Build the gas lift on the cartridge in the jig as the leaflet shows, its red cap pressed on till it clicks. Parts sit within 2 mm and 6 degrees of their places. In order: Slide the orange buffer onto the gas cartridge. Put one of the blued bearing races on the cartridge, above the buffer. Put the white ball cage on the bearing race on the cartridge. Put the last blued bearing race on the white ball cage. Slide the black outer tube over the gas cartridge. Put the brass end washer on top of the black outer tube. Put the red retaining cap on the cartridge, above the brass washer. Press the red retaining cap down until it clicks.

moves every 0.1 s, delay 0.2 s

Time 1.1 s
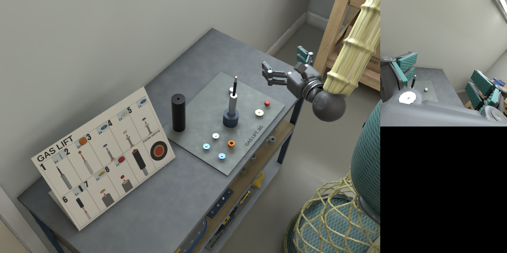C552 R572710476459513590590488542112e648616489

hold
R499502500499499499500
R497505499499498498500
R495512498497496495500
R491520497495494491500
R488525496494492489500
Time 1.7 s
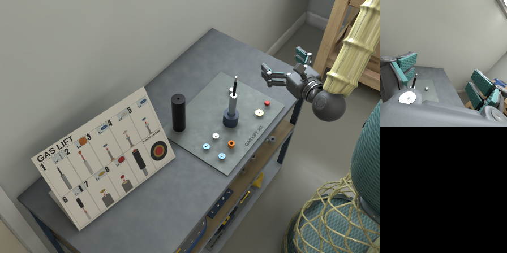C552 R571711475457515589589487545112e648616490

R487528496493491488500
R487530495492490487500
R487531494492489487500
R486532494492489488500
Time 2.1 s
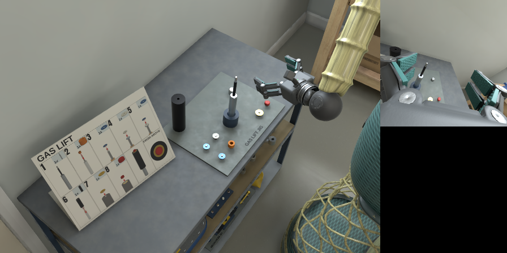C552 R566723474451531581579477556112e643621498

R486532494491489488500
R486532494491488488500
R487532495491488488460
R487532495491488489460
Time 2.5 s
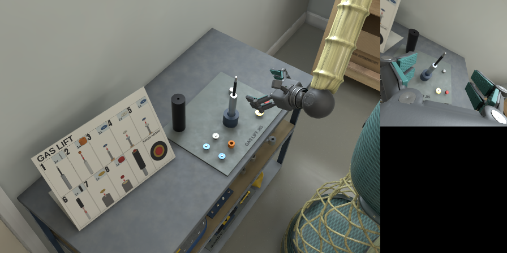C552 R560737471446550568564472572112e637628509

R487532494491488490460
R487532494491488490461
R487532494490487491500
R487533495490487492500
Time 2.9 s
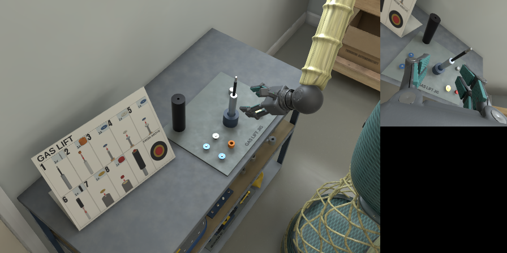C552 R554751469445567550545473585064e631638522

R487533495489487492500
R487533495489486493500
R487533495489486495500
R487531496489487496500
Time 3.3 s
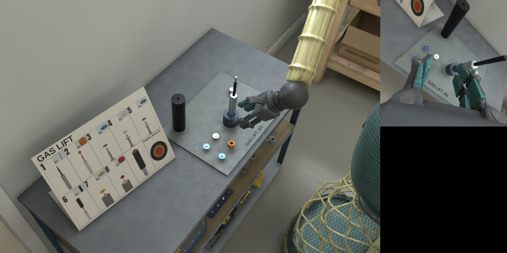C552 R548766466447580529524482595058e627651536

R488528496489488496500
R491522498491491498500
R495515499494494499500
R497507499497497500500
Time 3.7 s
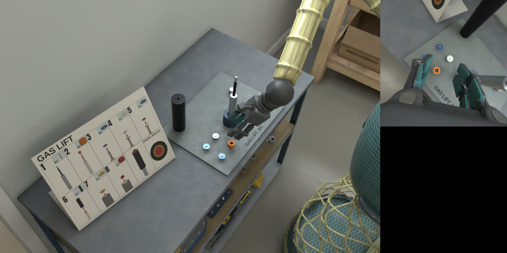C552 R542779465449586506505496600058e625666548

hold
hold
R500500500500500500484
R500504499
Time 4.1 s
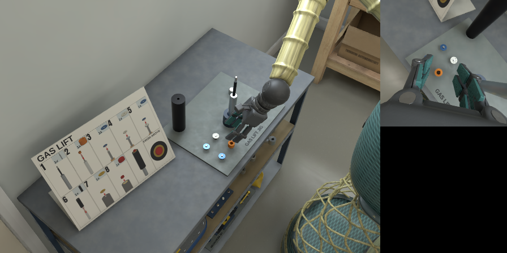C552 R541782464449586500501500600058e625671552

R499509499
R497517498
R496524497
R496525497
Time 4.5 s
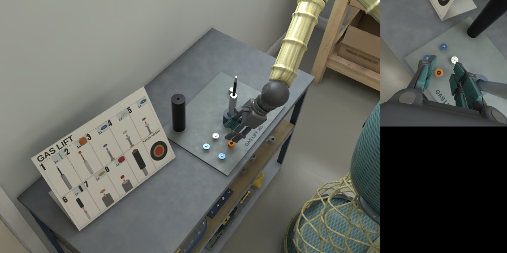C552 R541785464449586500501500600042e624673552

R498522498
R500515499
R500510500
R500505500
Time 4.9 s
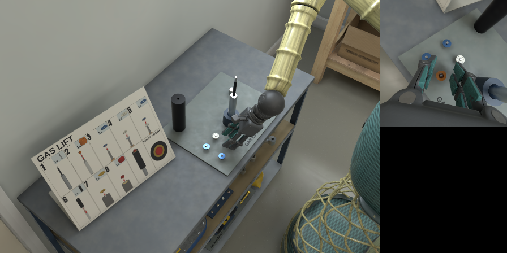C552 R540795463449586500501500600042e619680551

hold
hold
R500500500500500500479
hold
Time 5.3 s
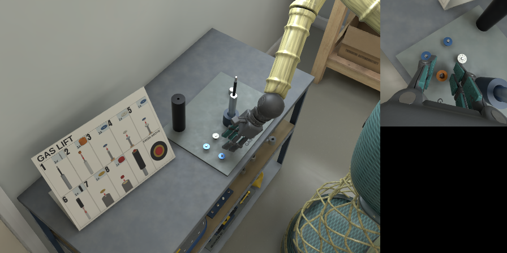C552 R540797463449586500501500600042e618682551

hold
hold
hold
R500499500500500500495
hold
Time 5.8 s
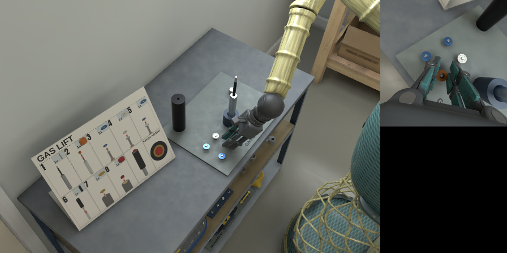C552 R540797463449586500501500600024e618682551

hold
hold
R500494500
R501487500
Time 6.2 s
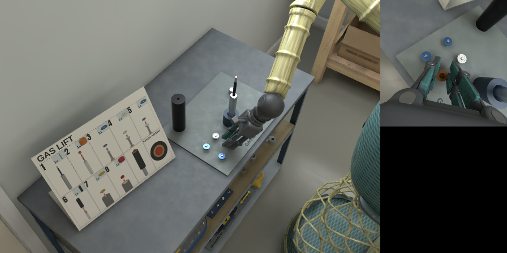C552 R540797463449586500501500600024e618682551

R503477501
R506469503
R511461506500501499500
R515456510
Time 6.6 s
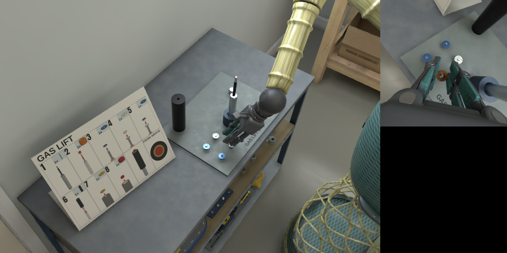C552 R540790464449586500501500600024e621678552

R516454514500502500500
R515455516500503500500
R515454517500503500500
R514454518500503499500
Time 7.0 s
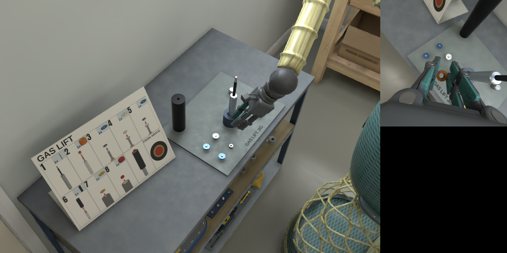C552 R547770469449586502503500600024e633665555

R514454518500503499500
R512456519
R505458522500502500500
R497462525500503500500
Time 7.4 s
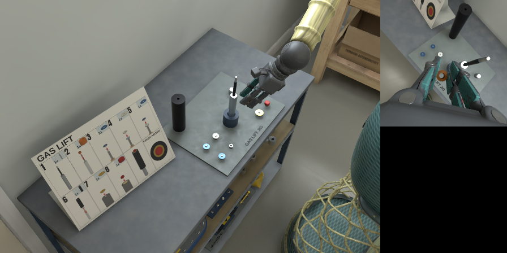C552 R553750477449586504508500600024e649653560

R488472525
R481482522
R481492515
R486498509
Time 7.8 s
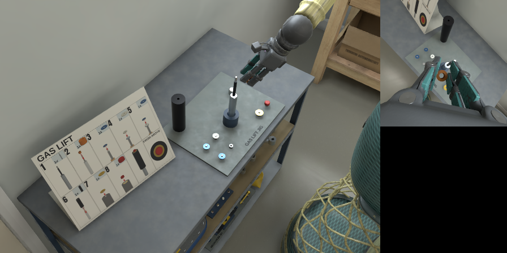C552 R552736486449586505510500599024e662649564

R494500504
hold
hold
R499500499500501500500
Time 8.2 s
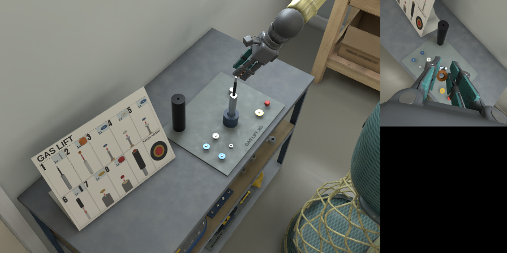C552 R546734491449586505510500599024e661650565

hold
hold
R494500504
R488501507
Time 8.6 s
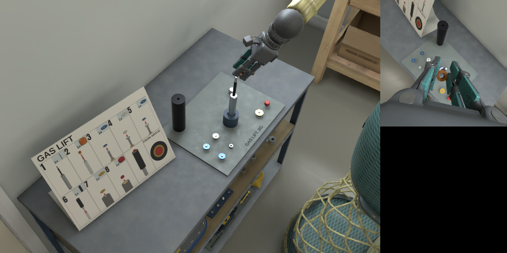C552 R546734491449586506511500599024e661650564

R487503507
R491504504
R496504502
R500506501
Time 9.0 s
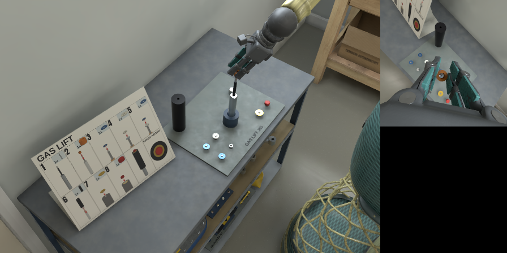C552 R542735494450586505511500599024e659652565

R501509500
R500512500
R500515500
R500518500
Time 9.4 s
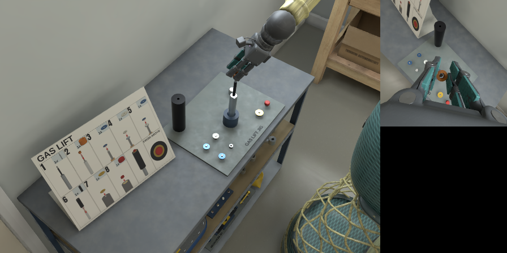C552 R541739494449586506511500599024e658653565

R500523500e491511503
R500527500
R500530500
R500529499
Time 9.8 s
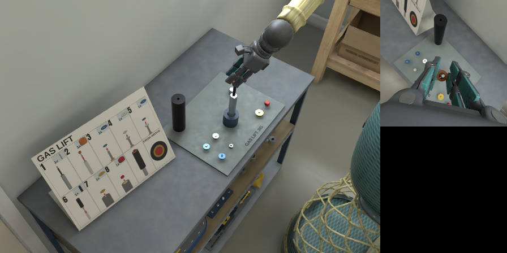C552 R541748494450586506511500599024e655656566

R501523499
R500515499
R500509500
R500506500
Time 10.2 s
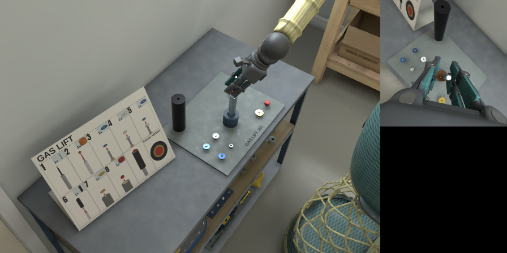C552 R541759494449586506511500599024e651661567

hold
hold
hold
R500500500500500500518
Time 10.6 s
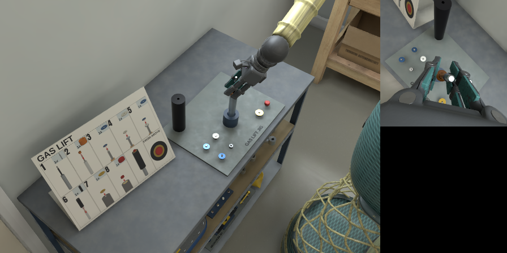C552 R541761494449586506511500599024e649662567

hold
hold
hold
hold
hold
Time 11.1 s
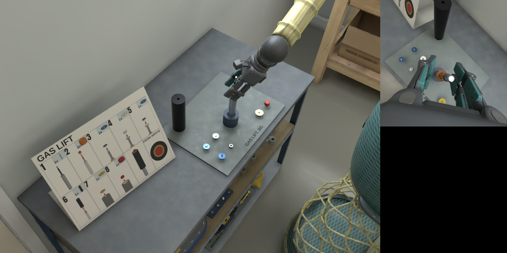C552 R541761494449586506511500599042e649662567

R506500500
R513500499
R524499498
R533499496500499500500
R534502490500498500500
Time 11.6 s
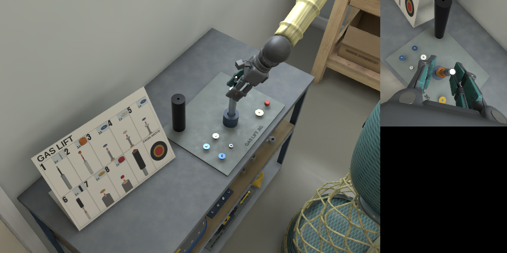C552 R544762494449586506511500599042e651662568

R529505484
R517509477501499500500
R505513471501498500500e477505489
R491518467500498500500e466511485
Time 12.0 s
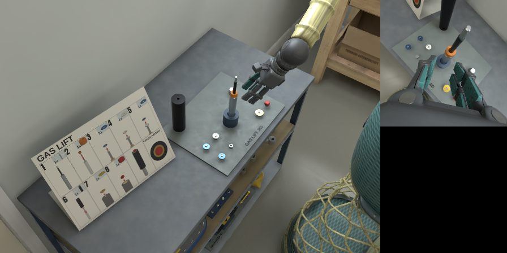C552 R558762490449586505510500600042e657659569

R478521468499498501500
R468522472500497501500
R463523476500497501500
R459522481500497501500
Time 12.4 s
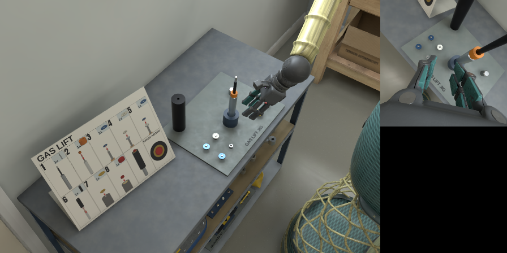C552 R554770476448585504507500600042e643663562

R458522485500497501500
R457522486
R457521487500498501500
R460519488
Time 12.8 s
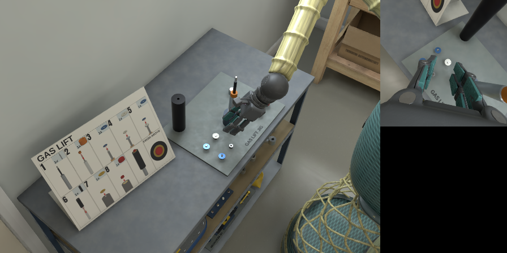C552 R537780467447585502502500600042e626672553

R466517490499499501500
R476512494
R486507497500499501500
R493502499
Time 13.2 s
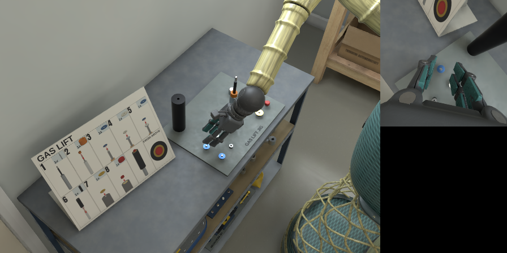C552 R520789462447585500500500600042e614681545

hold
hold
hold
R500504501
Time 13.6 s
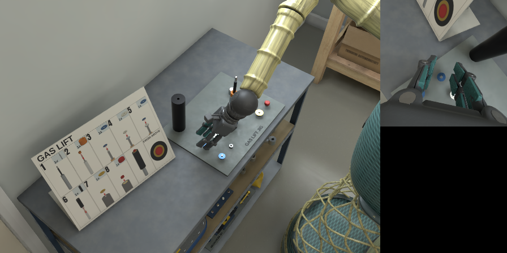C552 R516791461447585500500500600042e612683544

R500508502
R500514503
R500517503
R500514501
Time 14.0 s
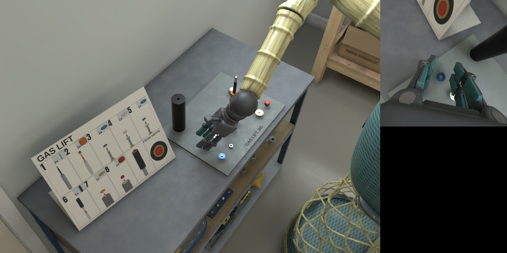C552 R516793462446584500499500600042e612685544

R499509500
R500505500
hold
hold
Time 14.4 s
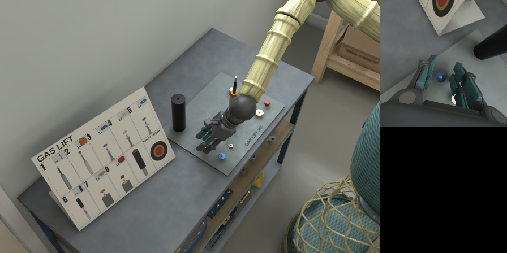C552 R516799462446584500499500600042e610689544

R500500500500500500479
hold
hold
hold
hold
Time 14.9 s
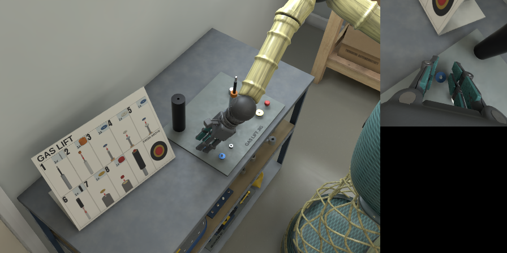C552 R516799462446584500500500600024e610689544

R500500500500500500495
hold
hold
R500493500
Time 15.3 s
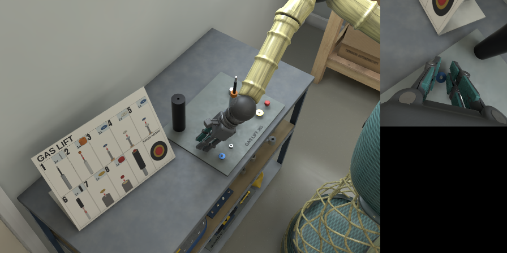C552 R516799462446584500500500600024e610689544

R501485500
R505475500500501500500
R509467501
R515458505500501500500
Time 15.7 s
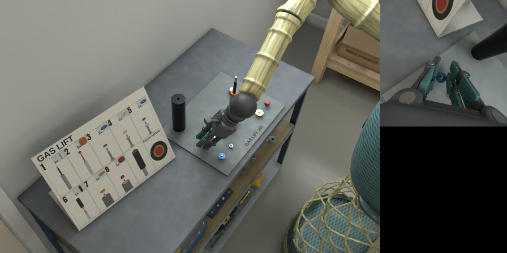C552 R516795462446584500500500600024e611687545

R519454510500502500500
R520452514500502500500
R519452516500503499500
R516451515500503499500
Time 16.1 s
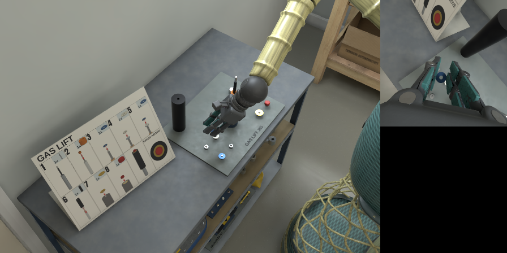C552 R523776465446584501502500600024e620675548

R515450514500503500500
R514450515500503500500
R515452517500503499500
R515458524500503499500
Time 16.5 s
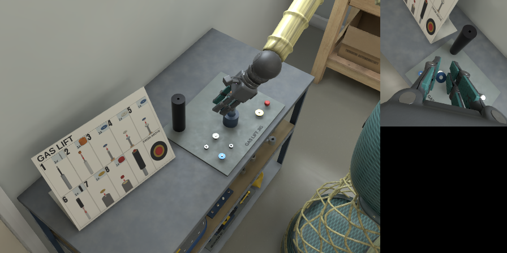C552 R530754472446584503507500600024e634661553

R515466530500503500500
R514480536
R512493536500501500500
R507501528
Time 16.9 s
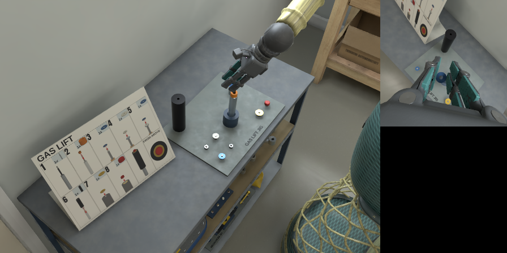C552 R537737483446584505511500599024e649653559

R503504517
R501504507501501499500
hold
hold
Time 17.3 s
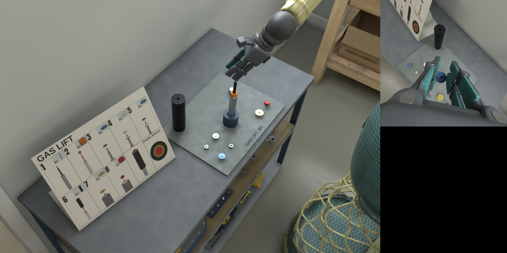C552 R540738494446584506511501599024e658655566

hold
R499502500
R499504500
R500508500
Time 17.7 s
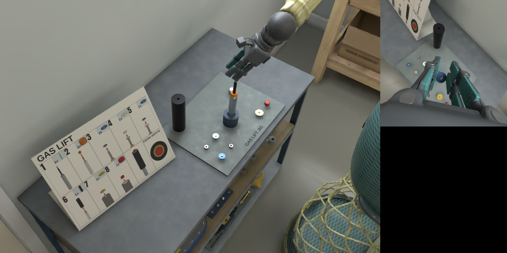C552 R540738494447585507512500599024e658655566

R500512500
R500513499500500501500
R500512499
R501507500
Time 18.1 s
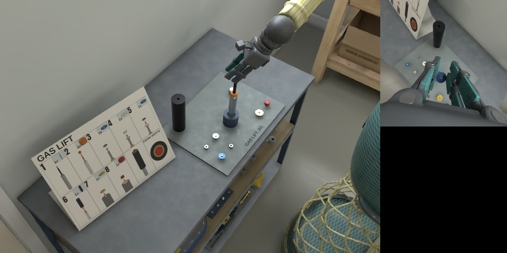C552 R540742494447584507512500599024e657656566

hold
R500500500
hold
hold
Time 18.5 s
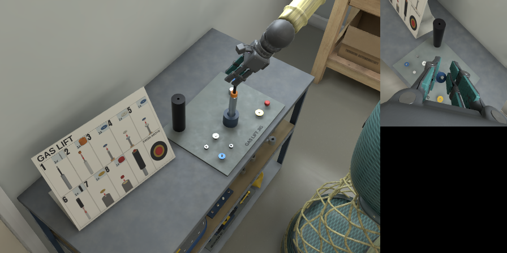C552 R540745494446584506512500599024e656657567

hold
R500500500500500500518
hold
hold
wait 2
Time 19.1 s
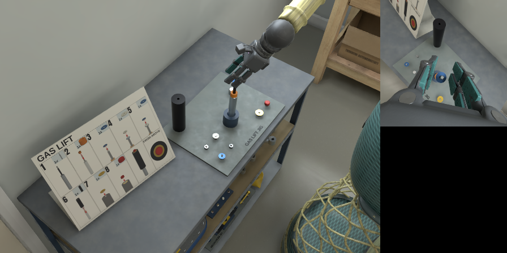C552 R540745494446584506512500599042e656657567

hold
R497495499
R493490499
R485486497
R476487493500499500500
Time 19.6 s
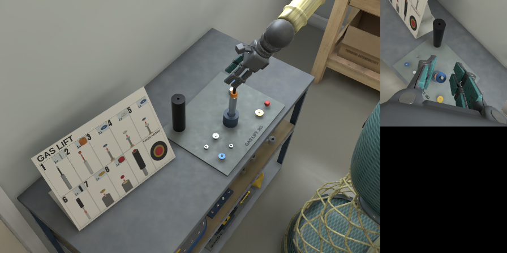C552 R540744494446584506512500599042e656657566

R471497486
R470509481500499500500
R473521477500498500500
R476530475500498500500e464517484
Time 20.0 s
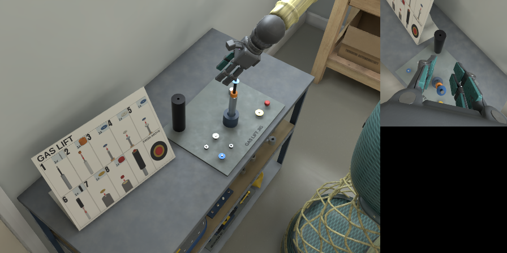C552 R532739492446584506511500599042e649656562

R481538474500498500500e465520485
R487542475500498500500
R494544479500498500500
R500546484500498500500
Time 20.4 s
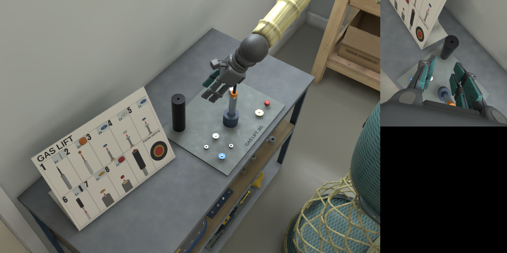C552 R520752481447585504508500600042e634663555

R506548489500498501500
R511548494500498500500
R513542498
R514536501500499500500
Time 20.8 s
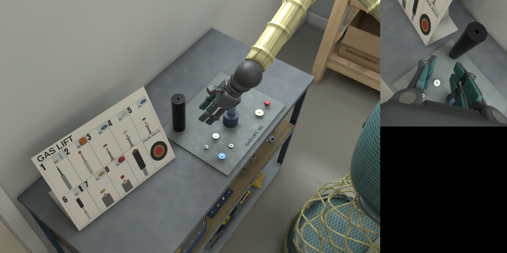C552 R519773473447585503506500600042e624672551

R511525502
R508515502
R504506501
hold
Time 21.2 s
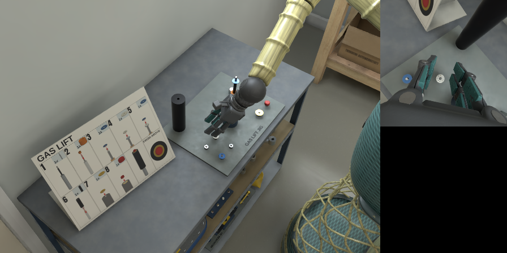C552 R524789473447585502504500600042e621680553

hold
R500504501
R500509501
R500514501
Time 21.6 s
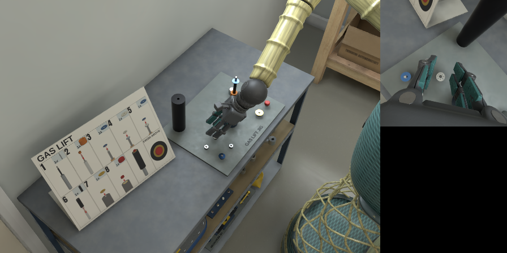C552 R525790473447585502504500600042e621681553

R500516501
R500514501
R500510500
R500505500
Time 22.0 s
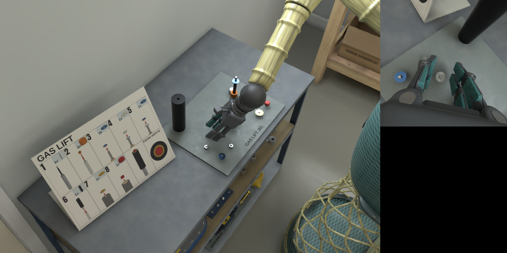C552 R525796474447585502504500600042e619684554

hold
hold
R500499500500500500479
hold
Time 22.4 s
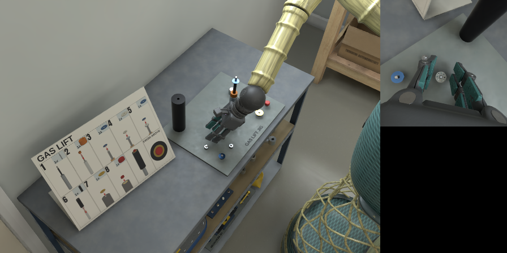C552 R525799474447585502504500600042e618687554

hold
hold
hold
R500500500500500500495
hold
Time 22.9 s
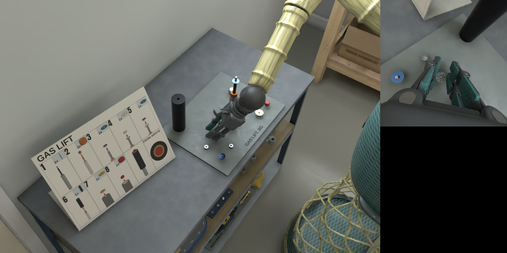C552 R525798474447585502504500600024e618686554

hold
R500494500
R501487499
R503477498
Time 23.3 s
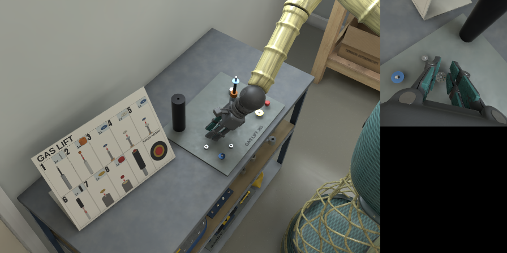C552 R525798474447585502504500600024e618686554

R506468496
R509459496500501500500
R511453497
R511450500500502500500
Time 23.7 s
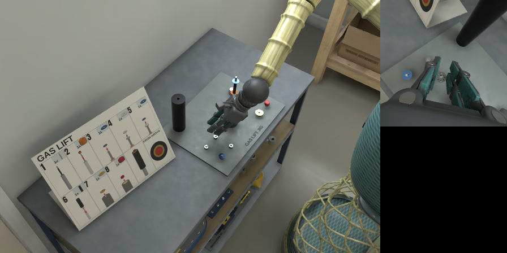C552 R527787473447585502504500600024e622680554

R511450501
R511450502500502499500
R512450503500502499500
R513451507500502500500
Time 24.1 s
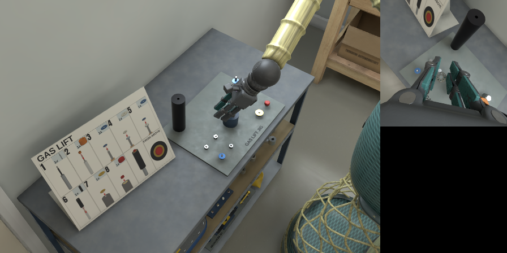C552 R532765473447585504507500600024e631666554

R514454513500502500500
R512459521500502500500e531487514
R510468527500502500500
R506481533
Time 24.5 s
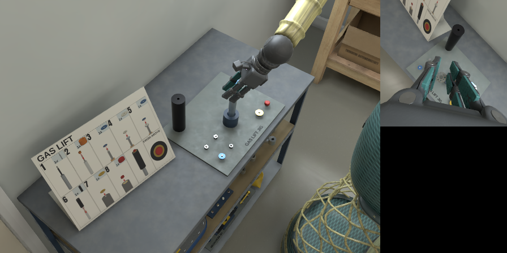C552 R538743477447585505510500600024e644654556

R503492534500501500500
R500500526
R499504516
R499503507
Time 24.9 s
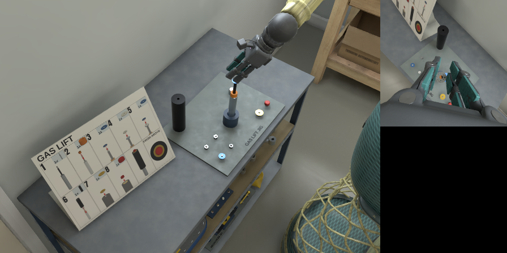C552 R541736491447585506512500599024e656653564

hold
hold
hold
R500502499
R500505499
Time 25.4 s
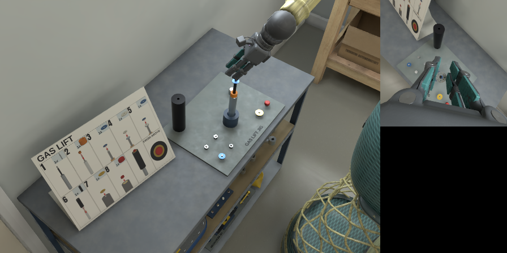C552 R540737494447585506512500599024e658655567

R500508500
R500510500
R500512500
R500511500
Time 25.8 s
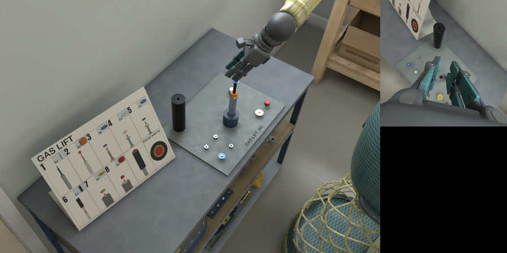C552 R540739494447585506512500599024e657655567

R500507500
hold
hold
R500500500500500499518
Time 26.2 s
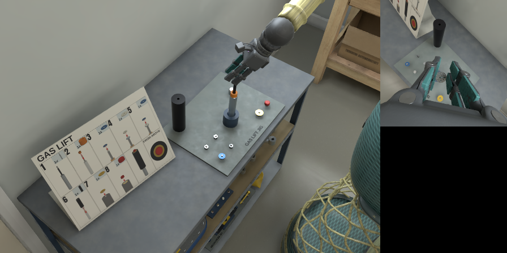C552 R540743494447585506512500599024e656657567

hold
hold
R500500499
hold
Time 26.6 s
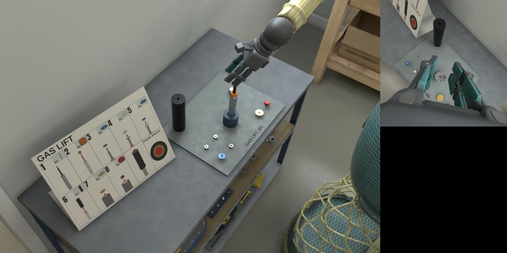C552 R540744494448585506512500599036e656657567

hold
hold
R495495500
R489491499
R480491494
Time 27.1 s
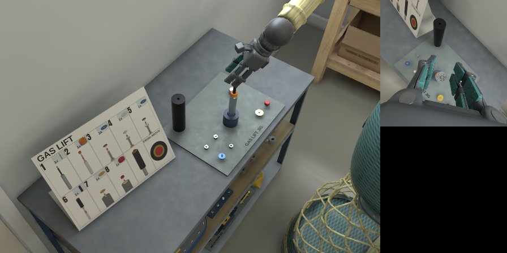C552 R540744494448585506512500599042e655657567

R472495489500499500500
R469506480500498500500
R472518473500497501500
R479530469500497501500
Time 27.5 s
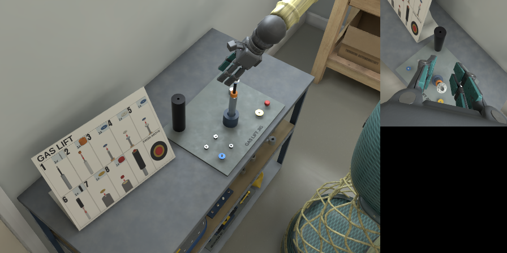C552 R532740492448585506511500599042e650657563

R485538469500496500500
R488543471500496500500
R491545474500496501500e470524488
R498545473500496501500
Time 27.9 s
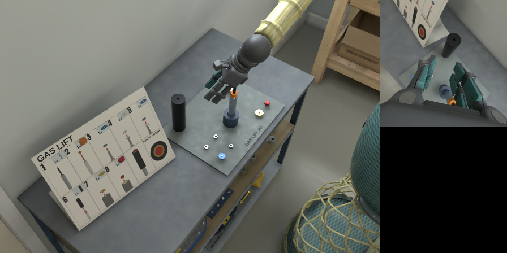C552 R522752479448585503506500600042e635662555

R506543472500496500500
R513540469500496500500
R517538468500497500500
R518534471500498500500
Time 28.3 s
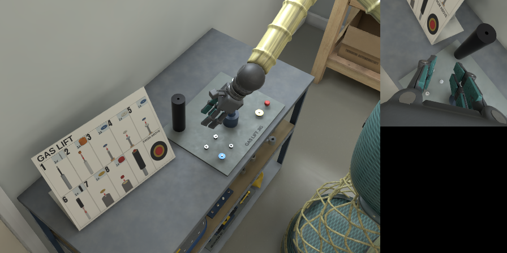C552 R521772467448585500501500600042e622672549

R517530473500498500500
R512522481
R507513489
R503506495
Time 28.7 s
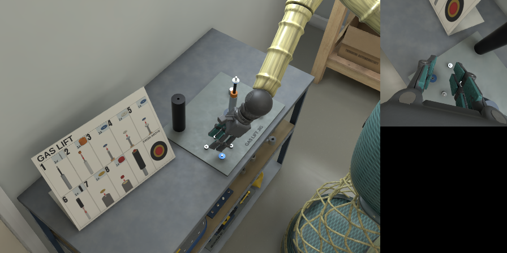C552 R528787454448585499497500600042e614679543

hold
hold
R500499500
hold
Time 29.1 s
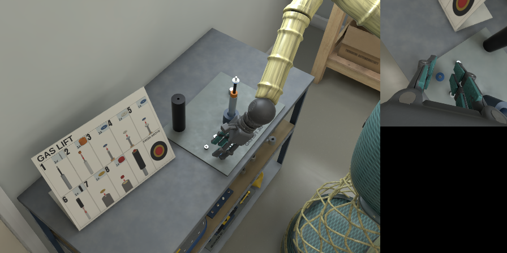C552 R530791451448585498496500600042e612681542

hold
R500504500
R500508500
R500513500
R500516501
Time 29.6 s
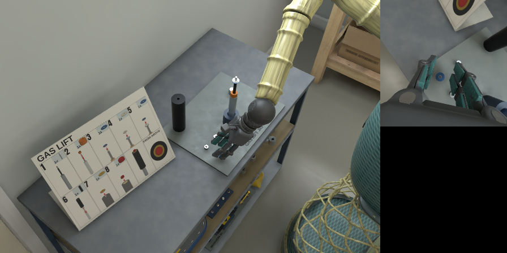C552 R530792451448585498496500600042e612681542

R500514500
R500510500
R501505500
hold
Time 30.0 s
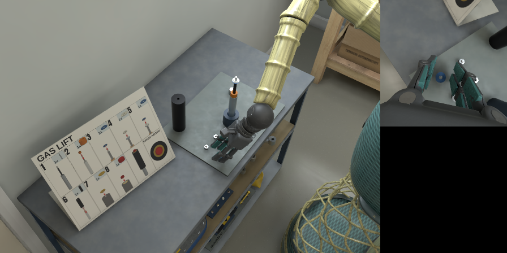C552 R529798451448585498496500600042e610685542

hold
R500500499500500500479
hold
hold
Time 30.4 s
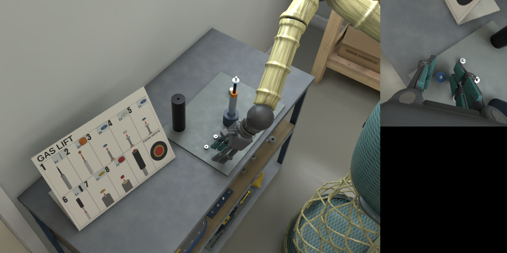C552 R530799451448585498496500600042e609686542

hold
hold
hold
R500494500500500500496
R500487501
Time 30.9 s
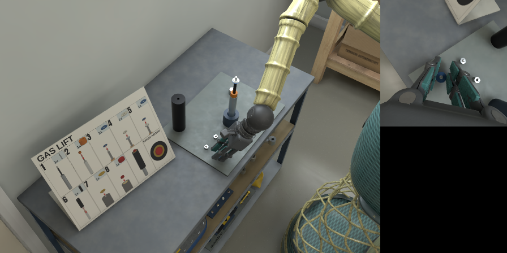C552 R530799451448585498496500600024e609686542

R499478503
R497470506
R496462512500501500500
R495456518500502500500
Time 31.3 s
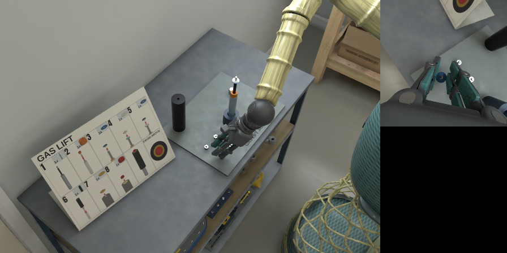C552 R529792452448585498496500600024e611683542

R495455522500503500500
R496456525500503500500
R499457526500503500500
R501456524500504500500
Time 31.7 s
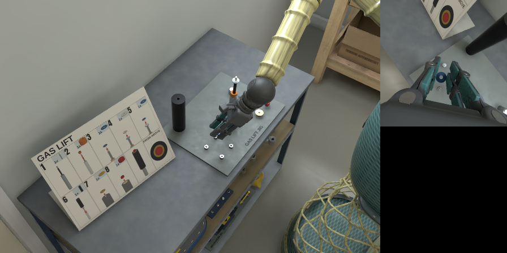C552 R527773460448585500500500600024e620671546

R504456522500504500500
R505456521500504500500
R508456523500504500500
R510459526500503500500
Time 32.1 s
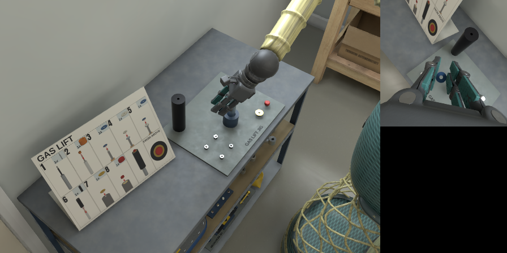C552 R528753471447585502505500600024e632662552

R513467528500503500500
R515476530
R517490530500502499500
R516501529
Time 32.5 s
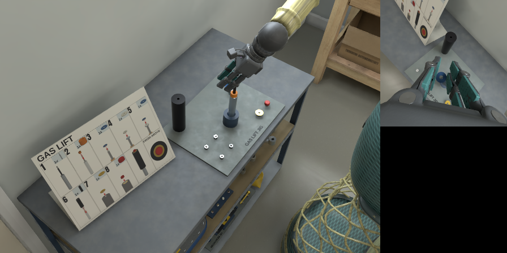C552 R534737483447585505510501599024e646654558

R512507521501501500500
R507508512
hold
R500501500
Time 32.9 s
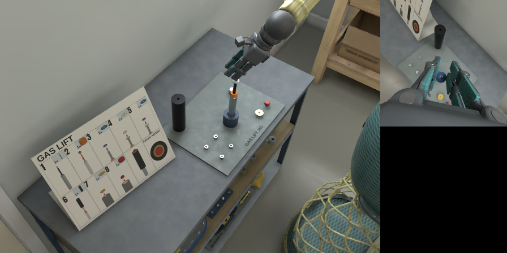C552 R540737494448585506512500599024e657655566

hold
hold
R500502500
R500504500
R500507500e497506503
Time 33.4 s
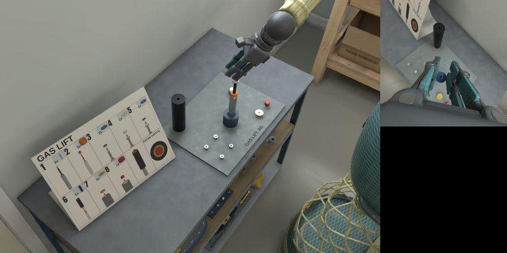C552 R540738494448585506512500599024e657655566

R500508499
R499509500
R500508500
R500505499
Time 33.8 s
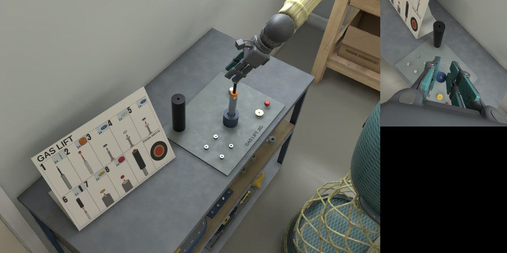C552 R540741494448585506512500599024e656657567

hold
R500502500
hold
R500501500500500500518
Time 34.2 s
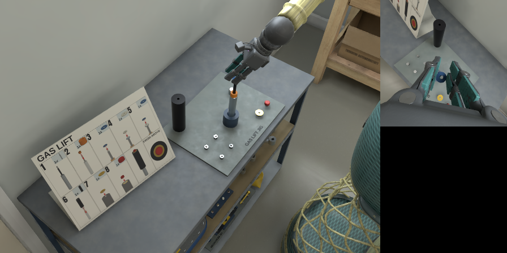C552 R540743494448585506512500599024e655657567

hold
hold
hold
hold
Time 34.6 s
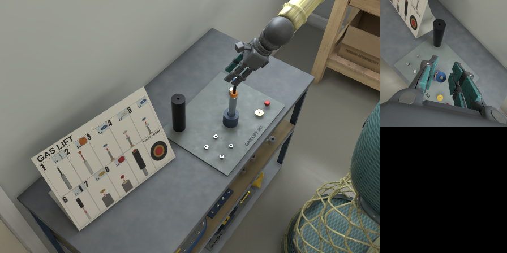C552 R540743494448585506512500599042e655657567

hold
R498495500
R494490499
R485486497
R474486496
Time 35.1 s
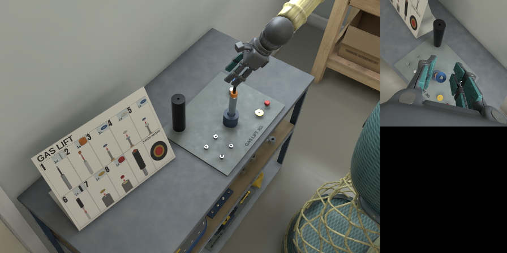C552 R540742494448585506512500599042e656657567

R465494493500499500500
R459504491500498501538
R458515490
R458522490500499502500
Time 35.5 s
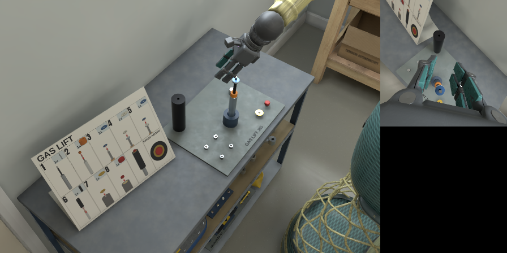C552 R530737493448585506511500599042e649657563

R459525491
R461526492500499502500
R465525493
R470522494500499501500
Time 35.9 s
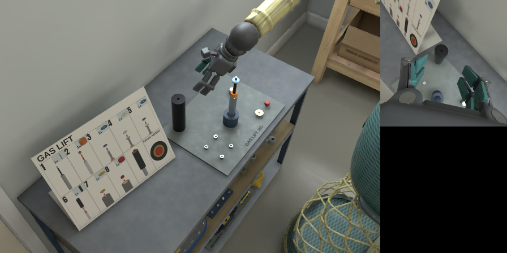C552 R511746489447585505509500600080e634664556

R479516496
R488510497
R495504499
hold
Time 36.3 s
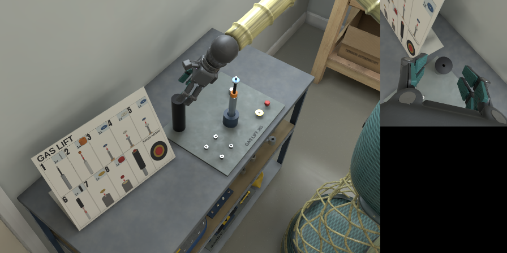C552 R498755486447584504508500600080e623673551

R500500500
hold
R500501500
R496503501
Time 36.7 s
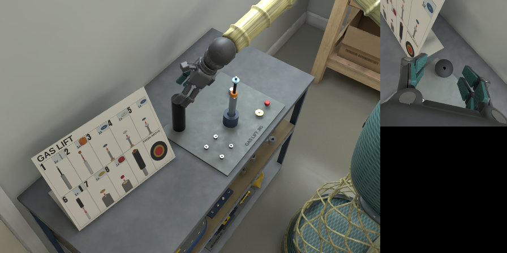C552 R497756486446584504508500600080e622673550

R492507502
R491517503
R492525503
R495527502
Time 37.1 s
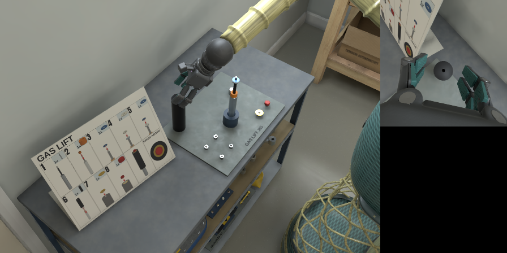C552 R494759487446584504508500600080e621675550

R498525501
R500521500
R500514499
R500506499
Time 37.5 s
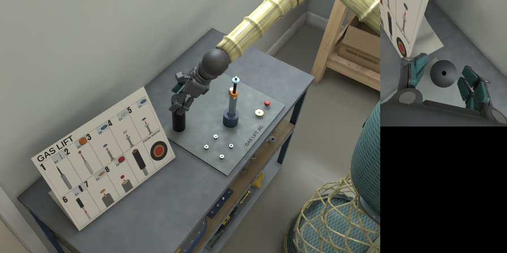C552 R492770488446584504508500600080e617681549

hold
hold
R500499500500500500463
R500500500
hold
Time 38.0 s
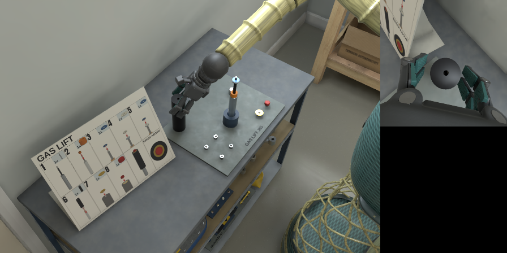C552 R492773487446584504508500600080e616683549

hold
hold
hold
hold
R500500500500500500490
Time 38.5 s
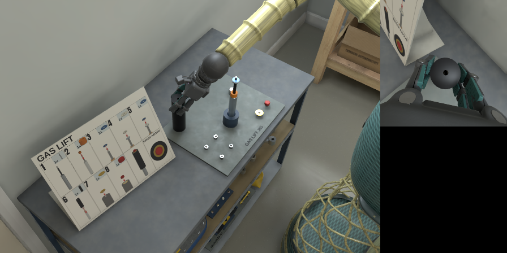C552 R492773487446584504508500600049e616683549

hold
hold
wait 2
R501494500
R502487501
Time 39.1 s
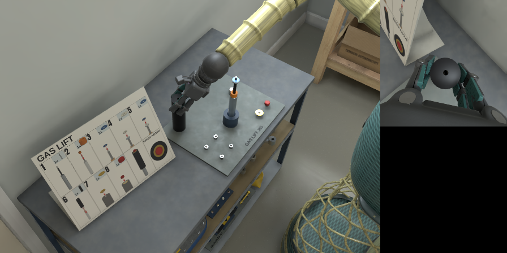C552 R492773487446584504508500600049e616683549

R506473502
R511462502
R516455503
R520453504
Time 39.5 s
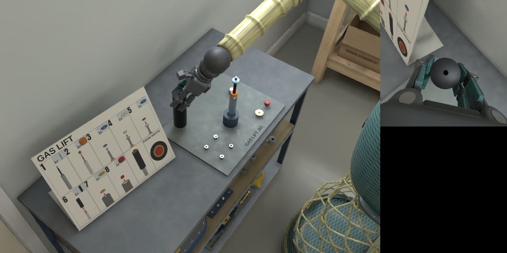C552 R494765488446584504508500600049e619680550

R523453505500501500500
R526455505
R527456505
R527456504500501500500
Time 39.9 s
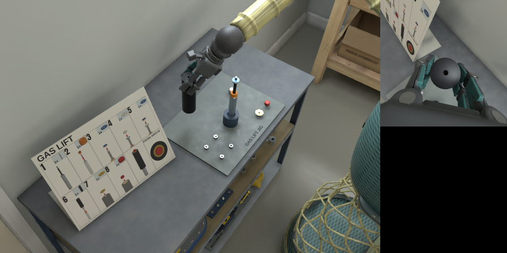C552 R503745490446584505509500600049e628668554

R526455503
R525454502500501500500
R525454502
R526456502
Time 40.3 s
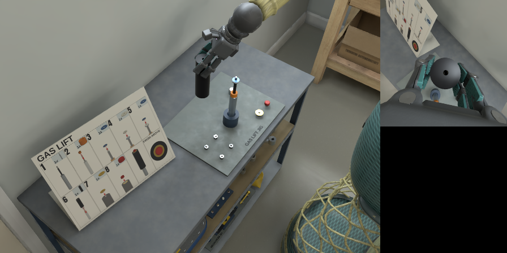C552 R515726492446584505510500599049e641658557

R531461502500501501500
R536470503
R539483504500501500500e532492512
R538494505e528497513
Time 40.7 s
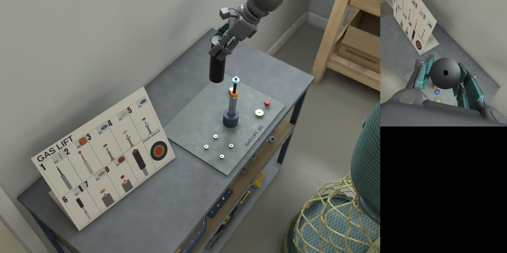C552 R528709493446584506511500599049e654649559

R527502504
R516504501
R507503499
hold
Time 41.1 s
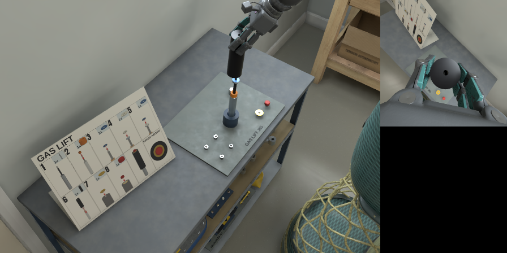C552 R541707494446584506512501599049e666647564

R501499500
hold
R501500500
R500506499
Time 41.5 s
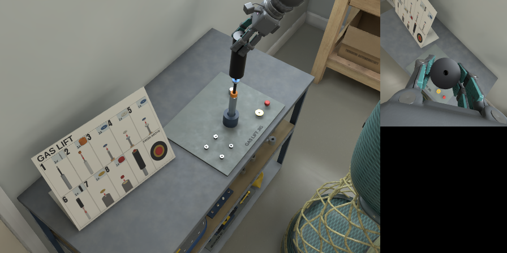C552 R542707494446584506512500599049e667647565

R500512499
R500521500
R501527500
R501530500
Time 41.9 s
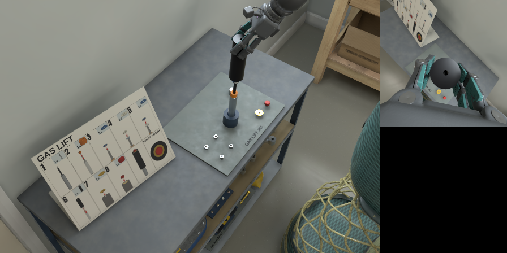C552 R542711494446584506512500599049e667647565

R501531500
R500531499
R501531499
R501530500
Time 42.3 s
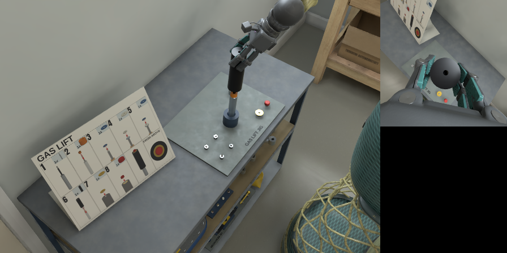C552 R542725494446584506512500599049e664651567

R501530500e489513504
R501531500
R500530500
R501523499
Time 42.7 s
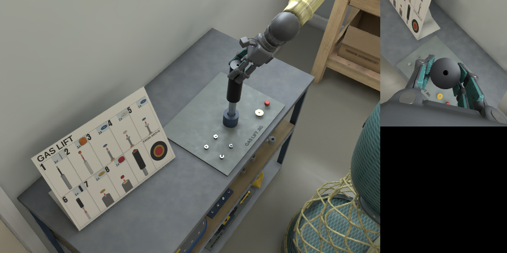C552 R542738494446584506512500599049e659656568

R501515499
R501506500
R501501500
hold
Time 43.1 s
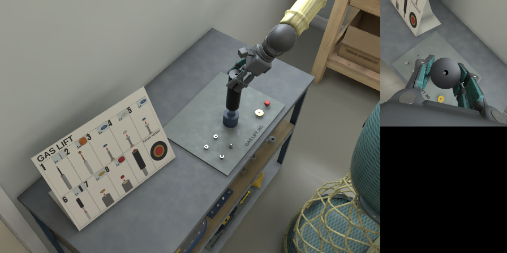C552 R542749494446584506512500599049e655660569

hold
R500501499
R500504500
R501506500
R501507500
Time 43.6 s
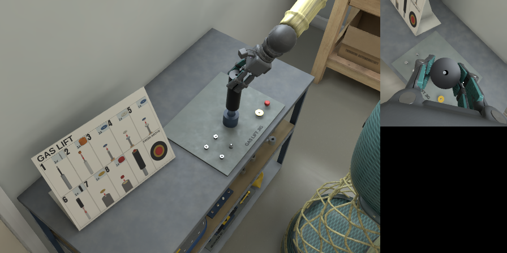C552 R543750494446584506512500599049e655660569

R501507499
R500507499
hold
hold
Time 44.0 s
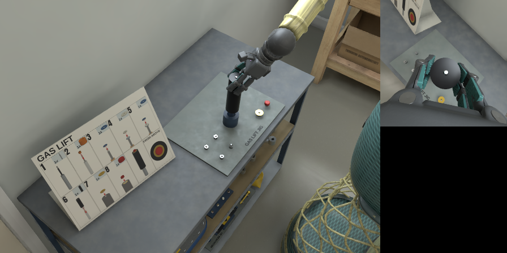C552 R543753494446584506512500599049e654662569

hold
R500501500500500500525
hold
hold
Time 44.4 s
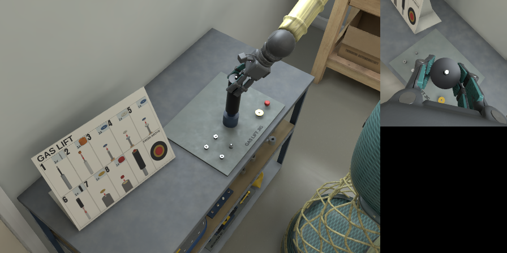C552 R543754494446584506512500599049e653662569

hold
hold
hold
R506499499
R513499499
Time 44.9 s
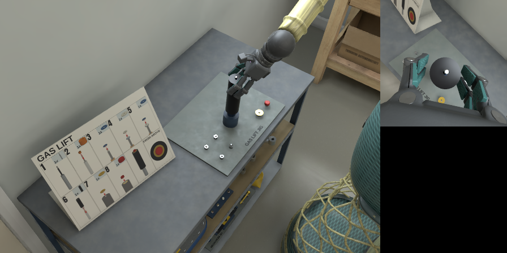C552 R543754494446584506512500599075e653662569

R524501497500500499500
R532505496500501499500
R531512496500501499500
R525519498500501498474
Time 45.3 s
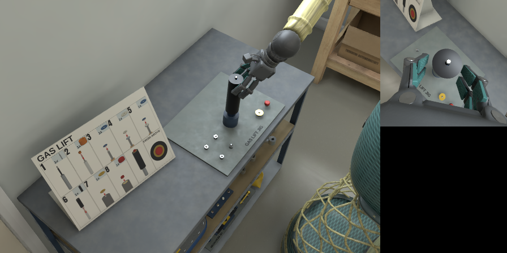C552 R548755493446584506512500599075e657661571

R518532504500502497500
R513542509500502497500e493523511
R511546512500502497500e492529514
R512546514499502497500e494529513
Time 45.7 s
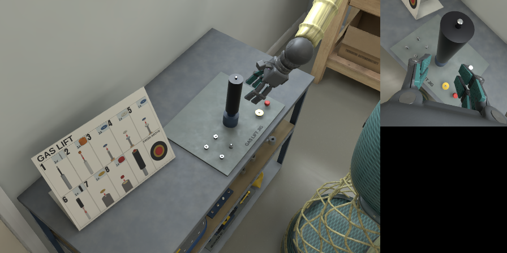C552 R560763493448585507514500599054e659663573

R513541515
R514535514500501498500
R511524511
R507514507
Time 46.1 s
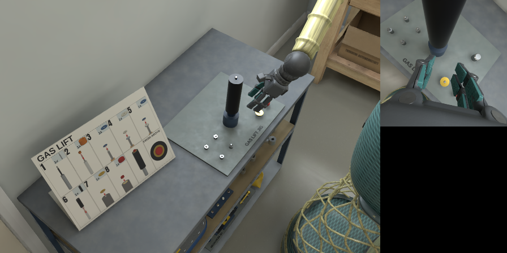C552 R565783499451587508516501599049e657675579

R504506502
hold
R500500500
hold
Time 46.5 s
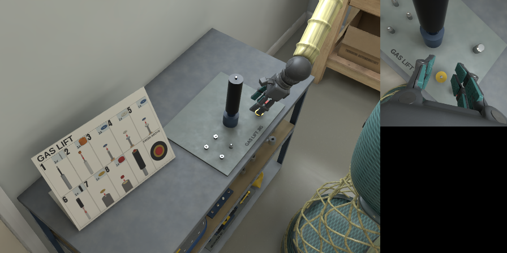C552 R569791502452588508517500599049e658680582

R500500500
R500503501
R500508502
R500513503
R500516503
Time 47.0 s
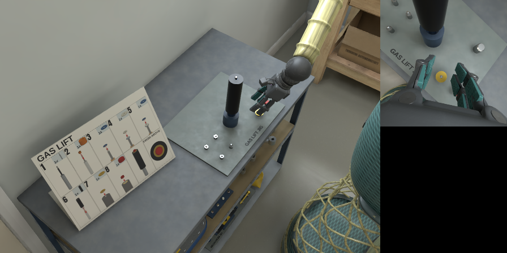C552 R569791503453588508517500599049e658680582

R500514501
R500510500
R500505500
hold
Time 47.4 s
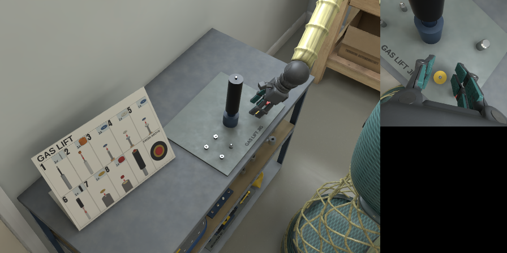C552 R569798504453588508517500599049e656685583

hold
R500500499500500500479
hold
hold
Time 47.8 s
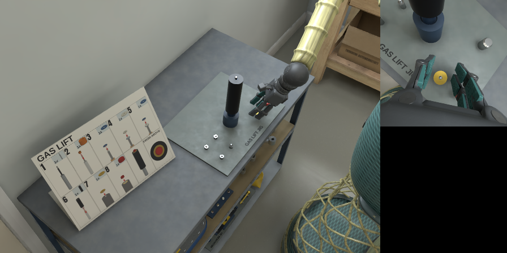C552 R569799504453588508517500599049e656686583

hold
hold
hold
R500493500500500500495
R500486500
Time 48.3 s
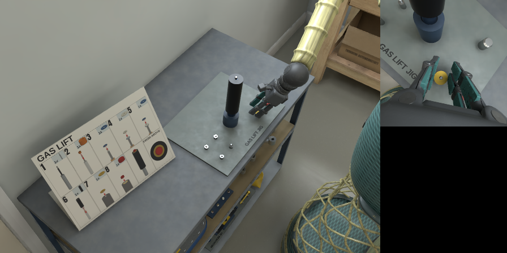C552 R569799504453588508517500599031e655686583

R499475498
R498466495
R498457492500499500500
R497451491
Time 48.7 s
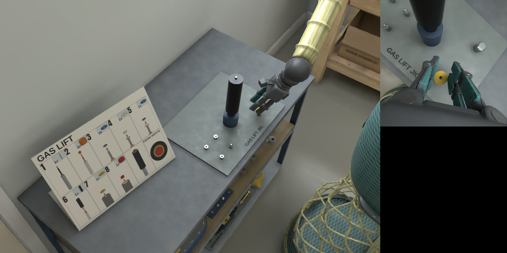C552 R569793504453588508517500599031e658682582

R496448490500499500500e515468489
R495449490e514471489
R494449490500499500500e514471489
R494449490e514473489
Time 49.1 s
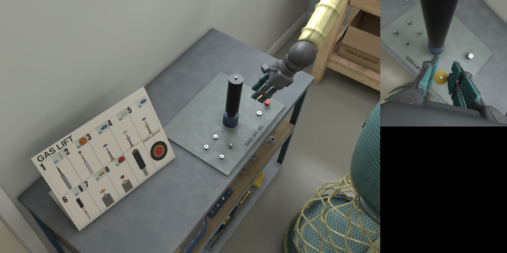C552 R567769499452588508516500599031e664667578

R492453491500499500500e511478490
R489457492500498500500e508483491
R482459494e502486490
R475463495500499500500e494490489
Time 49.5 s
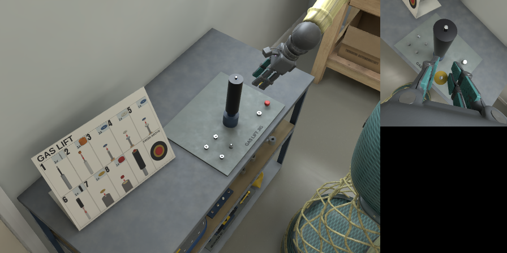C552 R564747495452588507514500599031e669655573

R468472495
R465484497
R465499500500499500500
R468510503
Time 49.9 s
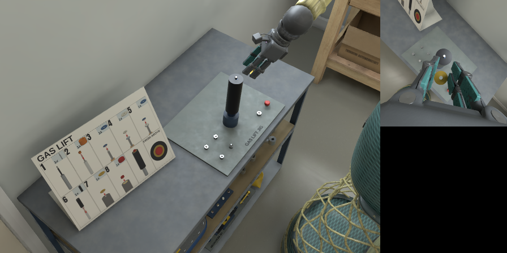C552 R554734493452588506513500599031e667651568

R477513503
R487512502
R495506501
hold
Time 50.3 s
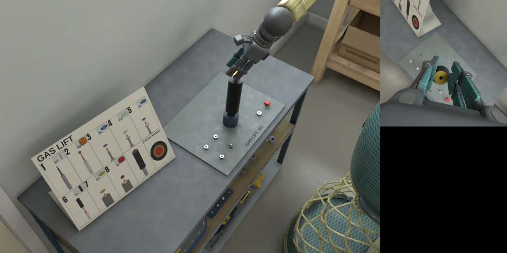C552 R540737494453588506512500599031e657654565

hold
hold
R500503500
R500505500
R500507499
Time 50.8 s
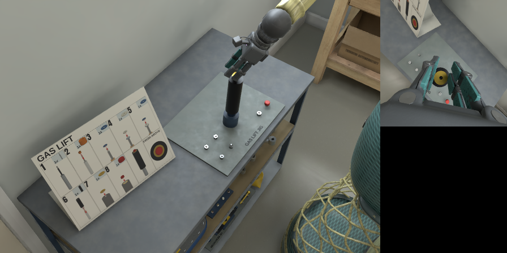C552 R540738494452588506512500599031e656655565

R500507499
R500505500
hold
hold
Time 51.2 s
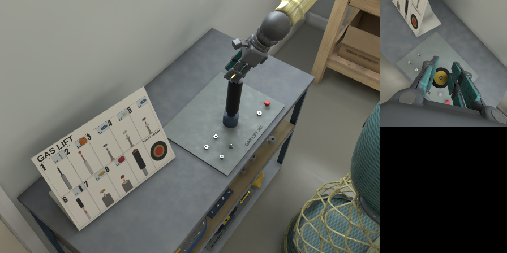C552 R540740494452588506512500599031e655655565

hold
R500501499500500500518
hold
R500501500
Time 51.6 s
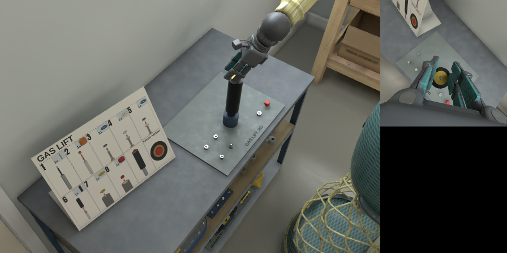C552 R540741494452588506512500599031e655656566

R500500500
hold
hold
R504497499
R511495497
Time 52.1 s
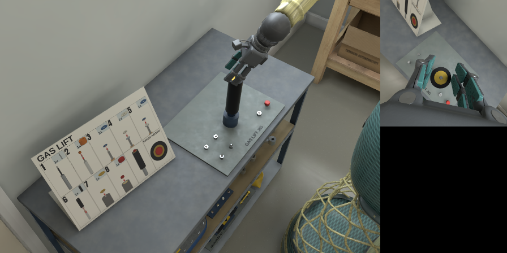C552 R540741494452588506512500599049e655656566

R523496496
R533501495500501500500
R540509497500502500500
R542518501500502500500
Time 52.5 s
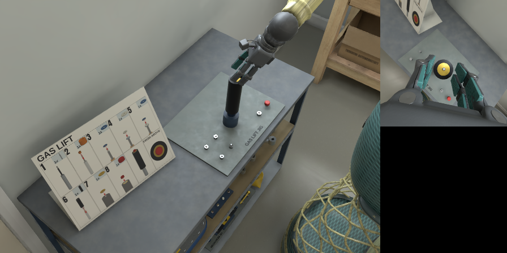C552 R547740493452588506512500599049e659654566

R539527505500502499500e517506513
R534534508500503499490e511511513
R527540510500503499500e504515513
R521541512500503499500
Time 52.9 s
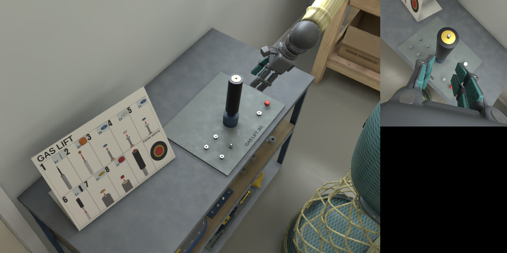C552 R564749494452588507515500599049e668653570

R515544515500503499500
R510544518500503500500
R508542523500502500500
R508539526500502499500
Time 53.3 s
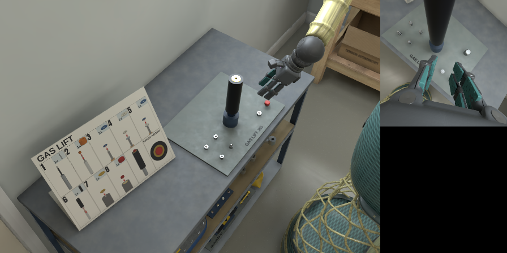C552 R573768500453588509520500598039e668661576

R508534525500502499500
R507529522
R505521516
R503512510
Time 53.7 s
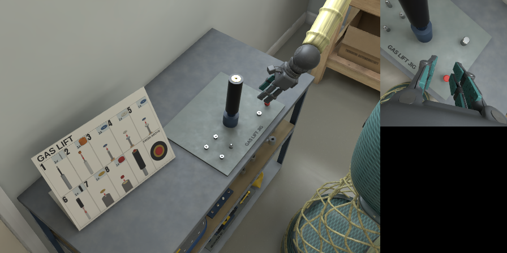C552 R576785511454588510523500597039e670672583

R501505504
hold
hold
hold
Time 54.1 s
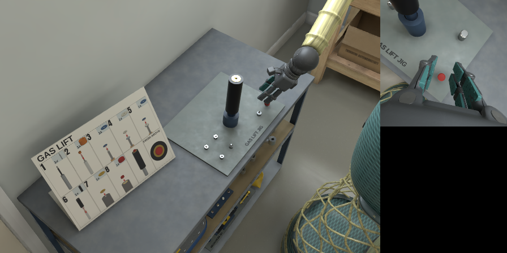C552 R577790515454588510523500597039e672677587

hold
R500504501
R501508502
R501513503
R501516502
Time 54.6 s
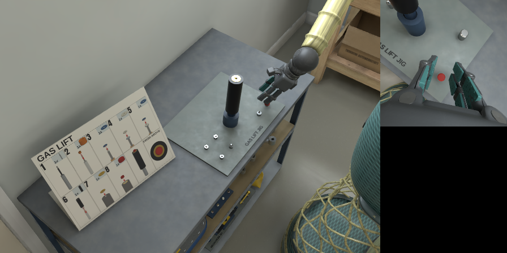C552 R577791515454588511523500597039e672678587

R501515501
R501510500
R500505500
hold
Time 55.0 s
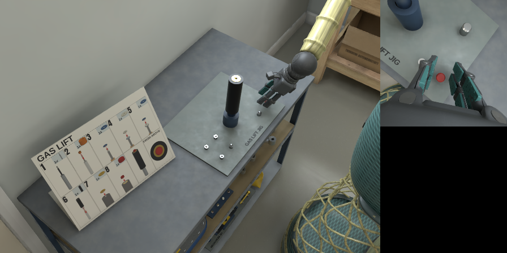C552 R578796516454588511523500597039e670682588

hold
R500500499500501500479
hold
hold
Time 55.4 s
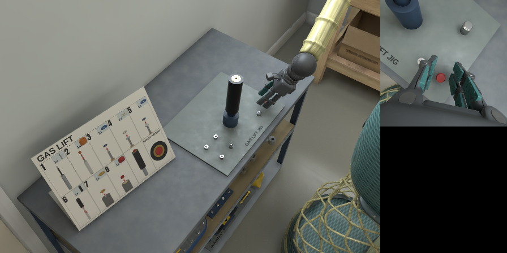C552 R578798516454588511523500597039e670683588

R500499500
hold
hold
R500500500500500500495
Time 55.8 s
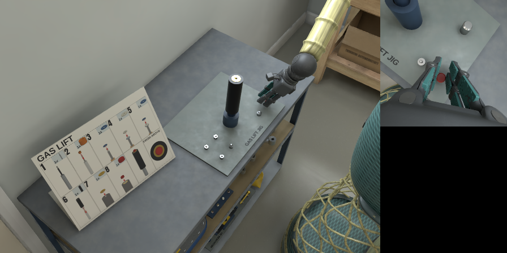C552 R578798516454588511524500597021e669683588

hold
hold
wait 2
R500494500
R500487499e507494501
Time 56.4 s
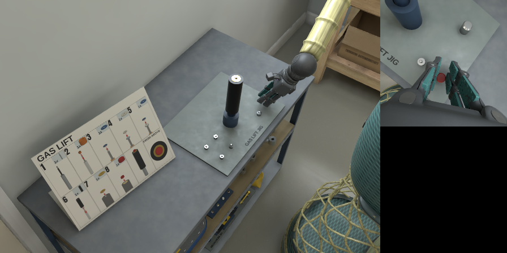C552 R578798516454588511524500597021e670683588

R501477496500499500500e509486498
R501468494
R501458490
R500453486500499500500
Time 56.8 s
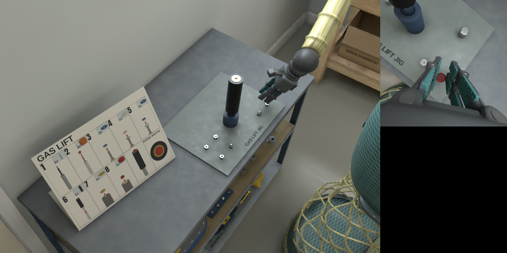C552 R578790515454588511523500597021e672680588

R496451485500498500500
R490452486500497500500
R484453487500497500500
R479454487500497500500e500478485
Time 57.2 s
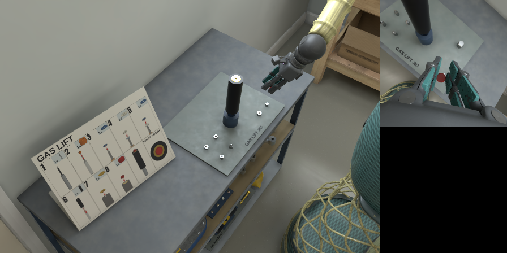C552 R577769509453588510521500598021e677665582

R476455487500498500500e497483486
R474457487500498500500
R472459486500497500500
R469462485500497501500
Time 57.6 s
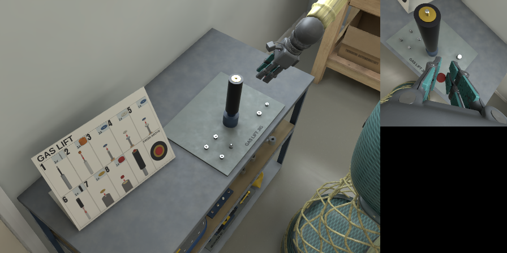C552 R568749504453588508517500599021e678655576

R465470485500498501500
R462480486500498500500
R462493489
R465504492500499501500
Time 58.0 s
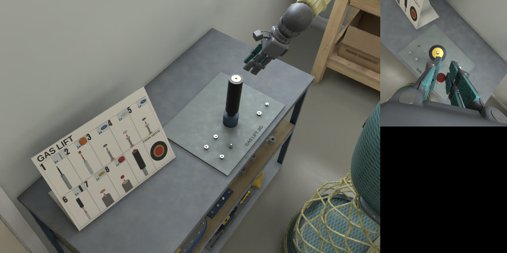C552 R554734497453588506513500599021e671649568

R475509495
R486509498
R494505500
hold
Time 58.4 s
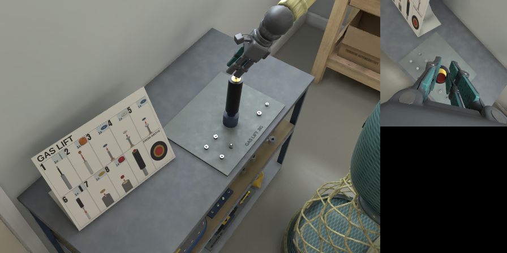C552 R540736494453588506512500599021e658650563

hold
R501502499
R500505500
R500507500
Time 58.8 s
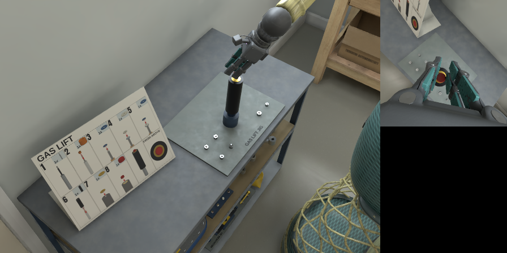C552 R540736494453588506512500599021e657651563

R500508500
R500506500
hold
hold
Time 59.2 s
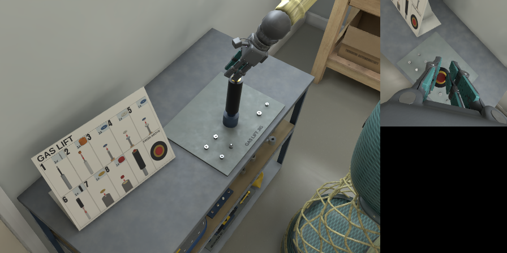C552 R540739494453588506512500599021e656652563

R500500500500500500510
hold
hold
hold
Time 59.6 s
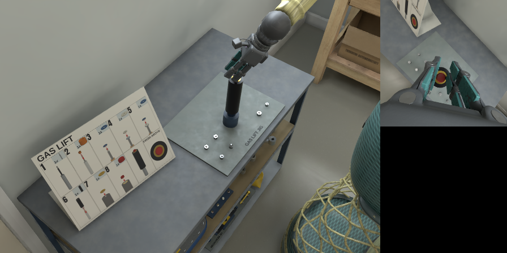C552 R540740494453588506512500599024e656652563

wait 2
R500497499
R499494499
R499492500
R499492500
hold
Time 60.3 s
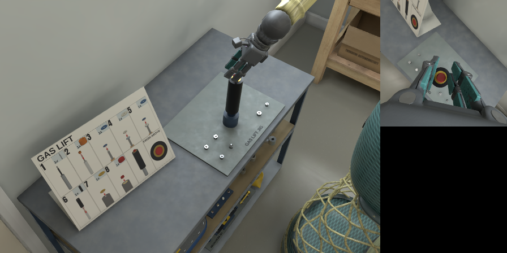C552 R540738494453588506512500599031e656652563

hold
R500500499500500500478
hold
hold
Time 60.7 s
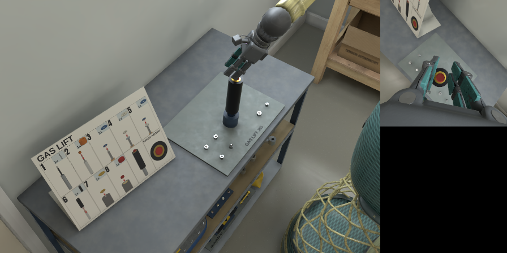C552 R539736494453588506512500599031e657651563

hold
R500500500
R500503500
R500507500
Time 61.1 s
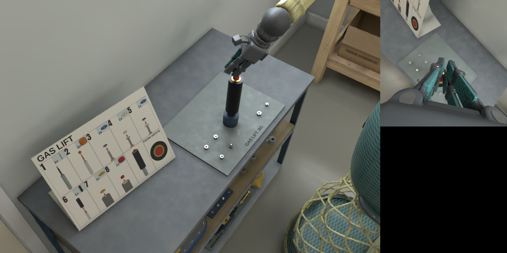C552 R539736494453588506512500599008e657651563

R499511500
R498515500
R497519501
R497524501
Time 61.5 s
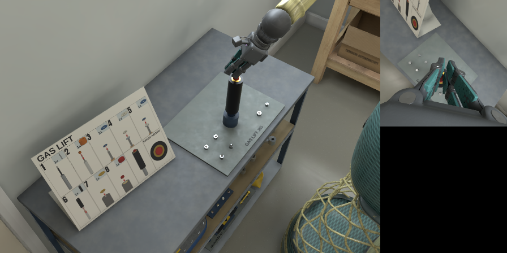C552 R539738494452588506512500599008e656652563

hold
hold
hold
R498515501
R499506501
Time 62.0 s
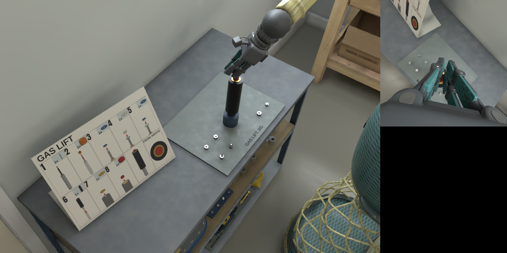C552 R539738494452588506512500599008e656652563

R499501501
R499498500500500501522
R500497500
hold
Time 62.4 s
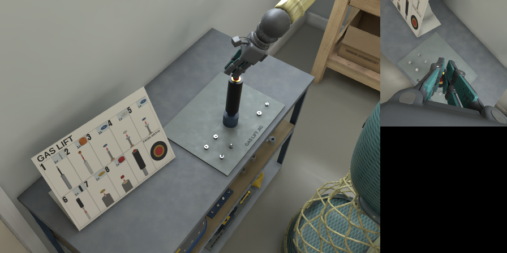C552 R539738494453588506512500599008e656652563

R500499500500500500500
R500501500
R500505499
R501509499
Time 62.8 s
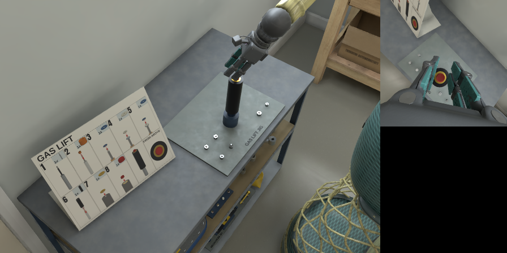C552 R539737494453588506512500599030e657651563

R501507500
hold
hold
R500500500500500500490
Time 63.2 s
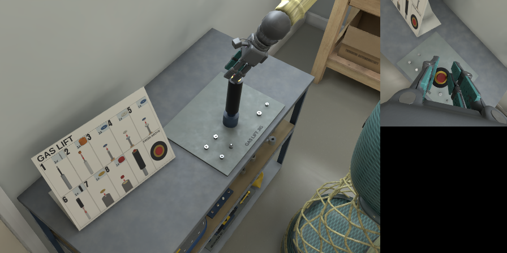C552 R540739494453588506512500599030e656652563

hold
hold
hold
hold
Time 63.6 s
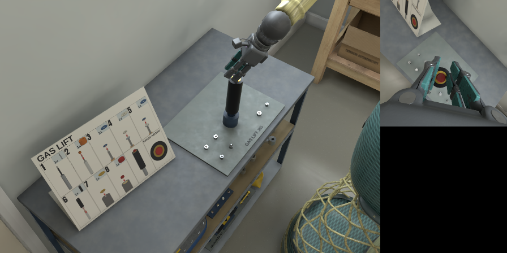C552 R540739494453588506512500599021e656652563

R500498500
R500497500
R500496500
R500497499
hold
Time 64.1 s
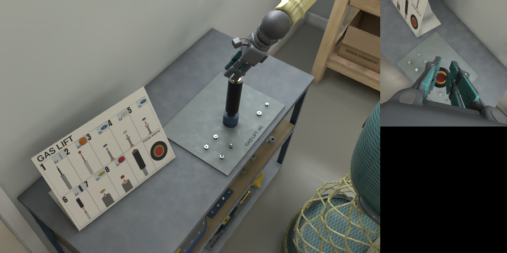C552 R540739494453588506512500599022e656652563

hold
R500499500500500500523
hold
hold
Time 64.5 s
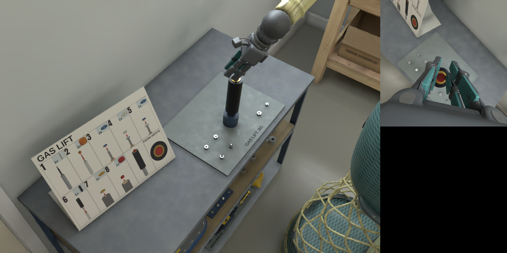C552 R539739494453588506512500599022e656652563

hold
R500499500
R500495500
R501489499500500500540
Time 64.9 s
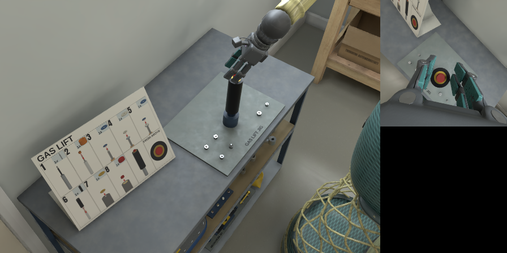C552 R539738494453588506512500599045e656651563

R504479499500500500540
R508470498500500500540e513492502
R518466497500500500540
R527467497500500500525
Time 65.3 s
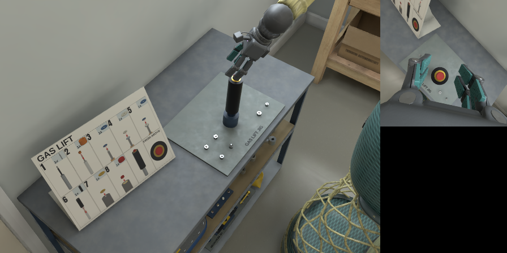C552 R540733494453588506512500599065e659650563

R529470497
R526475497
R517482498500500499500
R510490499
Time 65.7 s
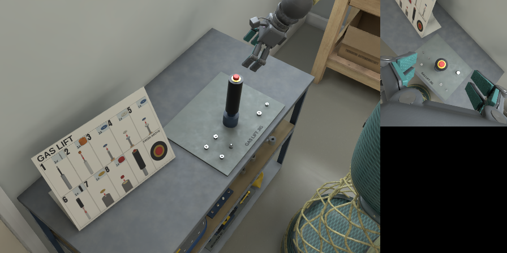C552 R552717493452587506512500599112e669644564

R504496499
R501499499
hold
hold
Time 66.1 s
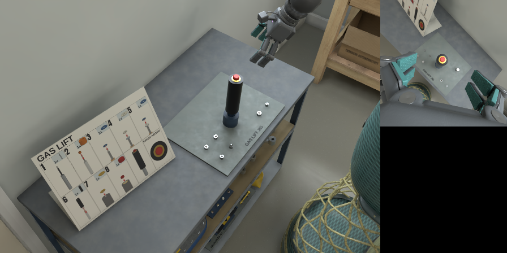C552 R556713492453588506512500599112e675642564

hold
hold
hold
hold
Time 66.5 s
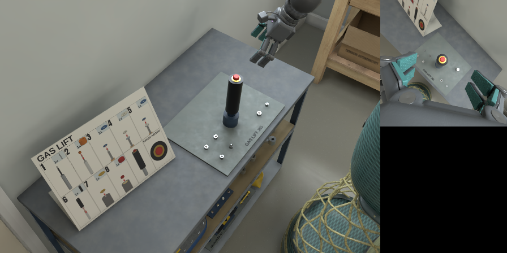C552 R556714492453588506512500599112e675642564

hold
hold
hold
hold
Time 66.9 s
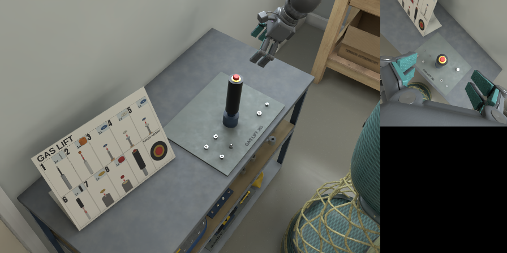C552 R556714492453588506512500599112e675642564

done
